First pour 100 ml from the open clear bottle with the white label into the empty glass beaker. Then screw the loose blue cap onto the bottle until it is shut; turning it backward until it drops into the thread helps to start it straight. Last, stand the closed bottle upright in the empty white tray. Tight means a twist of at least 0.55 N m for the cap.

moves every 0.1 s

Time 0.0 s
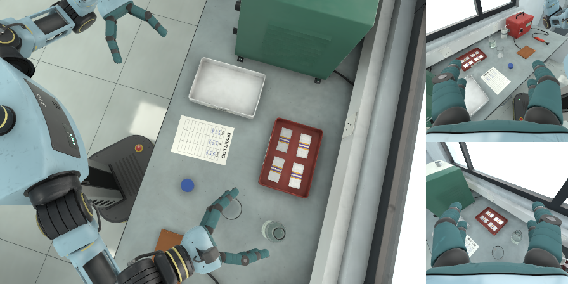C578 R517653239582536544544507411112t519434631i519566631m481566631r481434631e443698186 L455664346550544426415507447112t519566631i519434631m481434631r481566631e391706398

R498499500 L498500500
R500500500
R506502500502501499500
R518505500504502498500e495501498
R531512499507504497500e491501497
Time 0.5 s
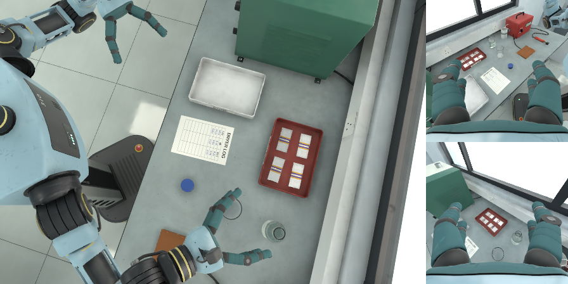C578 R519654239583535543543509410112t519434631i519566631m481566631r481434631e443699186 L455664346550544426415507447112t519566631i519434631m481434631r481566631e391706398

R544521496509506496500e487501495
R553532491510507494500e483502494
R557545486510508491500e479502493 L499499500
R554559480507509489500e476501493
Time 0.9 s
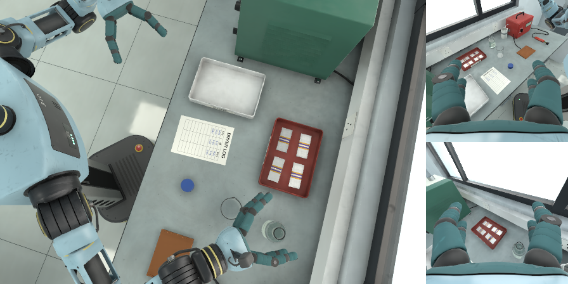C578 R537664237588526541537516409112t519434631i519566631m481566631r481434631e438699184 L455664346550544426415507447112t519566631i519434631m481434631r481566631e391706398

R545572476504508488500e473500492
R531583473500505487500e472497492
R514594472496502488500e470495491
R495604471493499491500e471494492
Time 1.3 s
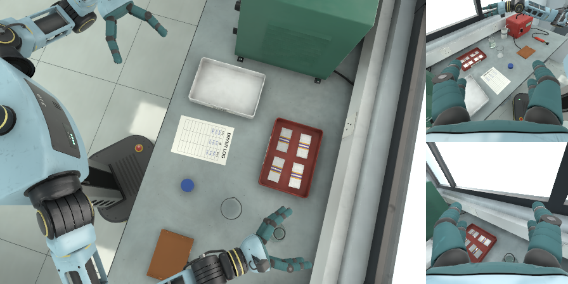C578 R550690228593512535533514407112t519434631i519566631m481566631r481434631e429698181 L456664346550544426415507447112t519566631i519434631m481434631r481566631e391706398

R476609471492496495500e472494494
R462605473492494498500e474494495
R455590476492493500500e478493496
R456569481493493501500e483492496 L498500501
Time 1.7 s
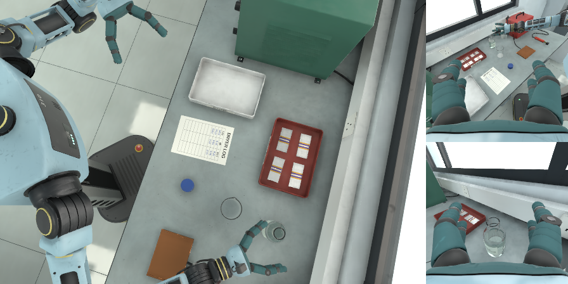C578 R541726218592511539539503408112t519434631i519566631m481566631r481434631e419696180 L455664346550544426415507447112t519566631i519434631m481434631r481566631e391706398

R466546487495494502500e489493497
R479524494e495496498
R491509498
hold
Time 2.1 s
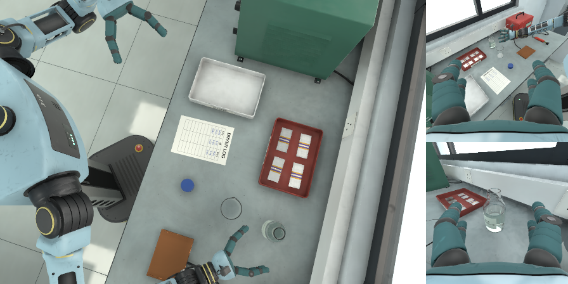C578 R532738215589514543543500410112t519434631i519566631m481566631r481434631e416694179 L455664346550544426415507447112t519566631i519434631m481434631r481566631e391706398

hold
hold
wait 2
R498497501
hold
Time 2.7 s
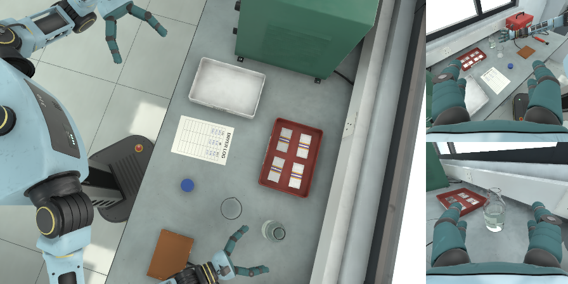C578 R532738215589514543543500410112t519434631i519566631m481566631r481434631e416694179 L455664346550544426415507447112t519566631i519434631m481434631r481566631e391706398

hold
hold
R499500501t500501500i500499500m500499500r500501500
R503505503t500512500i500488500m500488500r500512500
R509512507499500501500
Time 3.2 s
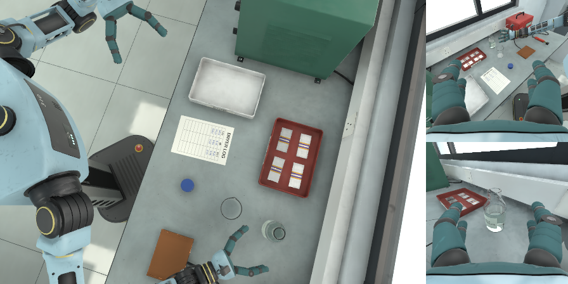C578 R532738216589514543543500410109t519437632i519563632m481563632r481437632e416694179 L455664346550544426415507447112t519566631i519434631m481434631r481566631e391706398

R515521511499500502500t500506500i500496500m500496500r500504500
R521527515498500504500t500508501i500486502m500486502r500514502
R526530517498500504500t500502500i500497500m500497500r500503500e535515511
R530530519498500504500t500510501i500484501m500484501r500516501
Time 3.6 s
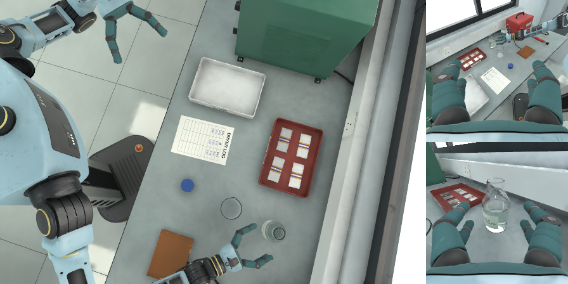C578 R539747220589518543544500410086t519448632i519550633m481550633r481450633e425700182 L455664346550544426415507447112t519566631i519434631m481434631r481566631e391706398

R531524518498500503500t500499499i500503498m500503498r500497498
R530518516t500510500i500487500m500487500r500513500
R525510513t500495499i500507499m500507499r500493499
R518506510i500506499m500506499r500494499
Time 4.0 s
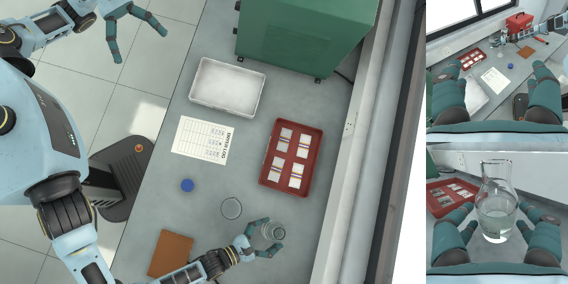C578 R549754226588520543544500410074t519454632i519544632m481544632r481456632e436704187 L456664346550545426415507447112t519566631i519434631m481434631r481566631e391706398

R510502506
R504500503
hold
hold
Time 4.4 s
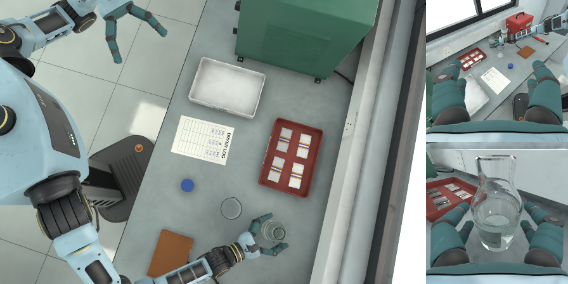C578 R552755227588521543544500410089t519447631i519552631m481552631r481448631e439705189 L455664346550544426415507447112t519566631i519434631m481434631r481566631e391706398

hold
Rt500505500i500496500m500496500r500504500
hold
Ri500496500m500496500r500505500
Rt500505500i500495500m500495500r500505500
Rt500505500r500505500
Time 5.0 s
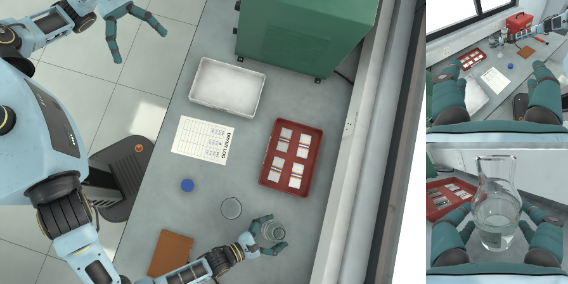C578 R552755227588521543544500410077t519453631i519547631m481547631r481453631e439705189 L455664346550544426415507447112t519566631i519434631m481434631r481566631e391706398

Rt500505500i500495500m500495500r500505500
Rt500505500i500495500m500495500r500505500
Rt500505500i500495500m500495500r500505500
Rt500505500i500495500m500495500r500505500
Rt500505500i500495500m500495500r500505500
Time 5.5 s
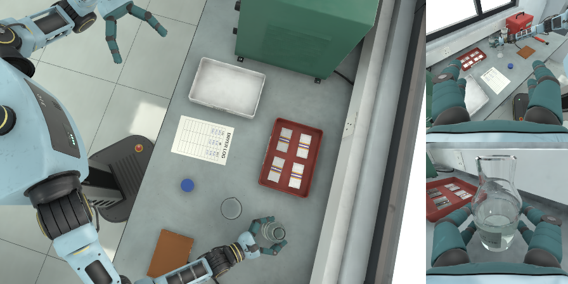C578 R552755227588521543544500410065t519460631i519541631m481541631r481459631e439705189 L455664346550544426415507447112t519566631i519434631m481434631r481566631e391706398

Rt500499500i500495500m500495500r500505500
Rt500506499i500491499m500491499r500509499
Rt500519497i500472495m500472495r500528495
Rt500531492i500457486m500456486r500544486
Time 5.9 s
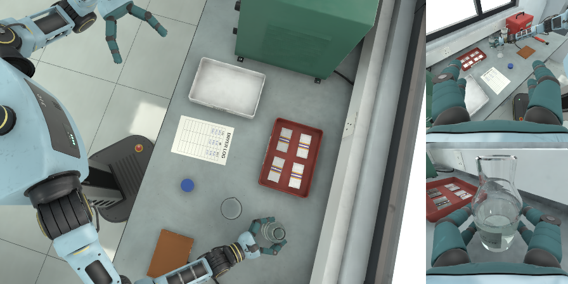C578 R552755227588521543544500410061t519462631i519539631m481539631r481461631e439705189 L455664346550544426415507447112t519566631i519434631m481434631r481566631e391706398

Rt500532491i500453482m500452482r500548482
Ri500453482
Ri500452482m500452482
hold
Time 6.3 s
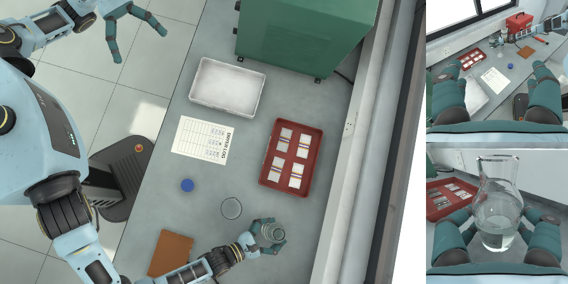C578 R552755227588521543544500410058t519464630i519538631m481539631r481462631e439705189 L455664346550544426415507447112t519566631i519434631m481434631r481566631e391706398

hold
hold
R497490500 L501507494499499499500
R497480500 L504514486498499499500
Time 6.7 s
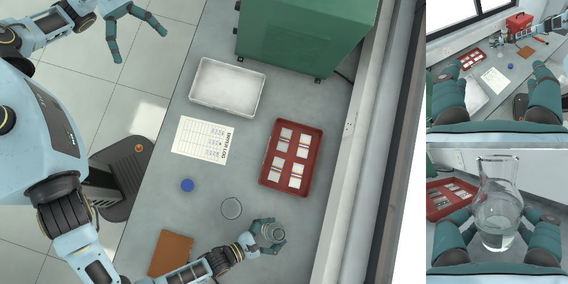C578 R552755227588521543544500410058t519464630i519538631m481539631r481462631e439705188 L456665346550544426416507447112t519566631i519434631m481434631r481566631e391706398

R496466500 L508524477497498498500
R494459501499499498500 L510530471496497498500
R491458500495495496500 L512537465496497497500
R488464500491492493500 L513542461495496497500
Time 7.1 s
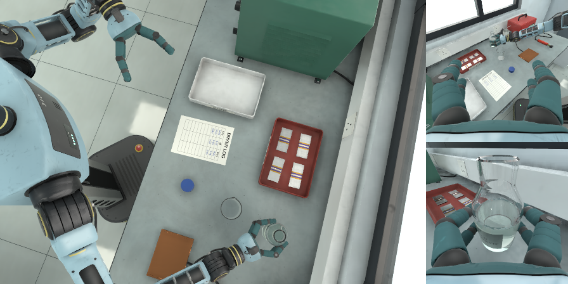C578 R551744227588521543545498411058t519464630i519538631m481539631r481462631e436699184 L460674337553540425417506444112t519566631i519434631m481434631r481566631e388714393

R487477500488489490500 L515545457495496497500e485533470
R487489500487487489500 L517547456494496497500
R487496500486486488500 L517547455494496497500
R487499500486487489500e508482496 L517547455494495497500
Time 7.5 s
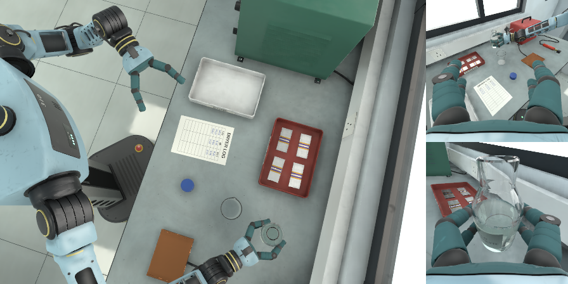C578 R547738227583518553555479419058t519464630i519538631m481539631r481462631e436691181 L466690322558533425420505440112t519566631i519434631m481434631r481566631e383724382

R487500500486487489500e508487498 L516547455494495497500
R487499500486487489500e506488498 L516547455494495496500
R487498500486488488500e504492499 L517548455495496496500
R487499500485489488500e502496499 L518547454495496497500
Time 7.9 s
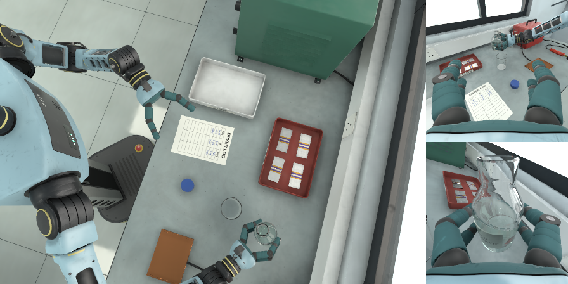C578 R543739227577517562562459434058t519464630i519538631m481539631r481462631e437687180 L473706306563526427423504436112t519566631i519434631m481434631r481566631e378732371

R488499502485491487500e498499499 L519546454495496497500
R489498503485493486500 L520546454495495497500
R490497504485496485500 L521545453495495497500
R491497505485498484500e492505499 L521543453495496497500
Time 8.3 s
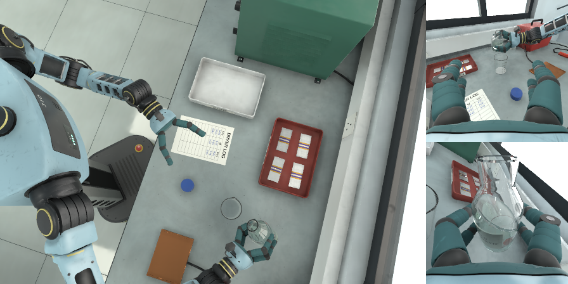C578 R539739227574516566559438448058t519464630i519538631m481539631r481462631e435688179 L481722290567519428427503432112t519566631i519434631m481434631r481566631e377736358

R492497505486499484500e495505500 L521541454495496497500
R493497505488499485500e495503500 L521538457496496498500
R494497505489499488500e494505500 L519534463496497498500
R494497504491500490500e495504500 L515529469497497499500
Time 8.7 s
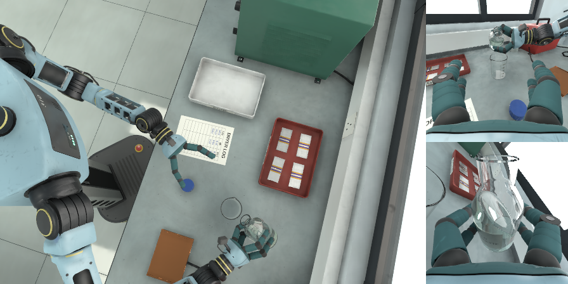C578 R537738229576513564547422460058t519464630i519538631m481539631r481462631e433689179 L489735275570513430429501429112t519566631i519434631m481434631r481566631e382735349

R494497504493500492500e497502500 L511522476498498499500
R495497503495500493500e499501500 L508517483499498499500
L505510490
hold
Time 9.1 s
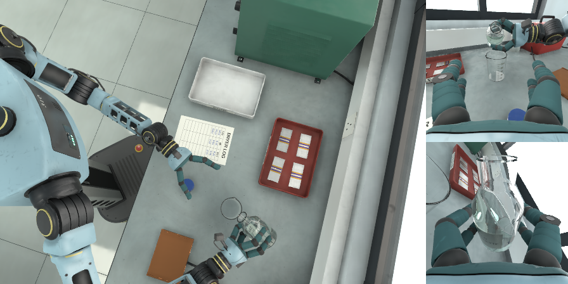C578 R536738230577511563540415466058t519464630i519538631m481539631r481462631e431690179 L492741268572511431431500428112t519566631i519434631m481434631r481566631e387733346

hold
hold
hold
hold
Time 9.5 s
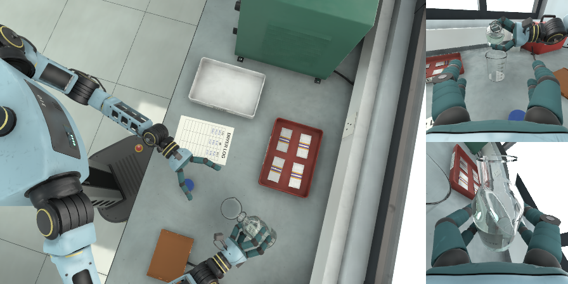C578 R536738230577511563540415466058t519464630i519538631m481539631r481462631e431690179 L493742267572511432431500427112t519566631i519434631m481434631r481566631e388733346

L498499501
L497498501
hold
hold
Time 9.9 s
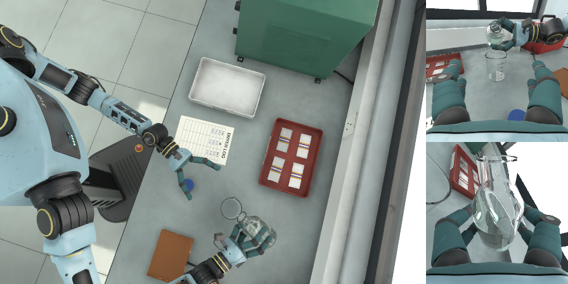C578 R536738230577511563540415466058t519464630i519538631m481539631r481462631e431690179 L492741267572511432431500428112t519566631i519434631m481434631r481566631e387733346

hold
R495494504495500495500
R492489507491500490500
R490486509488500486500e486508500
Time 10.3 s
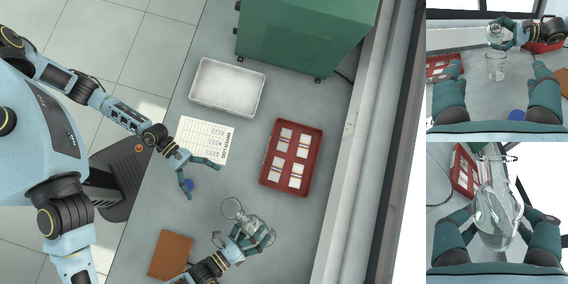C578 R535736231577510563535411471058t519464630i519538631m481539631r481462631e429691179 L492741267572511432431500428112t519566631i519434631m481434631r481566631e387733346

R491487508487500484500e488507501
R493495506487500484500e493508502
R495503503487500485500t500533490i500451480m500450480r500549480e497511504
R496507502491500489500e501508503
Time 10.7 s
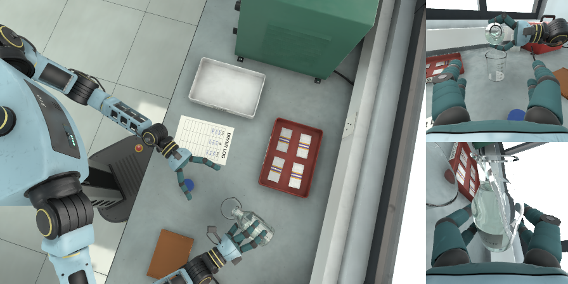C578 R533736233579505561517403486058t519464630i519538631m481539631r481462631e426694180 L492741268572511432431500427112t519566631i519434631m481434631r481566631e387733346

R497505501494500493500
R498502501497500496500
R498500501498500497500
R498499501498500498500
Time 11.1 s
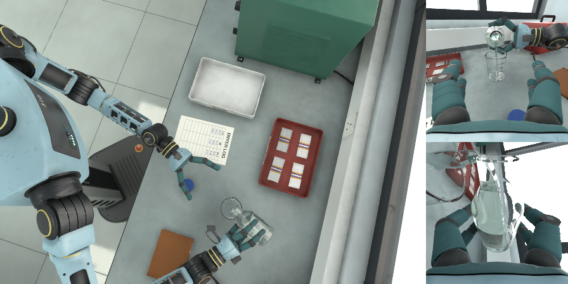C578 R533737233579503561512401489058t519464630i519538631m481539631r481462631e426696180 L492741267572511432431500427112t519566631i519434631m481434631r481566631e387733346

R498499501498500498500
R499499500498500498500
R498499500498500497500
R498499500498500497500
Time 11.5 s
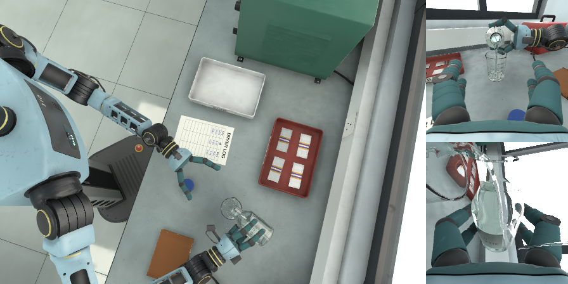C578 R533737233579502561509401492058t519464630i519538631m481539631r481462631e426697181 L492741267572511432431500427112t519566631i519434631m481434631r481566631e387733346

R498499501497500497500
hold
R498498501498500498500
R498498501498500498500
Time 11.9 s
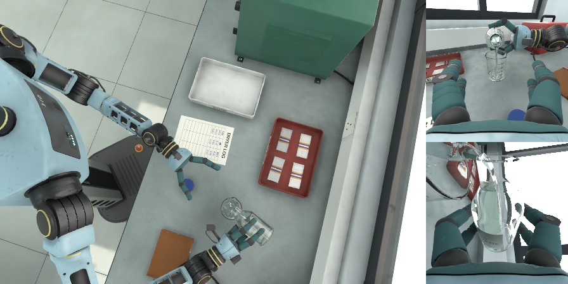C578 R533737233579502561507400494058t519464630i519538631m481539631r481462631e426698181 L492741267572511432431500427112t519566631i519434631m481434631r481566631e387733346

R498497500498500497500
R498497500497500497500
R498497500498500497500
R498497501498500498500
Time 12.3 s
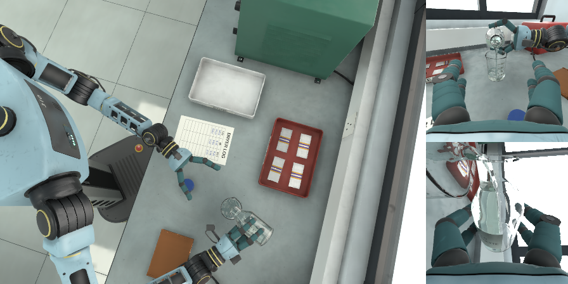C578 R533737233579501561503400497058t519464630i519538631m481539631r481462631e425698181 L492741267572511432431500427112t519566631i519434631m481434631r481566631e387733346

R499497501498500498500
R499496501498500497500
R498496501498500497500
R498497501
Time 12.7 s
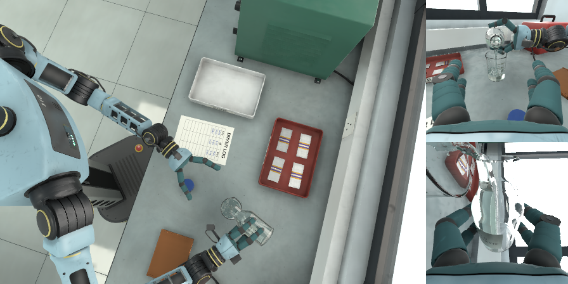C578 R533737233579500561501400499058t519464630i519538631m481539631r481462631e425699181 L492741267572511432431500427112t519566631i519434631m481434631r481566631e387733346

hold
hold
R498499500500500501500
R499500500504500505500
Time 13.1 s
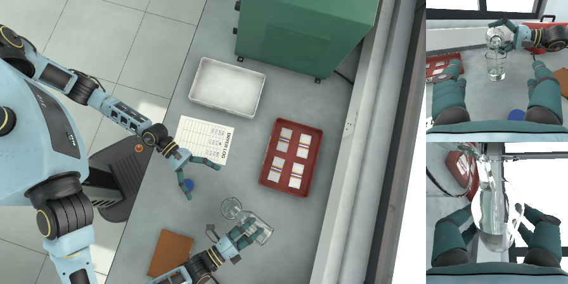C578 R533737233579500561501400499058t519464630i519538631m481539631r481462631e425699181 L492741267572511432431500427112t519566631i519434631m481434631r481566631e387733346

R499499500508500510500
R500493499512500514500
R500487499513500516500
R500488500514500515500
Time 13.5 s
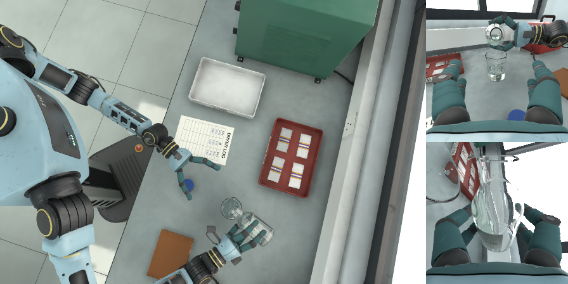C578 R533735232579505561517402486058t519464630i519538631m481539631r481462631e426694180 L492741267572511432431500428112t519566631i519434631m481434631r481566631e387733346

R500494500513500514500
R501500499510500512500
R502502497507500509500
R501501498504500505500
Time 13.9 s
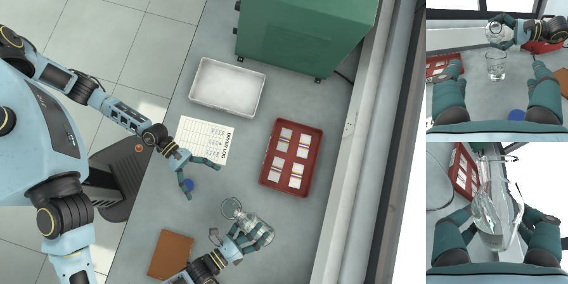C578 R534735232578509562530408475058t519464630i519538631m481539631r481462631e429690178 L492741268572511432431500427112t519566631i519434631m481434631r481566631e387733346

R500500499
hold
hold
hold
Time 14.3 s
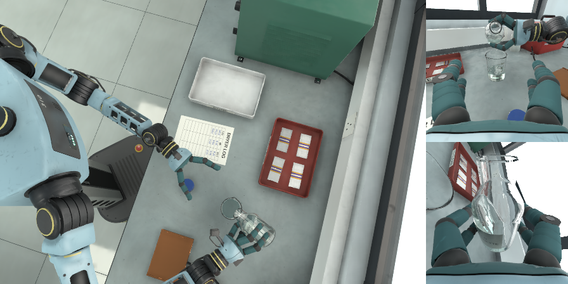C578 R534735232578509562531409474058t519464630i519538631m481539631r481462631e430689178 L492741267572511432431500427112t519566631i519434631m481434631r481566631e387733346

hold
hold
hold
Le505498506
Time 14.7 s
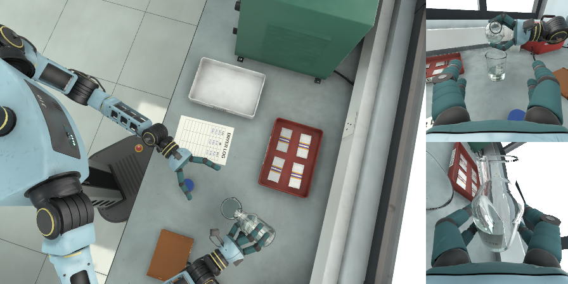C578 R534735232578509562531409474058t519464630i519538631m481539631r481462631e430689178 L492741267572511432431500427112t519566631i519434631m481434631r481566631e387733346

Le509496511
Le512495515
R499498501500500500500 Lt500494500i500506500m500506500r500494500e511495514
R500498500503500502500 L496499500501501502500t500488500i500512500m500512500r500488500
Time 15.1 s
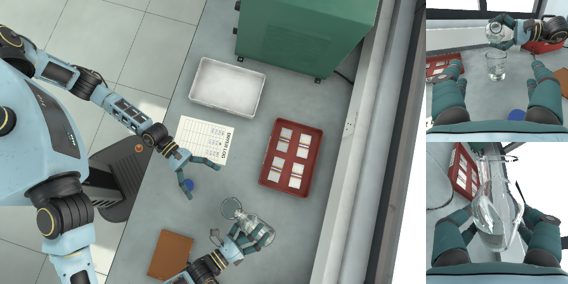C578 R535735232578509562531409474058t519464630i519538631m481539631r481462631e430689178 L492741268572511432431500427109t519562631i519437631m481437631r481563631e390732350

R503498498506501505500 L495499499503502503500t500488500i500512500m500512500r500488500
R506498496509502509500 L493499499506502505500t500489500i500511500m500511500r500489500
R508498495511502512500 L492499499508503506500t500490500i500511500m500511500r500489500
R510498494513503514500 L491498499510503508500i500512501m500512501r500488501
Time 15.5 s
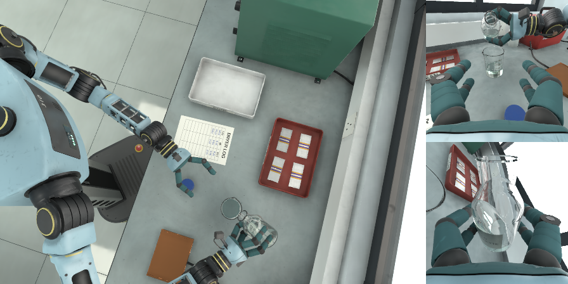C578 R537735230578511562541416463058t519464630i519538631m481539631r481462631e432687178 L490741267569520431429501430081t519548631i519451631m481451631r481549631e388733348

R512498494515503515500 L490499499511503510500t500497500i500503500m500503500r500497500e501499493
R512498494516503515500e515492502 L489499499512504511500t500494500i500508500m500508500r500492500e507496499
R512497495516503516500e515493503 L489499499513504511500t500482499i500526497m500526497r500474497e514494505
R511496497516504516500e512495503 L488499499513504511500t500495500i500508500m500508500r500492500e517492505
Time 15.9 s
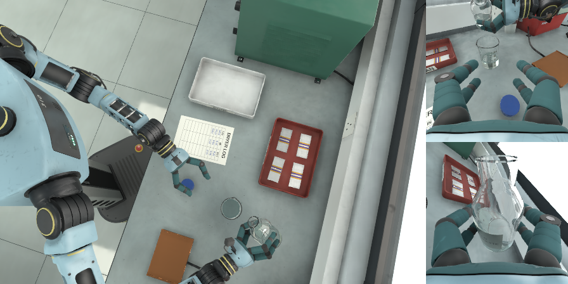C578 R542735228578514562553434447058t519464630i519538631m481539631r481462631e437684179 L487742266562538432426502433052t519536631i519467631m481467631r481533631e390732347

R509496501516504516500e509496502 L488499499514504511500t500506499i500493499m500493499r500507499e520490506
R506495505516504516500e508496502 L488498499513504511500t500511500i500485500m500485500r500515500e523488507
R503494509516503516500e506498501 L488499498513504511500e524487504
R502493512516503516500e504499501 L488499498513504511500
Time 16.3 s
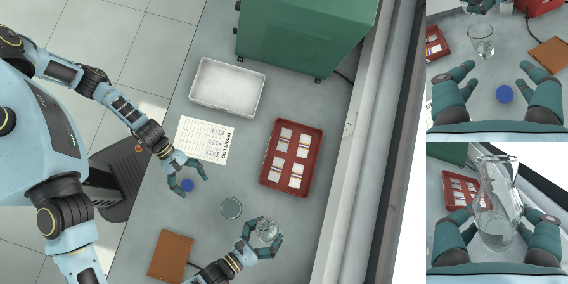C578 R545734230577517561562457434058t519464630i519538631m481539631r481462631e440683179 L483742266553556437423502437073t519545631i519456631m481456631r481544631e396729350

R501493514516503516500 L488499498513505511500e525484500
R500493515516503516500 L489499498512505511500e527481502
R499493515516503515500e505498501 L490499498512504510500e528478504
R499493514515503514500e504499501 L492499499510503508500e525480503
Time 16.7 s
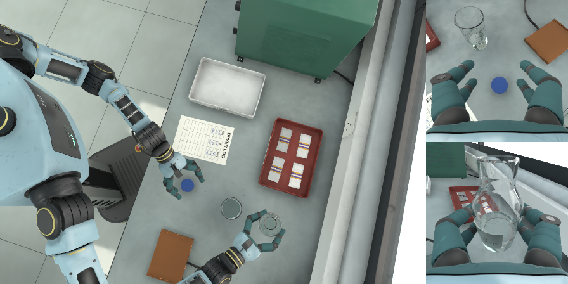C578 R545733235576520562565483426058t519464630i519538631m481539631r481462631e441682180 L480743265542571443419501441074t519545631i519455631m481455631r481545631e404723351

R499494513512503512500 L492499499509503507500e521482501
R499495510509502509500 L493499499506502505500e516485500
R499496507507501507500 L495499500505502504500e513487500
Le508491500
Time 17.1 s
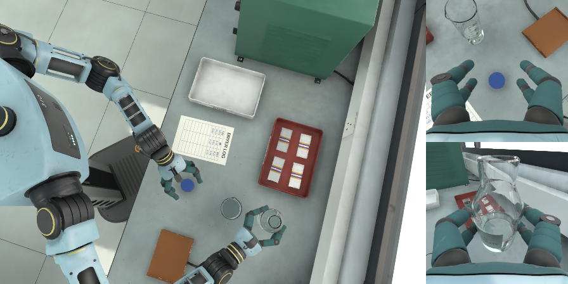C578 R546732238575521563564498423058t519464630i519538631m481539631r481462631e442681180 L478743265537577448418500443074t519545631i519455631m481455631r481545631e410718351

R498497502
hold
L498499500
hold
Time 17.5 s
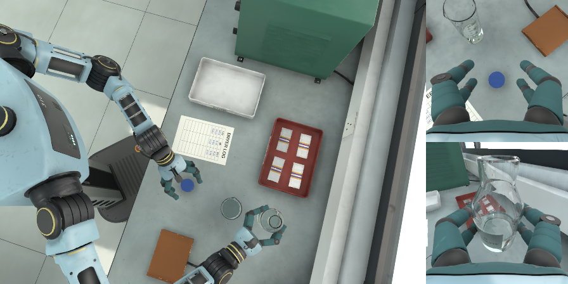C578 R545732238575521563564500423058t519464630i519538631m481539631r481462631e442681180 L478743265536578448418500443074t519545631i519455631m481455631r481545631e411717352

hold
L499507499501500501500t500495500i500505500m500505500r500495500
L500515498503500503500
L501525497505500504500t500495500i500505500m500505500e508492493
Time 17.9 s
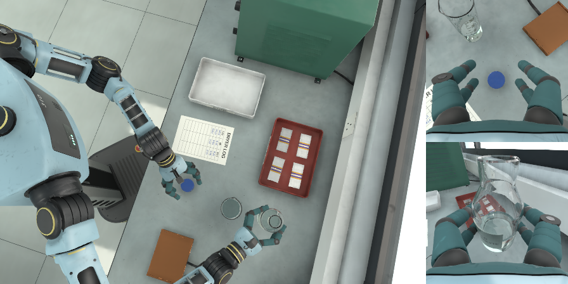C578 R545732238575521563564500423058t519464630i519538631m481539631r481462631e442681180 L478746264534579450418500443067t519541631i519458631m481458631r481542631e411717351

L501531497506500504500t500496500i500505500m500505500r500495500e510491491
L501534498506500503500t500487499i500520498m500520498r500480498
L500533499504500502500t500495500i500508500m500508500r500492500
L499527500t500503500i500497500m500497500r500503500
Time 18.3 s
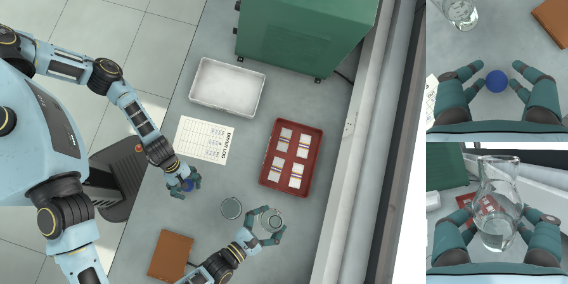C578 R546732238575521563564500423058t519464630i519538631m481539631r481462631e442681180 L479758263531584455418500443047t519533631i519470631m481470631r481530631e414715348

L498520500e501499496
L498511500
Lt500501500
L498501501
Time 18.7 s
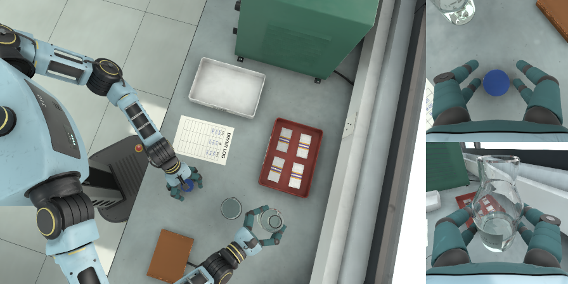C578 R546732238575521563564500423058t519464630i519538631m481539631r481462631e442681180 L479762263531584455418500443061t519539631i519462631m481462631r481538631e413715348

hold
hold
Lt500494500i500506500m500506500r500494500
Lt500488500i500512500m500512500r500488500
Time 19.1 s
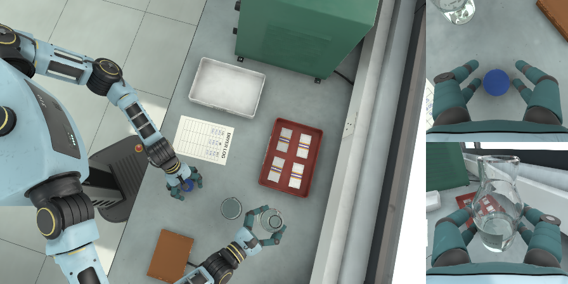C578 R545732238575521563564500423058t519464630i519538631m481539631r481462631e442681180 L479762263531584455418500443056t519536631i519464631m481464631r481536631e413715348

Lt500488500i500512500m500512500r500488500
Lt500496499i500507499m500507499r500493499
Lt500487496i500521494m500521494r500479494
Lt500478492i500533486m500535486r500465486
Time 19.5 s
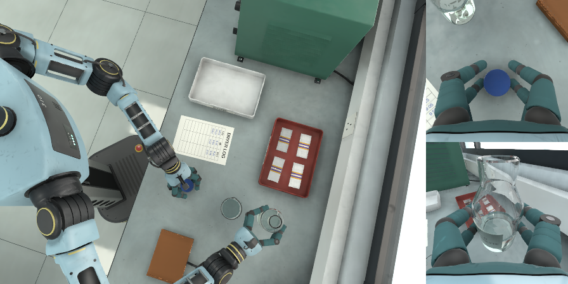C578 R546732238575521563564500423058t519464630i519538631m481539631r481462631e442681180 L479762263531584455418500443024t519522629i519481629m481472631r481528631e413715348

Lt500476491i500535483m500540481r500460481
Lt500508503i500487504m500502500r500497500
Lm500502500
Lm500503500r500496500
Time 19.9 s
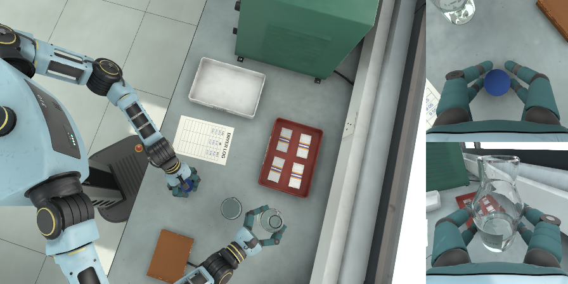C578 R546732238575521563564500423058t519464630i519538631m481539631r481462631e442681180 L479762263531584455418500443024t519522630i519482629m481471631r481529631e413715348

Lt500506502m500505500r500495500
Lm500506500r500494500
Lm500507500r500493500
hold
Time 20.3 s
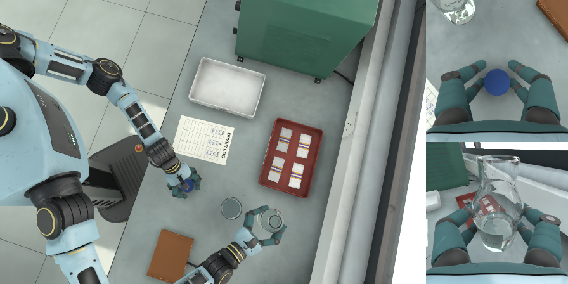C578 R545732238575521563564500423058t519464630i519538631m481539631r481462631e442681180 L479762263531584455418500443035t519526631i519475631m481471632r481529632e413715348

Lm500508499r500492499
L499493500500498500500m500509498r500491498
L499483500500496500500
R497498506 L498468500500493500500m500510498r500490498
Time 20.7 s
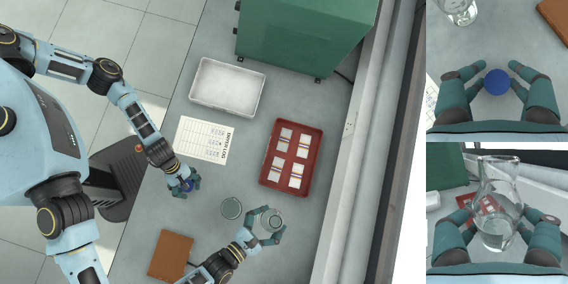C578 R546732238575521563564500423058t519464630i519538631m481539631r481462631e442681180 L479759263532584456419500441035t519526631i519475631m481471632r481529632e414715348

R493497516 L498454500500491500500m500510498e512486503
R489495528500499500500 L498443501500488500500m500511497r500489497e517479504
R485494539500498500500 L498436502500486500500e521470505
R482494549e493528505 L497434507500485500500m500512497r500488496e521467506
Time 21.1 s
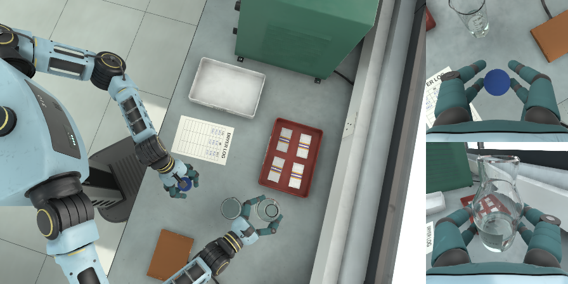C578 R543731248574521563565500424058t519464630i519538631m481539631r481462631e441684180 L479740263538584461428500430035t519526631i519475631m481472632r481529632e418709350

R479494558500497500500e490540509 L496435515500483500500e518469509
R475494564500495500500 L495440527500482500500m500513497r500487497e516468517
R471494566500494500500 L493446538500480500500e511473523
R467496565500492500500 L492454548501480500500m500514497r500486497e506479528
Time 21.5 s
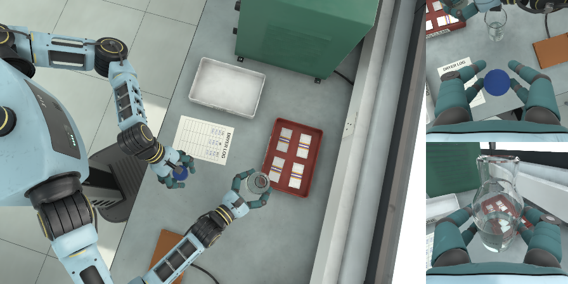C578 R535730269571521567568500427058t519464630i519538631m481539631r481463631e437699184 L478720273546584470445500416035t519526631i519475631m481472632r481529631e424698356

R463498563501490500500 L491463555501479500500e499490530
R459500560501488500500 L491470560501480500500m500515496r500485496
R457503557500487500500 L491474563501480500500r500484496
R454505555500486500500 L491476564501480500500m500516496e492486540
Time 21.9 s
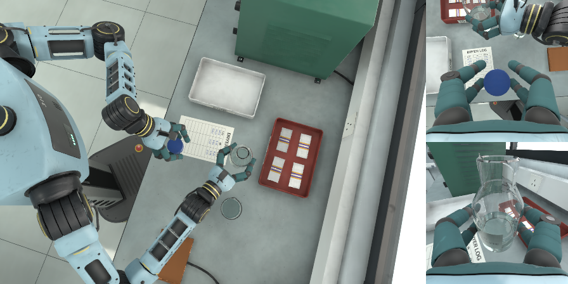C578 R521730289562521575577500437058t519464630i519538631m481539631r481463631e436710191 L475709293552583481466500406035t519526631i519475631m481472631r481528631e423695367

R452507553500485500500 L491478564501480500500m500516496r500483496e490482542
R450508551500484500500 L491481565500480500500m500517496e487476545
R449508550500483500500e510508512 L491487566500480501500r500482496e482480545
R449509549500483500500e513508513 L491495564501482501500m500518495e477480545
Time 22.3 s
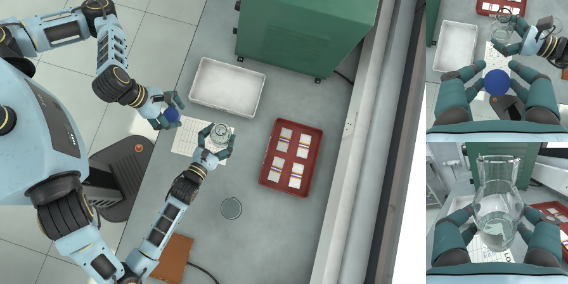C578 R505733307548521585587499451058t519464630i519538631m481539631r481463631e437715195 L473703315555583493489500401035t519526631i519475631m481472631r481528631e418689382

R449509549500483500500 L492503558501484501500r500481495e474488541
R450509548500483500500 L493507549501487501500m500519495
R451509546500483500500 L494508537500490501500r500480495
R455508542500485501500 L495506524500494500500
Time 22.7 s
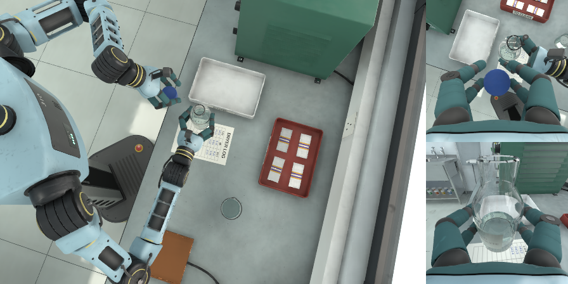C578 R488736324531521593595499469058t519464630i519538631m481539631r481463631e442718201 L471705331555584502503500400035t519526631i519475631m481472631r481528631e410686394

R461507536500487501500 L497504513m500520494r500479495
R468506529500489500500
R475505522500491500500 Lm500521494r500479494
R483503515 Lr500478494
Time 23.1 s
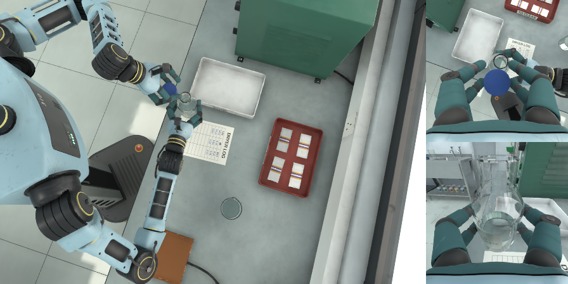C578 R478739334519521596598500481058t519464630i519538631m481539631r481463631e446721207 L470706334555584502505500400035t519526631i519475631m481472631r481528632e408687396

R490501508 Lm500522494
Lm500522493r500477493
Lm500523493
R499499499500499500500
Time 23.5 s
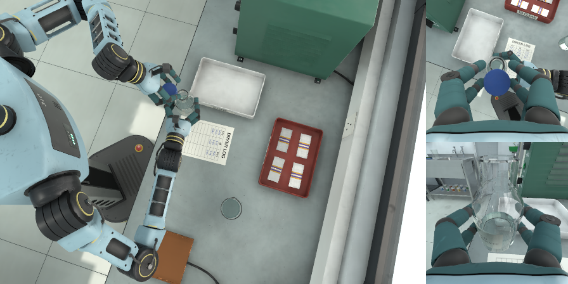C578 R476739336518521596598500482058t519464630i519538631m481539631r481463631e446721209 L470706334555584503505500400035t519526631i519475631m481472631r481528632e408687396

Lr500476493
Lm500524492r500476492
Lr500475492
R498499500 Lm500525492
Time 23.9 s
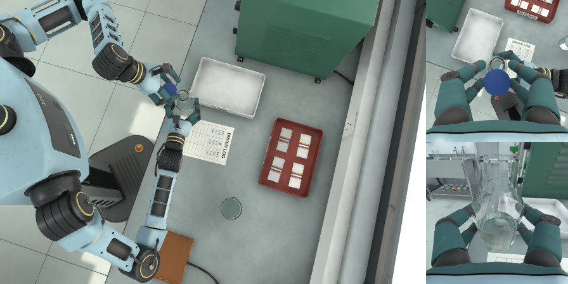C578 R477739335517521596598500483058t519464630i519538631m481539631r481463631e448721209 L470706334555584502505500400035t519526631i519475631m481472631r481528632e408687396

hold
Lr500474491
R498500500 Lm500526492
hold
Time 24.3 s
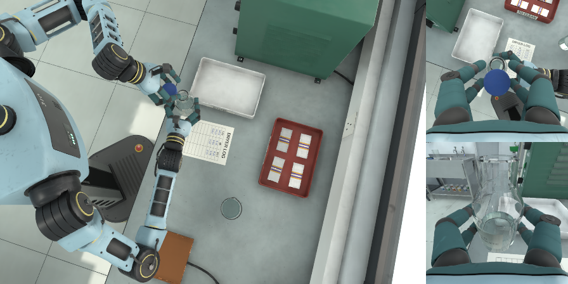C578 R476739335517521596598500483058t519464630i519538631m481539631r481463631e447721209 L470706334555584502504500400035t519526631i519475631m481472631r481528632e408687396

Lm500527491r500473490
hold
hold
L500499500501499501500m500528491r500472490
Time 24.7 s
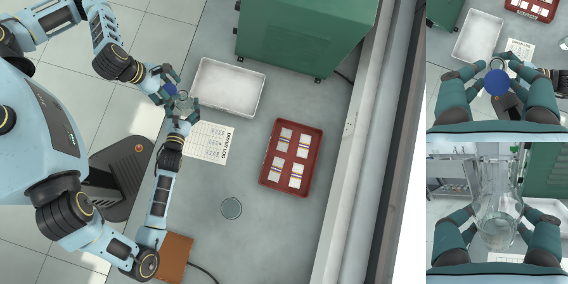C578 R476739335517521596598500483058t519464630i519538631m481539631r481463631e447721209 L470706334555584503505500400035t519526631i519475631m481472631r481528631e408687396

L502499500502499502500
L504499499m500529490
L505500499r500471489
L505500500
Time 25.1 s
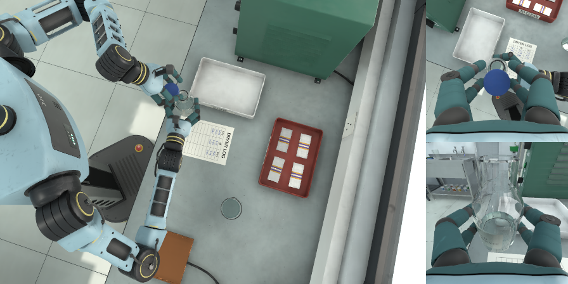C578 R476739335517521596598500483058t519464630i519538631m481539631r481463631e447721209 L472706333553585504505502400035t519526631i519475631m481472631r481528631e409686394

L505500501m500530490
L505501501m500530489
L505501500m500531489r500470488
L505501500
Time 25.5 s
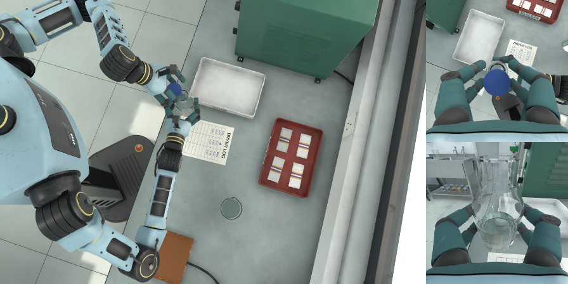C578 R476739335517521596598500483058t519464630i519538631m481539631r481463631e447721209 L474707334553585504505502400035t519526631i519475631m481472631r481528631e410686394

L505501500
L505502500m500532488r500469488
L505502500
L505502500m500533488
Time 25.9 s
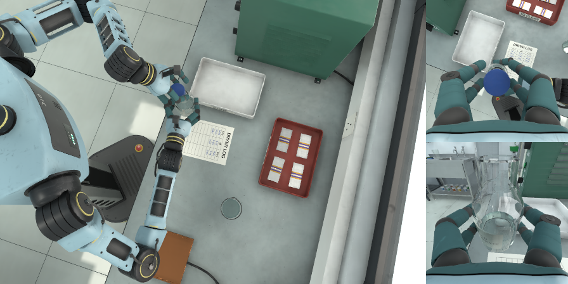C578 R476739335517521596598500483058t519464630i519538631m481539631r481463631e447721209 L477708334553585504505502400035t519526631i519475631m481472631r481527631e410686393

L505502501r500468487
L505502501m500533487
L504502500m500534487
L503503500
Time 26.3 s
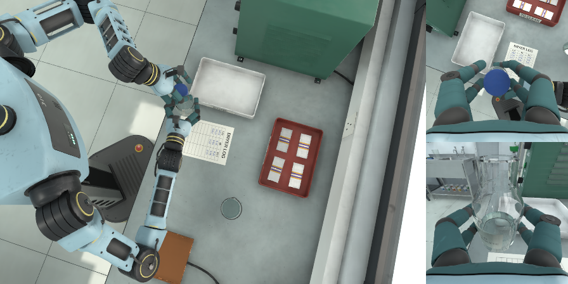C578 R476739335517521596598500483058t519464630i519538631m481539631r481463631e447721209 L479709334553585504505502400035t519526631i519475631m481472631r481527631e411686393

L502504500r500467486
L500505500m500535486
L499505500
L498506500
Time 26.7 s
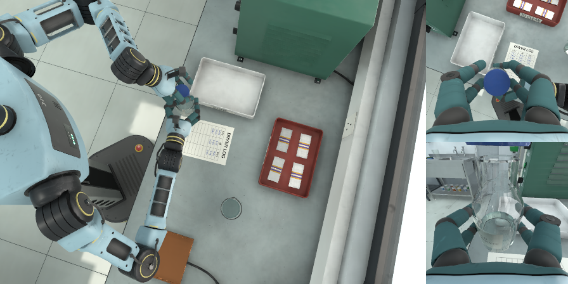C578 R476739335517521596598500483058t519464630i519538631m481539631r481463631e447721209 L480710334553585504505502400035t519526631i519475631m481472631r481527631e411687393

L498506500r500466485
L498507500m500536485
L498507500
L499506500r500465485
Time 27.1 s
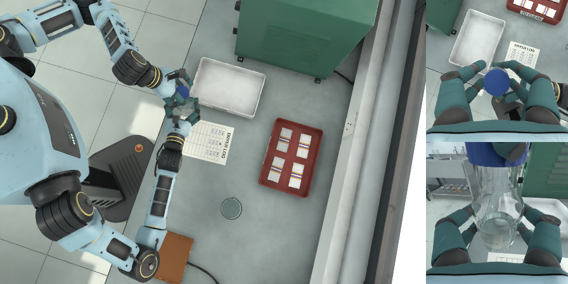C578 R476739335517521596598500483058t519464630i519538631m481539631r481463631e447721209 L479713334553585504505502400035t519526631i519475631m481472631r481527631e410688393

L499506500m500537485
L499505500m500537484r500465484
L498505500
L498504500m500538484r500464484
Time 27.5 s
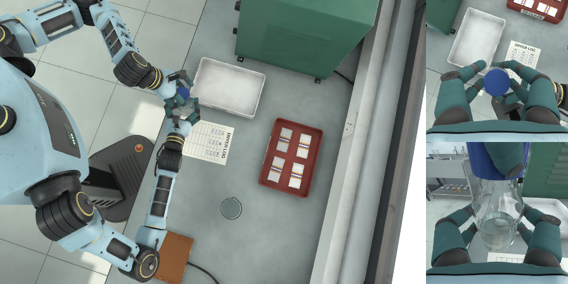C578 R476739335517521596598500483058t519464630i519538631m481539631r481463631e447721209 L479715334553585504505502400035t519526631i519475631m481472631r481527631e410689393

L498504500
L498504500m500538483
L499504500m500539483
L499503500
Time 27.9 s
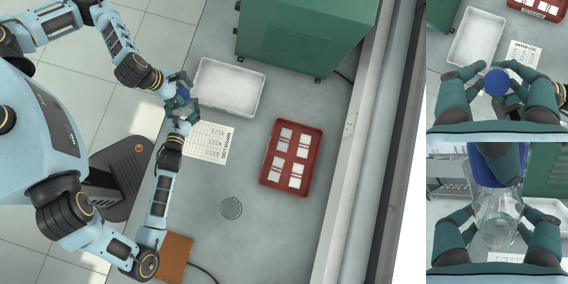C578 R476740335517521596598500483058t519464630i519538631m481539631r481463631e447721209 L479716334553585505505502400035t519526631i519475631m481472631r481527631e409689393

Lm500539482r500463483
R499499500 L499499500
L498499500
hold
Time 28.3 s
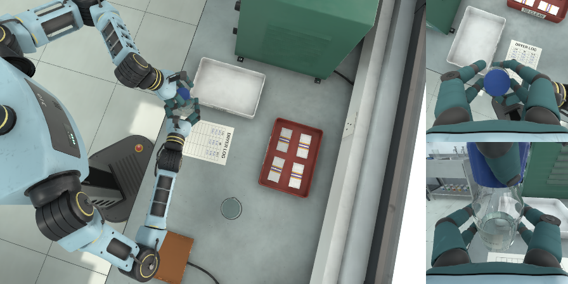C578 R476740335517521596598500483058t519464630i519538631m481539631r481463631e447721209 L479716334553585505505502400035t519526631i519475631m481472631r481527631e409689393

hold
Lr500462483
hold
hold
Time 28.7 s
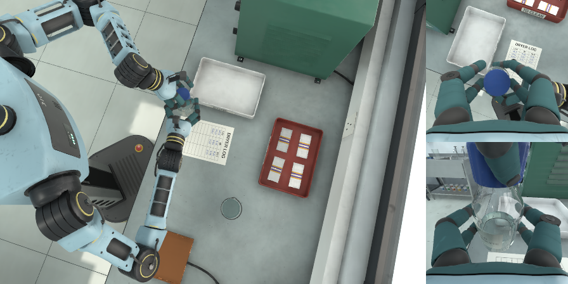C578 R476740335517521596598500483058t519464630i519538631m481539631r481463631e447721209 L479717334553585505505502400035t519526631i519475631m481472631r481527631e409689393

L498500500500506500500
L498500499500513500500
L498500499500520500500r500461482
R498498500 L498500499499523500500
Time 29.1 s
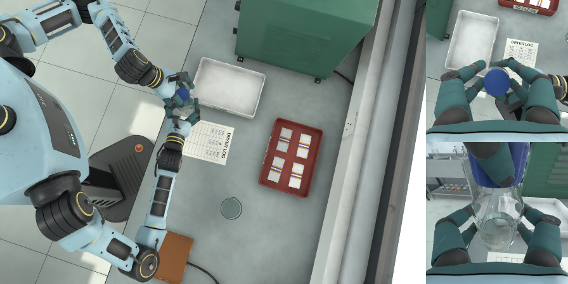C578 R476740335517521596598500483058t519464630i519538631m481539631r481463631e447721209 L479717333553585497490502401035t519526631i519475631m481472631r481527631e408689395

L498500499499525500500
L498500499499525500500
L498500499500525500500
L498500498500524500500
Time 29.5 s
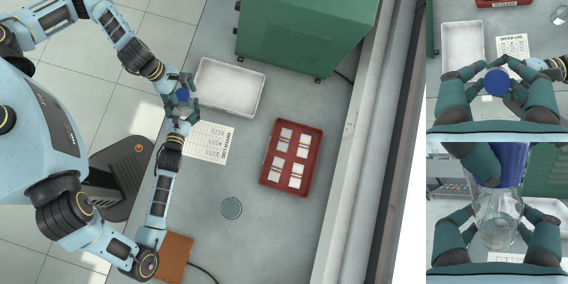C578 R476740335517521596598500482058t519464630i519538631m481539631r481463631e447721209 L479717333550585481461502408035t519526631i519475631m481472631r481527631e403689399

L498500499500524500500
L497500499499524500500
L497500499499524500500
L497500499499524500500
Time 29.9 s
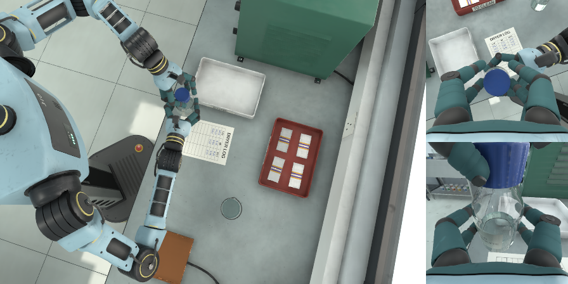C578 R476740335517521596598500483058t519464630i519538631m481539631r481463631e447721209 L479717332542585468437502422035t519526631i519475631m481472631r481527631e401688401

L497500499500525500500m500540482
L497500499500525500500
L497500499500525501500
L497500499500524501500
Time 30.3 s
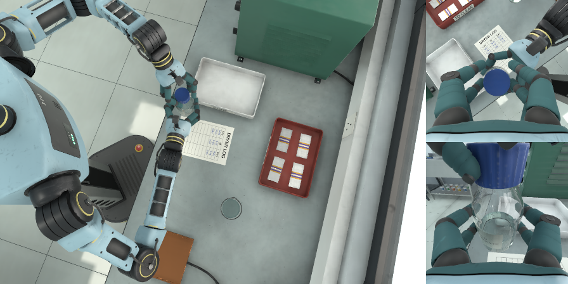C578 R476740335517521596598500482058t519464630i519538631m481539631r481463631e447721209 L478717332531585457417502444035t519526631i519475631m481472631r481527631e401688400

L497500499500524500500
L497500499499524500500
L497500499499524500500
L497500500500524500500
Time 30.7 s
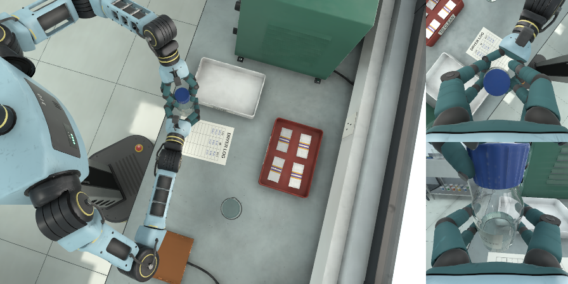C578 R476740335517521596598500482058t519464630i519538631m481539631r481463631e447721209 L477717331518584449405502470035t519526631i519475631m481472631r481527631e404688399

L497500500500525500500
L496500500500525500500
L496500500500524501500
L497500500500524501500
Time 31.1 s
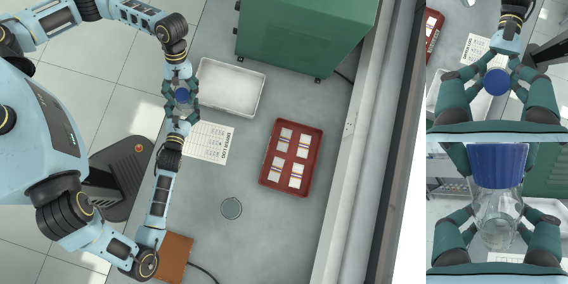C578 R476740336517521596598499482058t519464630i519538631m481539631r481462631e447721209 L476717331502584447400501498035t519526631i519475631m481472631r481527631e408688395

L497500500500524500500
L497500500500524500500
L497500500500523500500
L497500500500522500500
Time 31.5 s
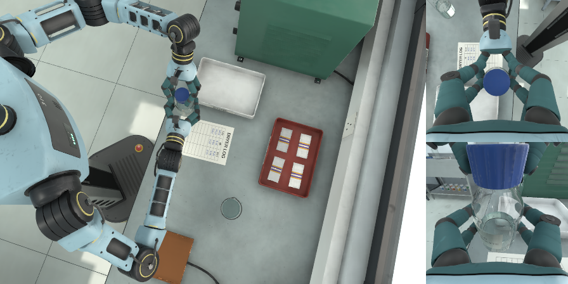C578 R476740335517521596598499482058t519464630i519538631m481539631r481463631e447721209 L475717331487584448404501526035t519526631i519475631m481472631r481527631e413686390

L497500500500517500500
hold
hold
hold
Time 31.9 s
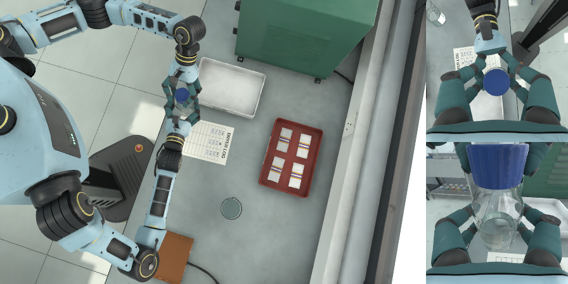C578 R476740335517521596598499482058t519464630i519538631m481539631r481463631e447721209 L475717331481584450407501538035t519526631i519475631m481472631r481527631e416685387

hold
Lt500509500i500491500m500532486r500468486
Lt500510500i500489501m500530488r500471488
Lt500509500i500491500m500528488r500473488
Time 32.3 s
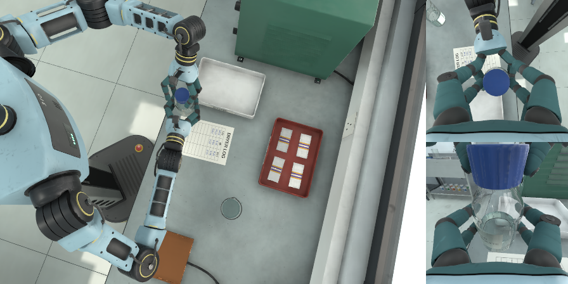C578 R476740335517521596598499482058t519464630i519538631m481539631r481463631e447721209 L475717331481584450407501537050t519534631i519467631m481471631r481527631e416685387

Li500495500m500528489r500475489
Lm500527489r500476490
Lm500525490r500478491
Lm500524491r500479493
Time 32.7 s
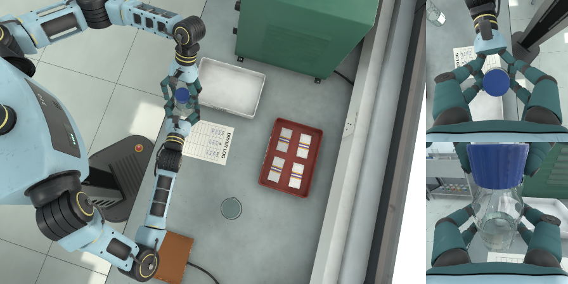C578 R476740335517521596598500482058t519464630i519538631m481539631r481463631e447721209 L475717331481584450407501537056t519536631i519464631m481471630r481527630e416685387

Lm500523492r500481493
Lm500522493r500482494
Lm500521494r500484495
Lm500519494r500485496
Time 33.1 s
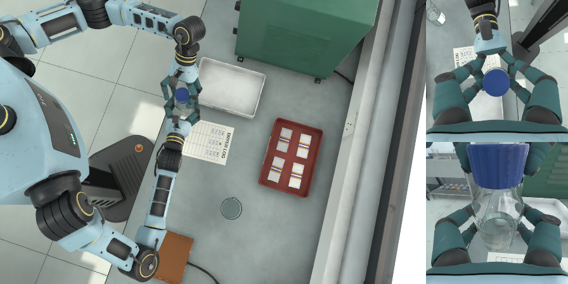C578 R476740335517521596598500483058t519464630i519538631m481539631r481463631e447721209 L475717331481584450407501537056t519536631i519464631m481471630r481527630e416685387

Lm500518495r500487497
Lm500517495r500488497
Lm500516496r500490498
Lm500514497r500491498
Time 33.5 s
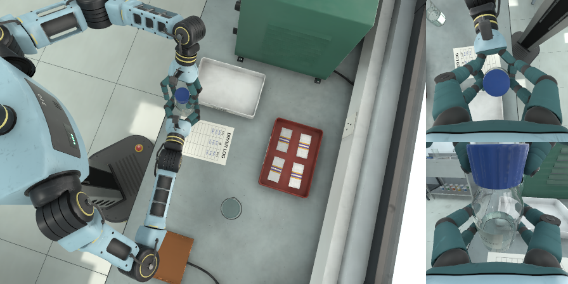C578 R476740335517521596598499483058t519464630i519538631m481539631r481463631e447721209 L475717331481584450407501537056t519536631i519464631m481471630r481528630e416685387

Lm500513497r500493499
Lm500512498r500494499
Lm500510498r500496499
Lm500509498r500497499
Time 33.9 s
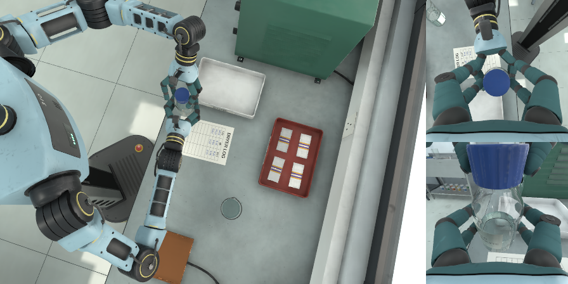C578 R476740335517521596598499483058t519464630i519538631m481539631r481463631e447721209 L475717331481584450407501537056t519536631i519464631m481471630r481529630e416685387

Lm500508499r500498500
Lm500506499r500499500
Lm500505499r500501500e500488504
Lm500504500r500502501e500478507
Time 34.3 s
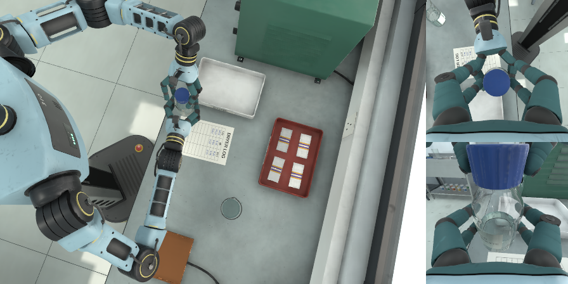C578 R476740335517521596598499483058t519464630i519538631m481539631r481463631e447721209 L475717331481584450407501537056t519536631i519464631m481471630r481530630e416684388

Lm500503500r500503501e499469509
L498499501m500502500r500504501e500466507
L499499502505500498500m500501500r500504500e501470503
L499500503512500495500m500499500r500504500
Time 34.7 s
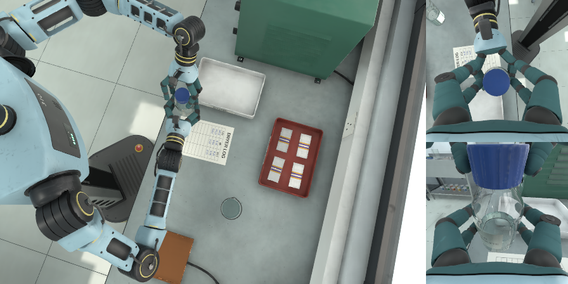C578 R476740335517521596598500483058t519464630i519538631m481539631r481463631e447721209 L475717331481586452407501538056t519536631i519464631m481469631r481534631e416674390

L499501503518500493500m500499500
L500502502521500492500m500498500
L500501502522500491500m500498500
L500501502523500491500m500497500
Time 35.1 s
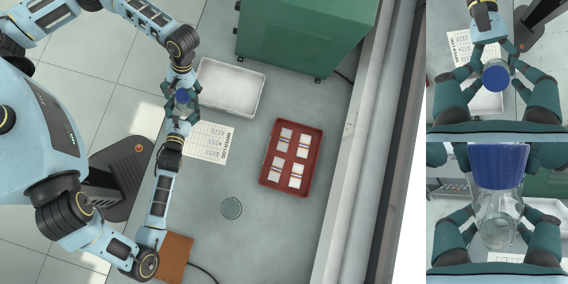C578 R476740335517521596598500483058t519464630i519538631m481539631r481463631e447720209 L476718333490596475407501538056t519536631i519464631m481467631r481536631e417667389

L500501502523500491500m500497500
L500502502523500491500m500497500
L500502502518493494500
L499501501511481497500
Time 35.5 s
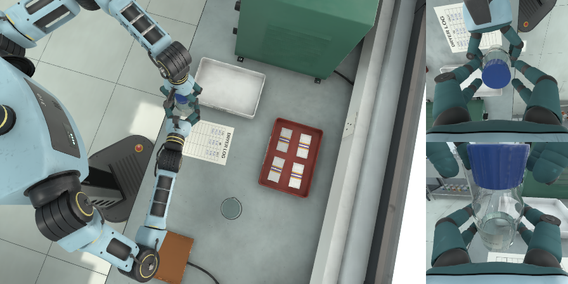C578 R476740335517521596598500483058t519464630i519538631m481539631r481463631e447720209 L476719334499600499406500534056t519536631i519464631m481464631r481536631e419661385

L498499501504464499500e501492496
L498500501501449499500
L498499500500438499500
L498499500500433499500
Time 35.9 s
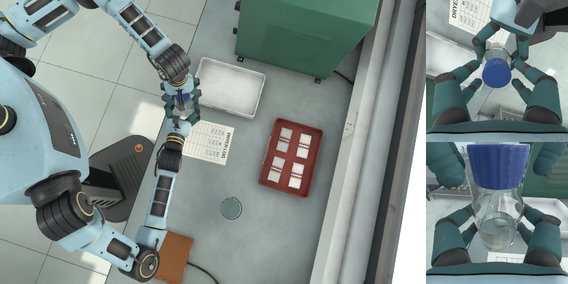C578 R476740335517521596598500483058t519464630i519538631m481539631r481463631e447721209 L476719334500600501403500475056t519536631i519464631m481464631r481536631e419658384

L498499500500431500500
L499499500500431500500
L499499500500431500500e500494498
L498499500501431499500
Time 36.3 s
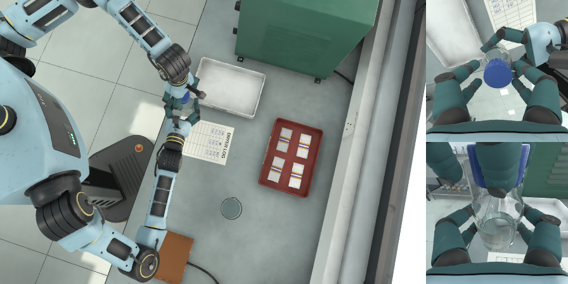C578 R476740335517521596598500483058t519464630i519538631m481539631r481463631e447721209 L476719334499600500452500412056t519536631i519464631m481464631r481536631e419657384

L498500500501430499500
L498499500501430499500
L498499500500431499500e500492497
L498499500500431499500
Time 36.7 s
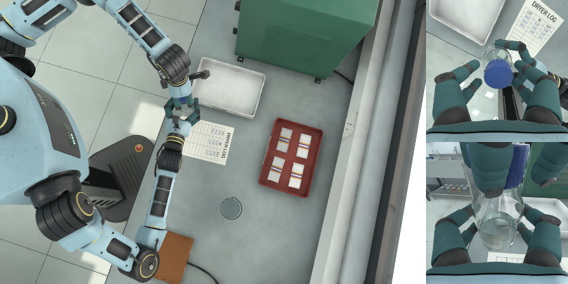C578 R476740335517521596598500483058t519464630i519538631m481539631r481463631e447721209 L476719334500600501531501405056t519536631i519464631m481464631r481536631e419654383

L499499500500431499500
L498500500500431500500
L499499501500431500500
L499499501500431500500
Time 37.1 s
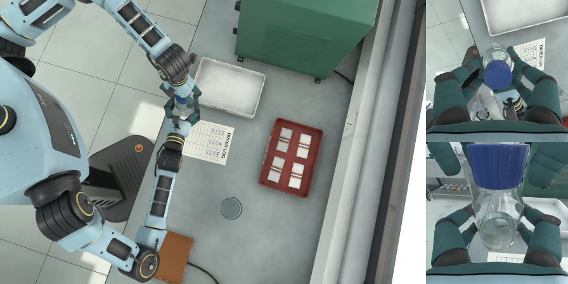C578 R476740335517521596598500483058t519464630i519538631m481539631r481463631e447721209 L476719334499600500591501458056t519536631i519464631m481464631r481536631e418652383

L499499501501430500500e499489495
L498500500501430500500
L498499500501431499500
L498499500500431499500
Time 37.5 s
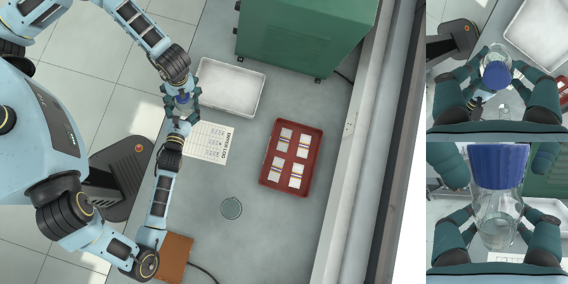C578 R476740335517521596598500483058t519464630i519538631m481539631r481463631e447721209 L476719334500600501592500538056t519536631i519464631m481464631r481536631e418648381

L498499500500431499500
L498500500500431500500
L499499500500431500500
L499499500500431500500e499487491
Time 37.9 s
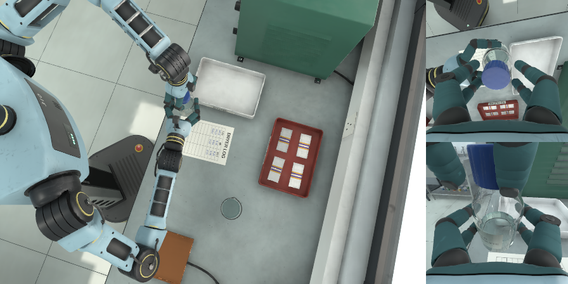C578 R476740335517521596598500483058t519464630i519538631m481539631r481463631e447721209 L476719334500600500535500594056t519536631i519464631m481464631r481536631e418645379

L499499500501431499500
L498499500501431499500
L498499500500435499500
L498499501500442500500
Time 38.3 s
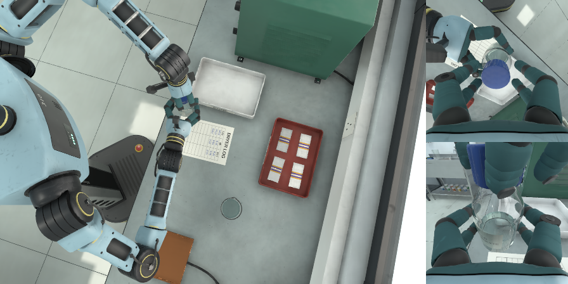C578 R476740335517521596598500483058t519464630i519538631m481539631r481463631e447721209 L476719334500600501458500591056t519536631i519464631m481464631r481536631e417640376

L499499501500458500500
L498499501500476500500
hold
L498500500
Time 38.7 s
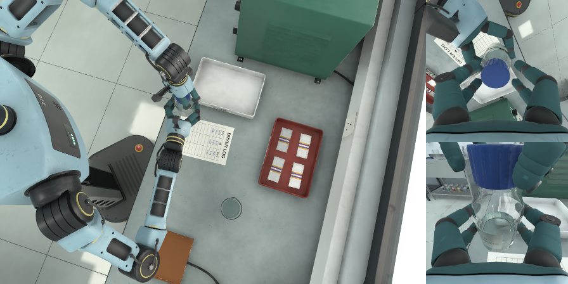C578 R476740335517521596598500483058t519464630i519538631m481539631r481463631e447721209 L476719334500600501433499575056t519536631i519464631m481464631r481536631e417638374

hold
hold
hold
Lt500499500i500501500m500501500r500499500
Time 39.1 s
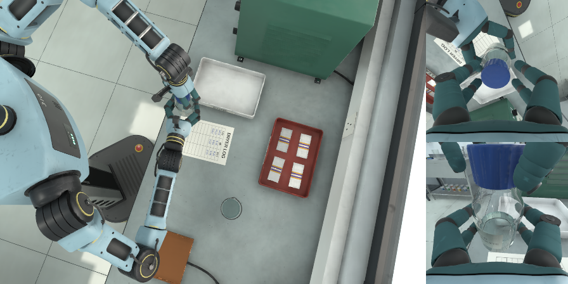C578 R476740335517521596598500483058t519464630i519538631m481539631r481463631e447721209 L476719334500600501434499575056t519536631i519464631m481464631r481536631e417638374

Lt500495500i500505500m500505500r500495500
hold
Lt500495500i500505500m500505500r500495500
Lt500495500i500505500m500505500r500495500
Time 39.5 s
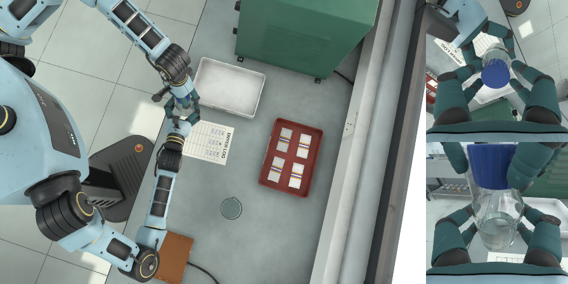C578 R476740335517521596598500483058t519464630i519538631m481539631r481463631e447721209 L476719334500600501434499575046t519531631i519469631m481469631r481531631e417638374

Lt500495500i500505500m500505500r500495500
Lt500495500i500505500m500505500r500495500
Lt500495500i500505500m500505500r500495500
Lt500495500i500505500m500505500r500495500
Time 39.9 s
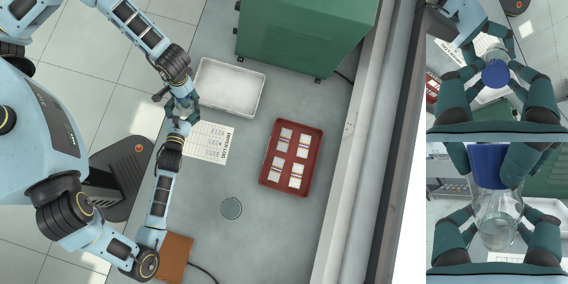C578 R476740335517521596598500483058t519464630i519538631m481539631r481463631e447721209 L476719334500600501434499575034t519525631i519474631m481474631r481525631e417638374

Lt500495500i500505500m500505500r500495500
Lt500497500i500499500m500501500r500495500
Lt500500499i500499500m500499500r500495500
Lr500495500
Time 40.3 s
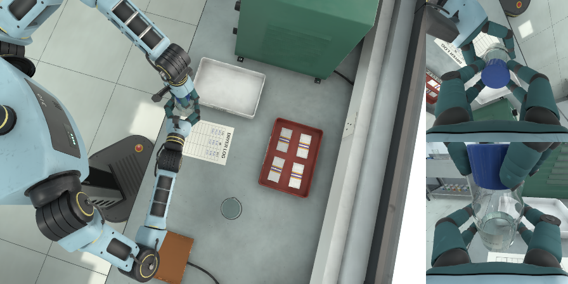C578 R476740335517521596598500483058t519464630i519538631m481539631r481463631e447721209 L476719334500600501434499575034t519523631i519473631m481474631r481520631e417638374

Lt500499500i500501500m500501500r500499500
Lt500486496i500520494m500520494r500482493
Lt500476491i500535485m500535485r500468483
Lt500478491
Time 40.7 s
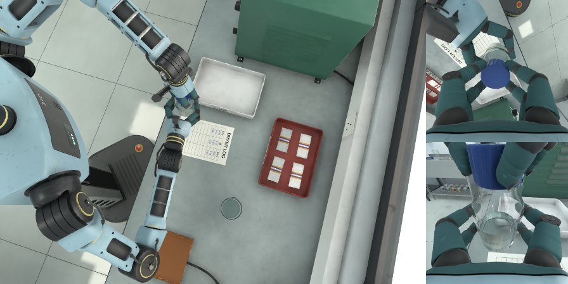C578 R476740335517521596598500483058t519464630i519538631m481539631r481463631e447721209 L476719334500600501434499575027t519520630i519476631m481478631r481517631e417638374

Lm500531485
Lt499479491i500534484m500532484r500469483
hold
hold
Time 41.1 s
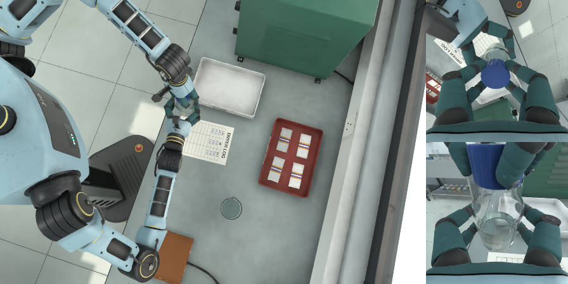C578 R476740335517521596598500483058t519464630i519538631m481539631r481463631e447721209 L476719334500600501434499575027t519519630i519476631m481478631r481517630e417638374

L498499500500510500500
L498499500500521500500
L498499500500537500500
L498499500500549500500
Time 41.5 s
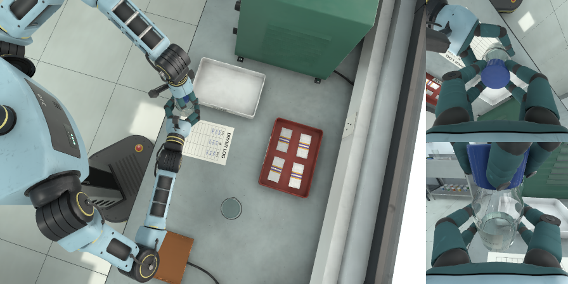C578 R476740335517521596598500483058t519464630i519538631m481539631r481463631e447721209 L476719334500600501457499590027t519519630i519476631m481478631r481517630e417639375

L498499500500559501500
L498499501500564501500t499477489i500537480m500536481r500465479
L498499500499568501500t499474487i500541476m500539477r500462475
L498499500499569500500t499473486i500542474m500541475r500460473
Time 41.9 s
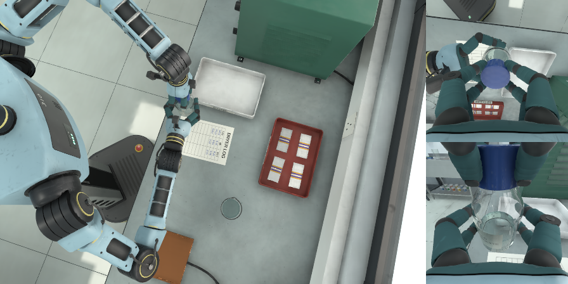C578 R476740335517521596598499483058t519464630i519538631m481539631r481462631e447721209 L477719334499600500530500595026t519519630i519477631m481478631r481517630e418643378

L498499500499569500500i500542475r500461474
L498500500500569500500t499474487
L497499500500569500500
L497499501500570500500
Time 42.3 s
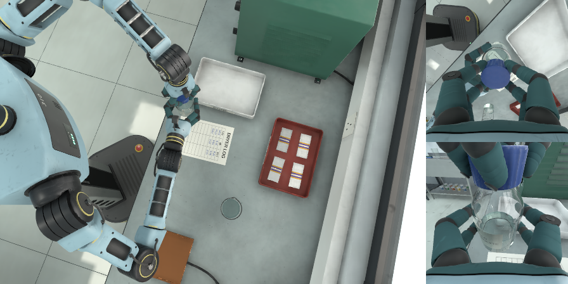C578 R476740335517521596598499483058t519464630i519538631m481539631r481463631e447721209 L477720334500600500590500543025t520519630i519477631m481479631r481517630e418648381

L497499501500570500500e501508504
L498499501500570500500
L498499501500569501500
L498499501499569501500
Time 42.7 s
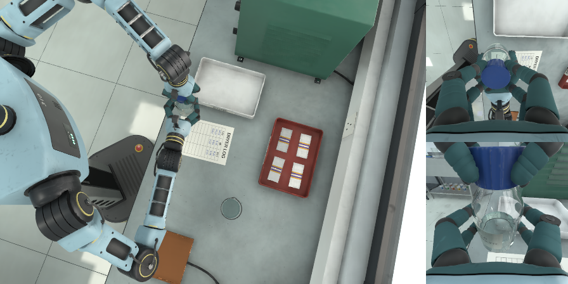C578 R476740336517521596598499482058t519464630i519538631m481539631r481463631e447721209 L477720334499600501593501463025t520519630i519477631m481479631r481517630e419651382

L498499501499569500500
L498500501499569500500
L498499501499569500500
L498499501499570500500
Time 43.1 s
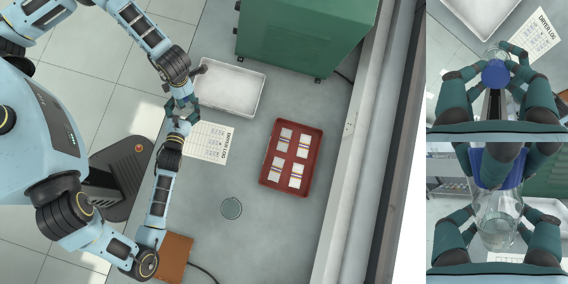C578 R476740336517522596598499482058t519464630i519538631m481539631r481463631e447721209 L476720334499600501537501407025t520519630i519477631m481479631r481517630e419654383

L498499501499570500500e500505502
L498499501499568500500
L498499501500558500500
L498499501500547501500
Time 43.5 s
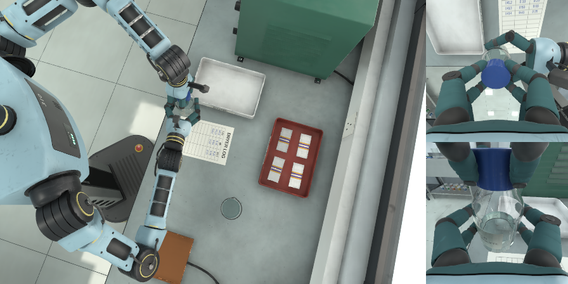C578 R476740335517522596598500483058t519464630i519538631m481539631r481463631e447721209 L476720334500600501463501407025t520519630i519477631m481479630r481517630e419656384

L498499501500539501500
L499499500499536501500
L499499500499535500500
L499499500499534500500
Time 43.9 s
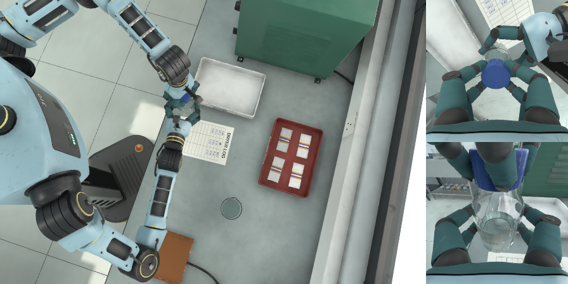C578 R476740335517522596598501483058t519464630i519538631m481539631r481463631e447721209 L476720334500600501427501432025t520519630i519477631m481479630r481517630e419657384

L498499501499529500500
L498499501500523501500t498474487i501542475m501540475r501460474
L499499501500519501500i501542475m501540475r501460474
L499499500500517501500i501542475m501540475r501461474
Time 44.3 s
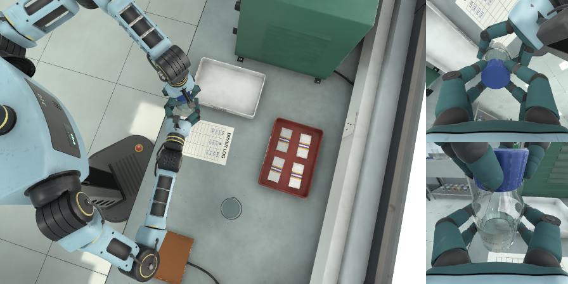C578 R476740335517521596598501483058t519464630i519539631m481539631r481463631e447721209 L476720334500600501411500455026t519519630i519477631m481479630r481517630e419658384

L499499500499516500500i501542475m501540475r501461474
L498499500499516500500i501542475m501540475r501461474
L498498500500516500500i501542475m501540475r501461474
L498499500500516501500i501542475m501540475r501461474
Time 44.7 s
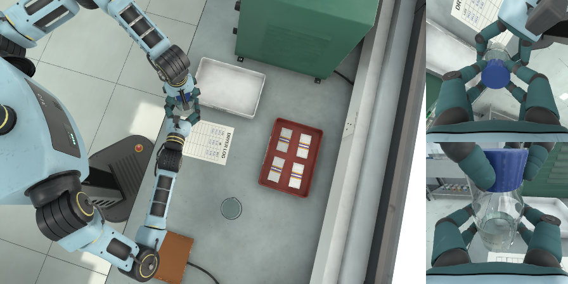C578 R476740335517521596598501482058t519464630i519538631m481539631r481463631e447721209 L476720334500600501404501472026t519519630i519477631m481479630r481517630e419659385

L499499500500516501500i501542475m501540475r501461474
L499499500499516501500i501542475m501540475r501460474
R498499500500499499500 L499499500500517500500i502542475m502540475r501460474
L498499500500517500500i502542475m502540475r502460474
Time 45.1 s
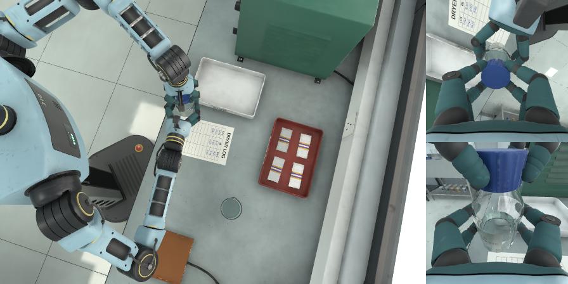C578 R477740335518522596598501481058t519464630i519538631m481539631r481463631e446722209 L477720334500600501401500490026t520519630i519477631m481479630r481517630e419659384

L498498500500514500500i502542475m502540476r502460474
L498498500500511501500i502542475m502540475r502460474
L498498501500508501500i502542475m502540475r502460474
R498499500500500500500 L498499500500498500500i502542475m502540476r502460474
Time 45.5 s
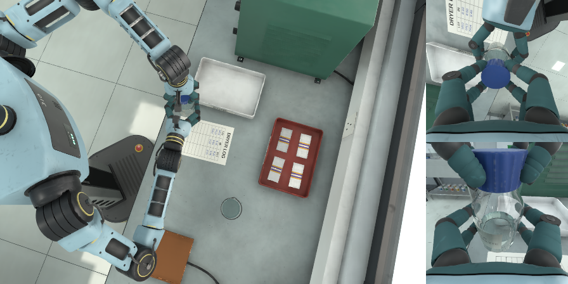C578 R477740335519522596598500480058t519464630i519538631m481539631r481462631e445722209 L477720334500600501400500500026t520519630i519477631m481479630r481517631e419660384

Li502542475m502540476r502460474
L498499500i502542475m502540476r502460474
L498499500500501500500i502542475m502540475r502460474
Li502542475m502540475r502460474
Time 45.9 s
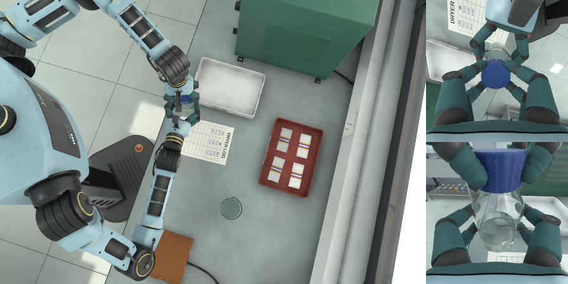C578 R477740335520522596598500480058t519464630i519538631m481539631r481463631e444723209 L476720334501600501400501496026t519519630i519477631m481479630r481517630e419660384

Lt499483493i501528488m501526488r501474487
Lt500497500i500505499m500505499r500495499
Lt500502500i500498500m500498500r500502500
Lt500503500i500497500m500497500r500503500
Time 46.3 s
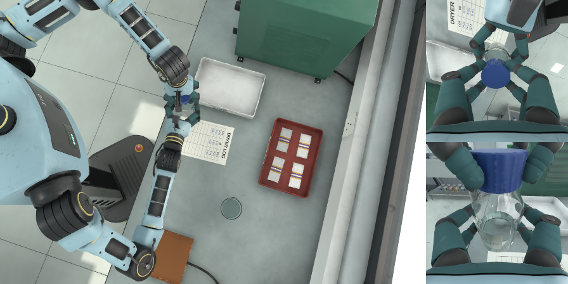C578 R477740335519522596598500480058t519464630i519538631m481539631r481463631e444723209 L476720334501600501400501496031t520521630i519474631m481477631r481520631e419660384

Lt499507500i500493500m500493500r500511500
Lt499518500i500484500m500483500r500521499
Lt499518501i500483500m500481500r500517500
Lt499510500i500492500m500490500r500510500
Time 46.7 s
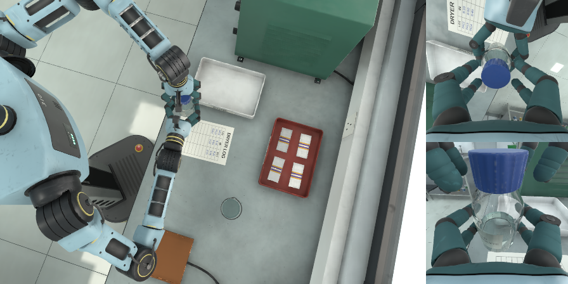C578 R477740335519522596598500481058t519464630i519538631m481539631r481463631e445722209 L477720334500600501400500497062t519538631i519460631m481462631r481537631e419660384

Li500499500m500497500
Lt500499500i500503500m500501500
L498496501
L498487501m500501500
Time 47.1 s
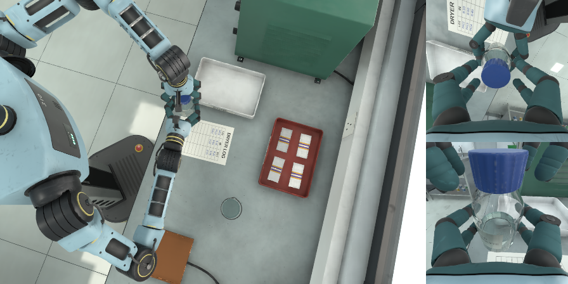C578 R477740335519522596598500481058t519464630i519538631m481539631r481463631e445722209 L476720334500600501400500497061t519538631i519462631m481461631r481538631e419660384

L496476501500500499500
L491467503499500497500
L481465507498500494500
L466471513496500490500
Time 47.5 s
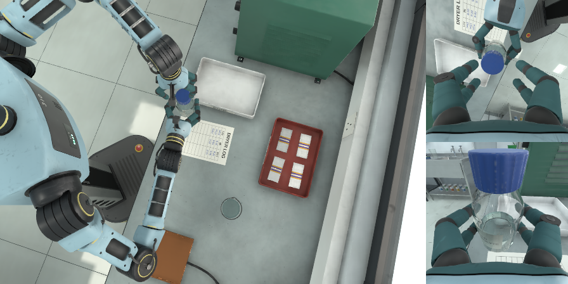C578 R477740335519521596598500481058t519464630i519538631m481539631r481463631e445722209 L473710335505600500400505497060t519538631i519462631m481461631r481538631e416655387

R501498502 L453479518494500486500
R508496507500502500500 L446486521493500484500
R517495513500504500500 L445490521493500483500
R526493518500506500500 L451492518494500485500
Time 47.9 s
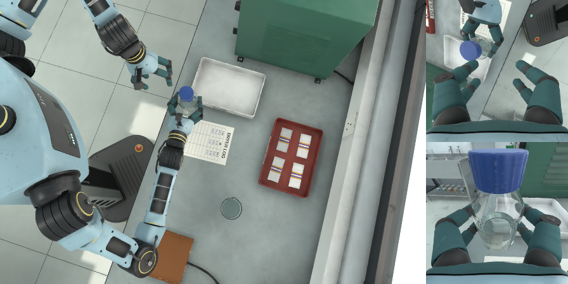C578 R480739338521521595598501478058t519464630i519538631m481539631r481463631e446723211 L457704342525597492403524495060t519538631i519462631m481461631r481538631e398654404

R534492521500507500500 L458494515495500488500
R541490525500509500500 L468496511496500491500
R546490528499510500500 L478497507497500494500
R549492531499510500500 L487499504
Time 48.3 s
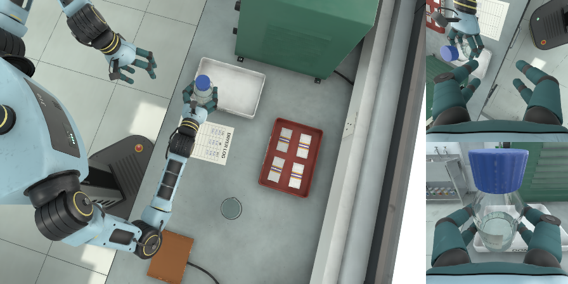C578 R495737347530522593595501469058t519464630i519538631m481539631r481463631e448728223 L447703346535593488407535494060t519538631i519462631m481461631r481538631e381657412

R549494534500510499500 L494499501
R548499537500509499500
R544506537500508500500
R536517532500507500500
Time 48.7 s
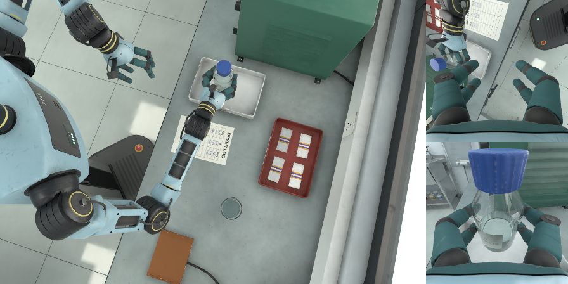C578 R511737360539522589592500460058t519464630i519538631m481539631r481463631e453728241 L446703346535593488407535494060t519538631i519462631m481461631r481538631e380657413

R526526524500505500500
R514532513
R506531505
R501527499
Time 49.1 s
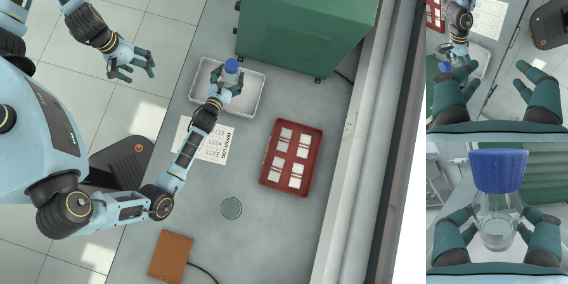C578 R517748365542521588590500457058t519464630i519538631m481539631r481463631e456726250 L446703346535593488406535494060t519538631i519462631m481461631r481538631e380657413

R500519498500501500500
R499511498
hold
hold
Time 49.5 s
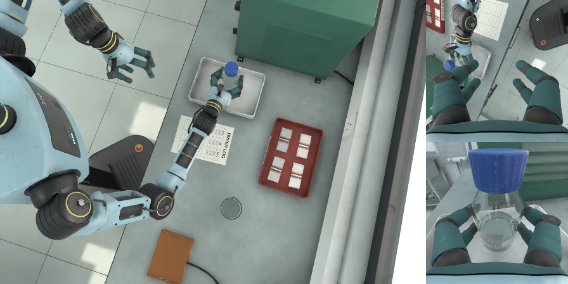C578 R517752365543521588590500456058t519464630i519538631m481539631r481463631e456726251 L446703346535593488406535494060t519538631i519462631m481461631r481538631e380657413

hold
hold
hold
R500498498 L499500498
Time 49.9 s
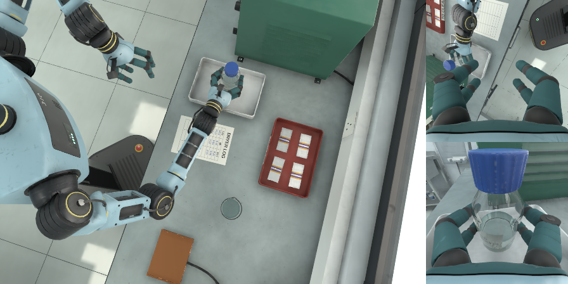C578 R517752365543522588590500456058t519464630i519538631m481539631r481463631e456726251 L446703346535593488406535494060t519538631i519462631m481461631r481538631e380657413

R500497497
L500500498
hold
hold
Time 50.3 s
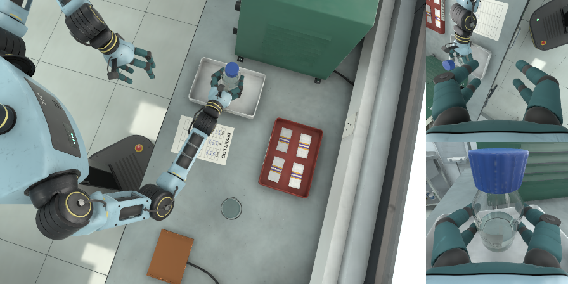C578 R517752364543522588590500456058t519464630i519538631m481539631r481463631e456726250 L446703346535593488406535494060t519538631i519462631m481461631r481538631e380657413

hold
hold
R499500499
R499502499
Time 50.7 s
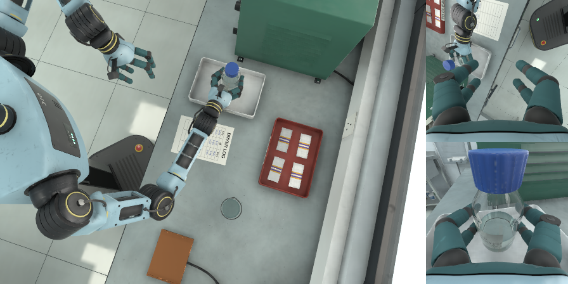C578 R517752364543522588590500456058t519464630i519538631m481539631r481463631e456726250 L446703346535593488406535494060t519538631i519462631m481461631r481538631e380657413

R499504499
R499504499
R499504499
R499503499
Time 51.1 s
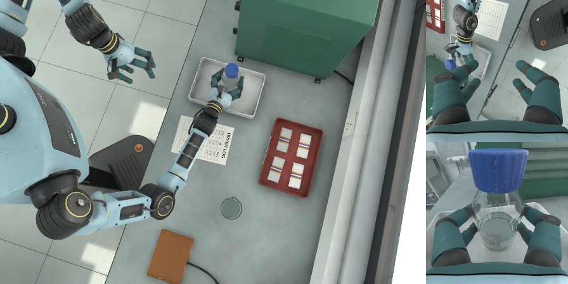C578 R517754364543521588590500456058t519464630i519538631m481539631r481463631e457725251 L446703346535593488406535494060t519538631i519462631m481461631r481538631e380657413

R499503499
R499498499
hold
R499498498
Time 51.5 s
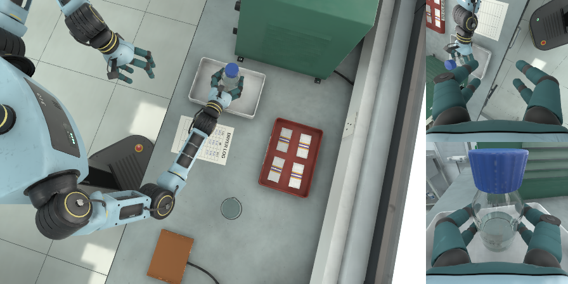C578 R517754365543522588590500456058t519464630i519538631m481539631r481463631e457725251 L446703346535593488406535494060t519538631i519462631m481461631r481538631e380657413

hold
hold
hold
R499499499t500526494i500459487m500458487r500541487
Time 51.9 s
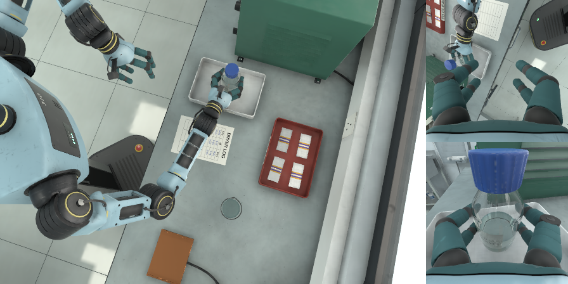C578 R517754364543522588590500456058t519464630i519538631m481539631r481463631e457725251 L446703346535593488406535494060t519538631i519462631m481461631r481538631e380657413

Rt500510499i500483498m500483498r500516498
R499499499t500499500i500501500m500501500r500499500
Rt500497500i500503500m500503500r500497500
Rt500496500i500504500m500504500r500495500
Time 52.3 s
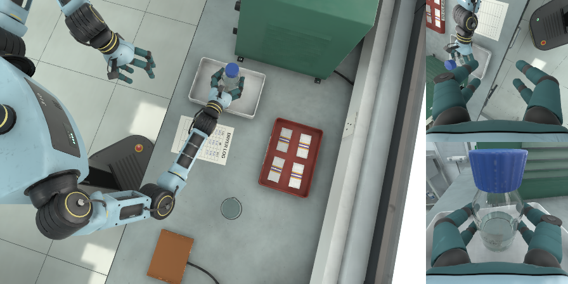C578 R517754364543522588590500456064t519461630i519541631m481542631r481460631e457725251 L446703346535593488406535494060t519538631i519462631m481461631r481538631e380657413

Rt500484500i500514500m500515500r500485500
Rt500478500i500517500m500517500r500483500
Rt500486500i500512500m500511500r500488500
Rt500496500
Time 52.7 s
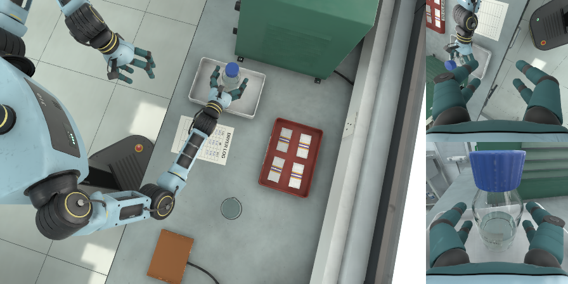C578 R517754364543522588590500456097t519442631i519556631m481556631r481445631e457725251 L446703346535593488406535494060t519538631i519462631m481461631r481538631e380657413

Ri500501500
hold
hold
R498498498
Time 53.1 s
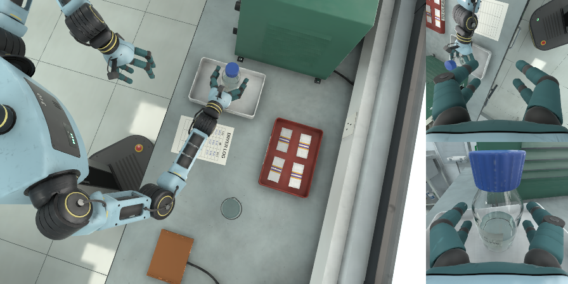C578 R517754364543522588590500456096t519444631i519556631m481556631r481444631e457725251 L446703346535593488406535494060t519538631i519462631m481461631r481538631e380657413

R495495492
R492490484
R487482475499500500500
R485473468497500501500
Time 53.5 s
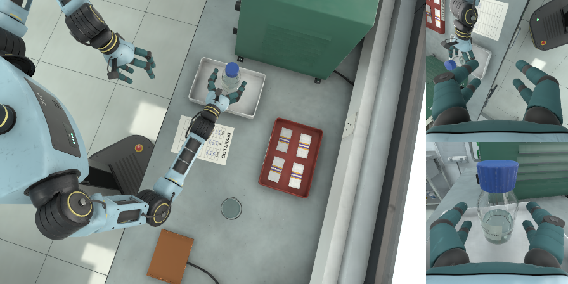C578 R514750359543523588590500456096t519444631i519556631m481556631r481444631e453728246 L446703346535593487406535494060t519538631i519462631m481461631r481538631e380657413

R485461468494499503500
R487452471491499504500
R489450477489499505500
R491454482489499505500
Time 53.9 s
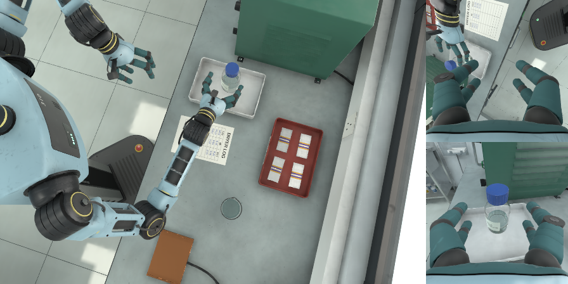C578 R510735349540534585590500457096t519444631i519556631m481556631r481444631e450730237 L446703346535593488406535494060t519538631i519462631m481461631r481538631e380657413

R493463487490499504500
R495471490493500503500
R497482494496500502500
R498491497
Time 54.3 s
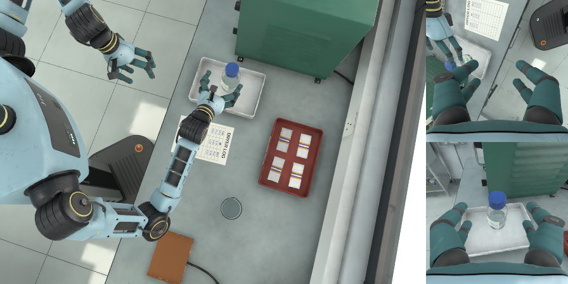C578 R509727346539542582590500457096t519444631i519556631m481556631r481444631e453727236 L446703346535593488406535494060t519538631i519462631m481461631r481538631e380657413

hold
hold
hold
hold
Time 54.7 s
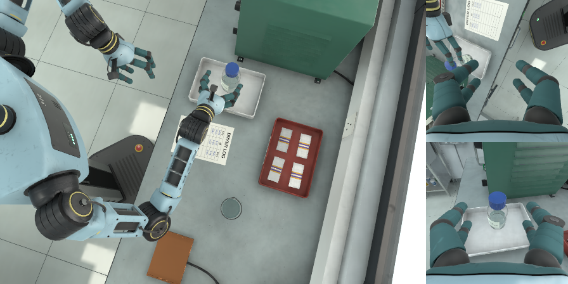C578 R509726346539542582591500458096t519444631i519556631m481556631r481444631e454727236 L446703346535593488406535494060t519538631i519462631m481461631r481538631e380657413

hold
hold
R499500500
hold
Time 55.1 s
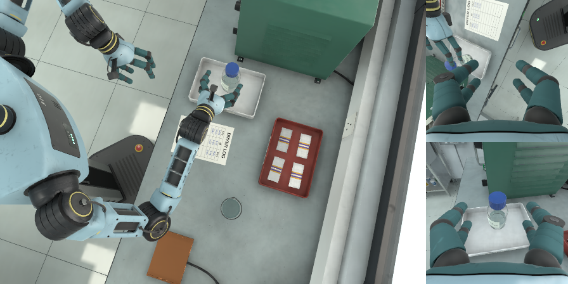C578 R509726346539542582591500458096t519444631i519556631m481556631r481444631e454727236 L446703346535593488406535494060t519538631i519462631m481461631r481538631e380657413

hold
hold
hold
hold
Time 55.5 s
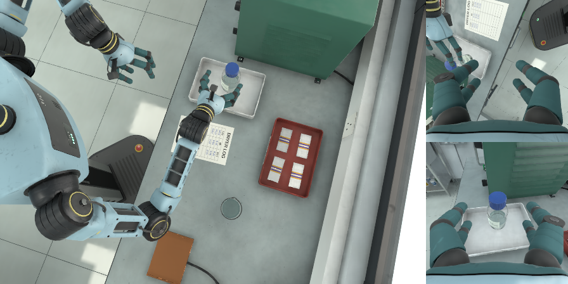C578 R509726346539542582591500458096t519444631i519556631m481556631r481444631e454727236 L446703346535593488406535494060t519538631i519462631m481461631r481538631e380657413

hold
hold
hold
hold
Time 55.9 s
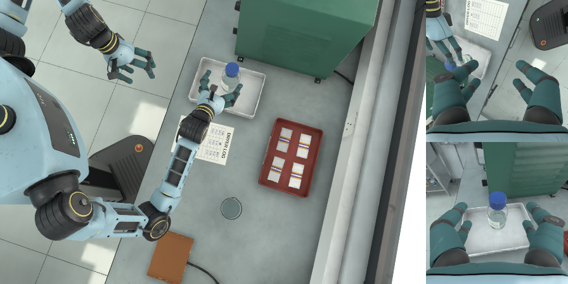C578 R509726346539542582591500458096t519444631i519556631m481556631r481444631e454727236 L446703346535593488406535494060t519538631i519462631m481461631r481538631e380657413

hold
hold
hold
hold
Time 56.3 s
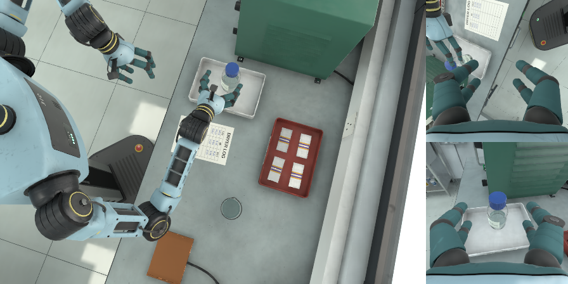C578 R509726346539542582591500458096t519444631i519556631m481556631r481444631e454727236 L446703346535593488406535494060t519538631i519462631m481461631r481538631e380657413

hold
hold
hold
hold
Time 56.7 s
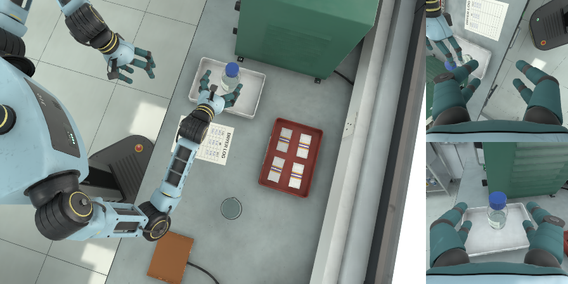C578 R509726346539542582591500458096t519444631i519556631m481556631r481444631e454727236 L446703346535593488406535494060t519538631i519462631m481461631r481538631e380657413

done
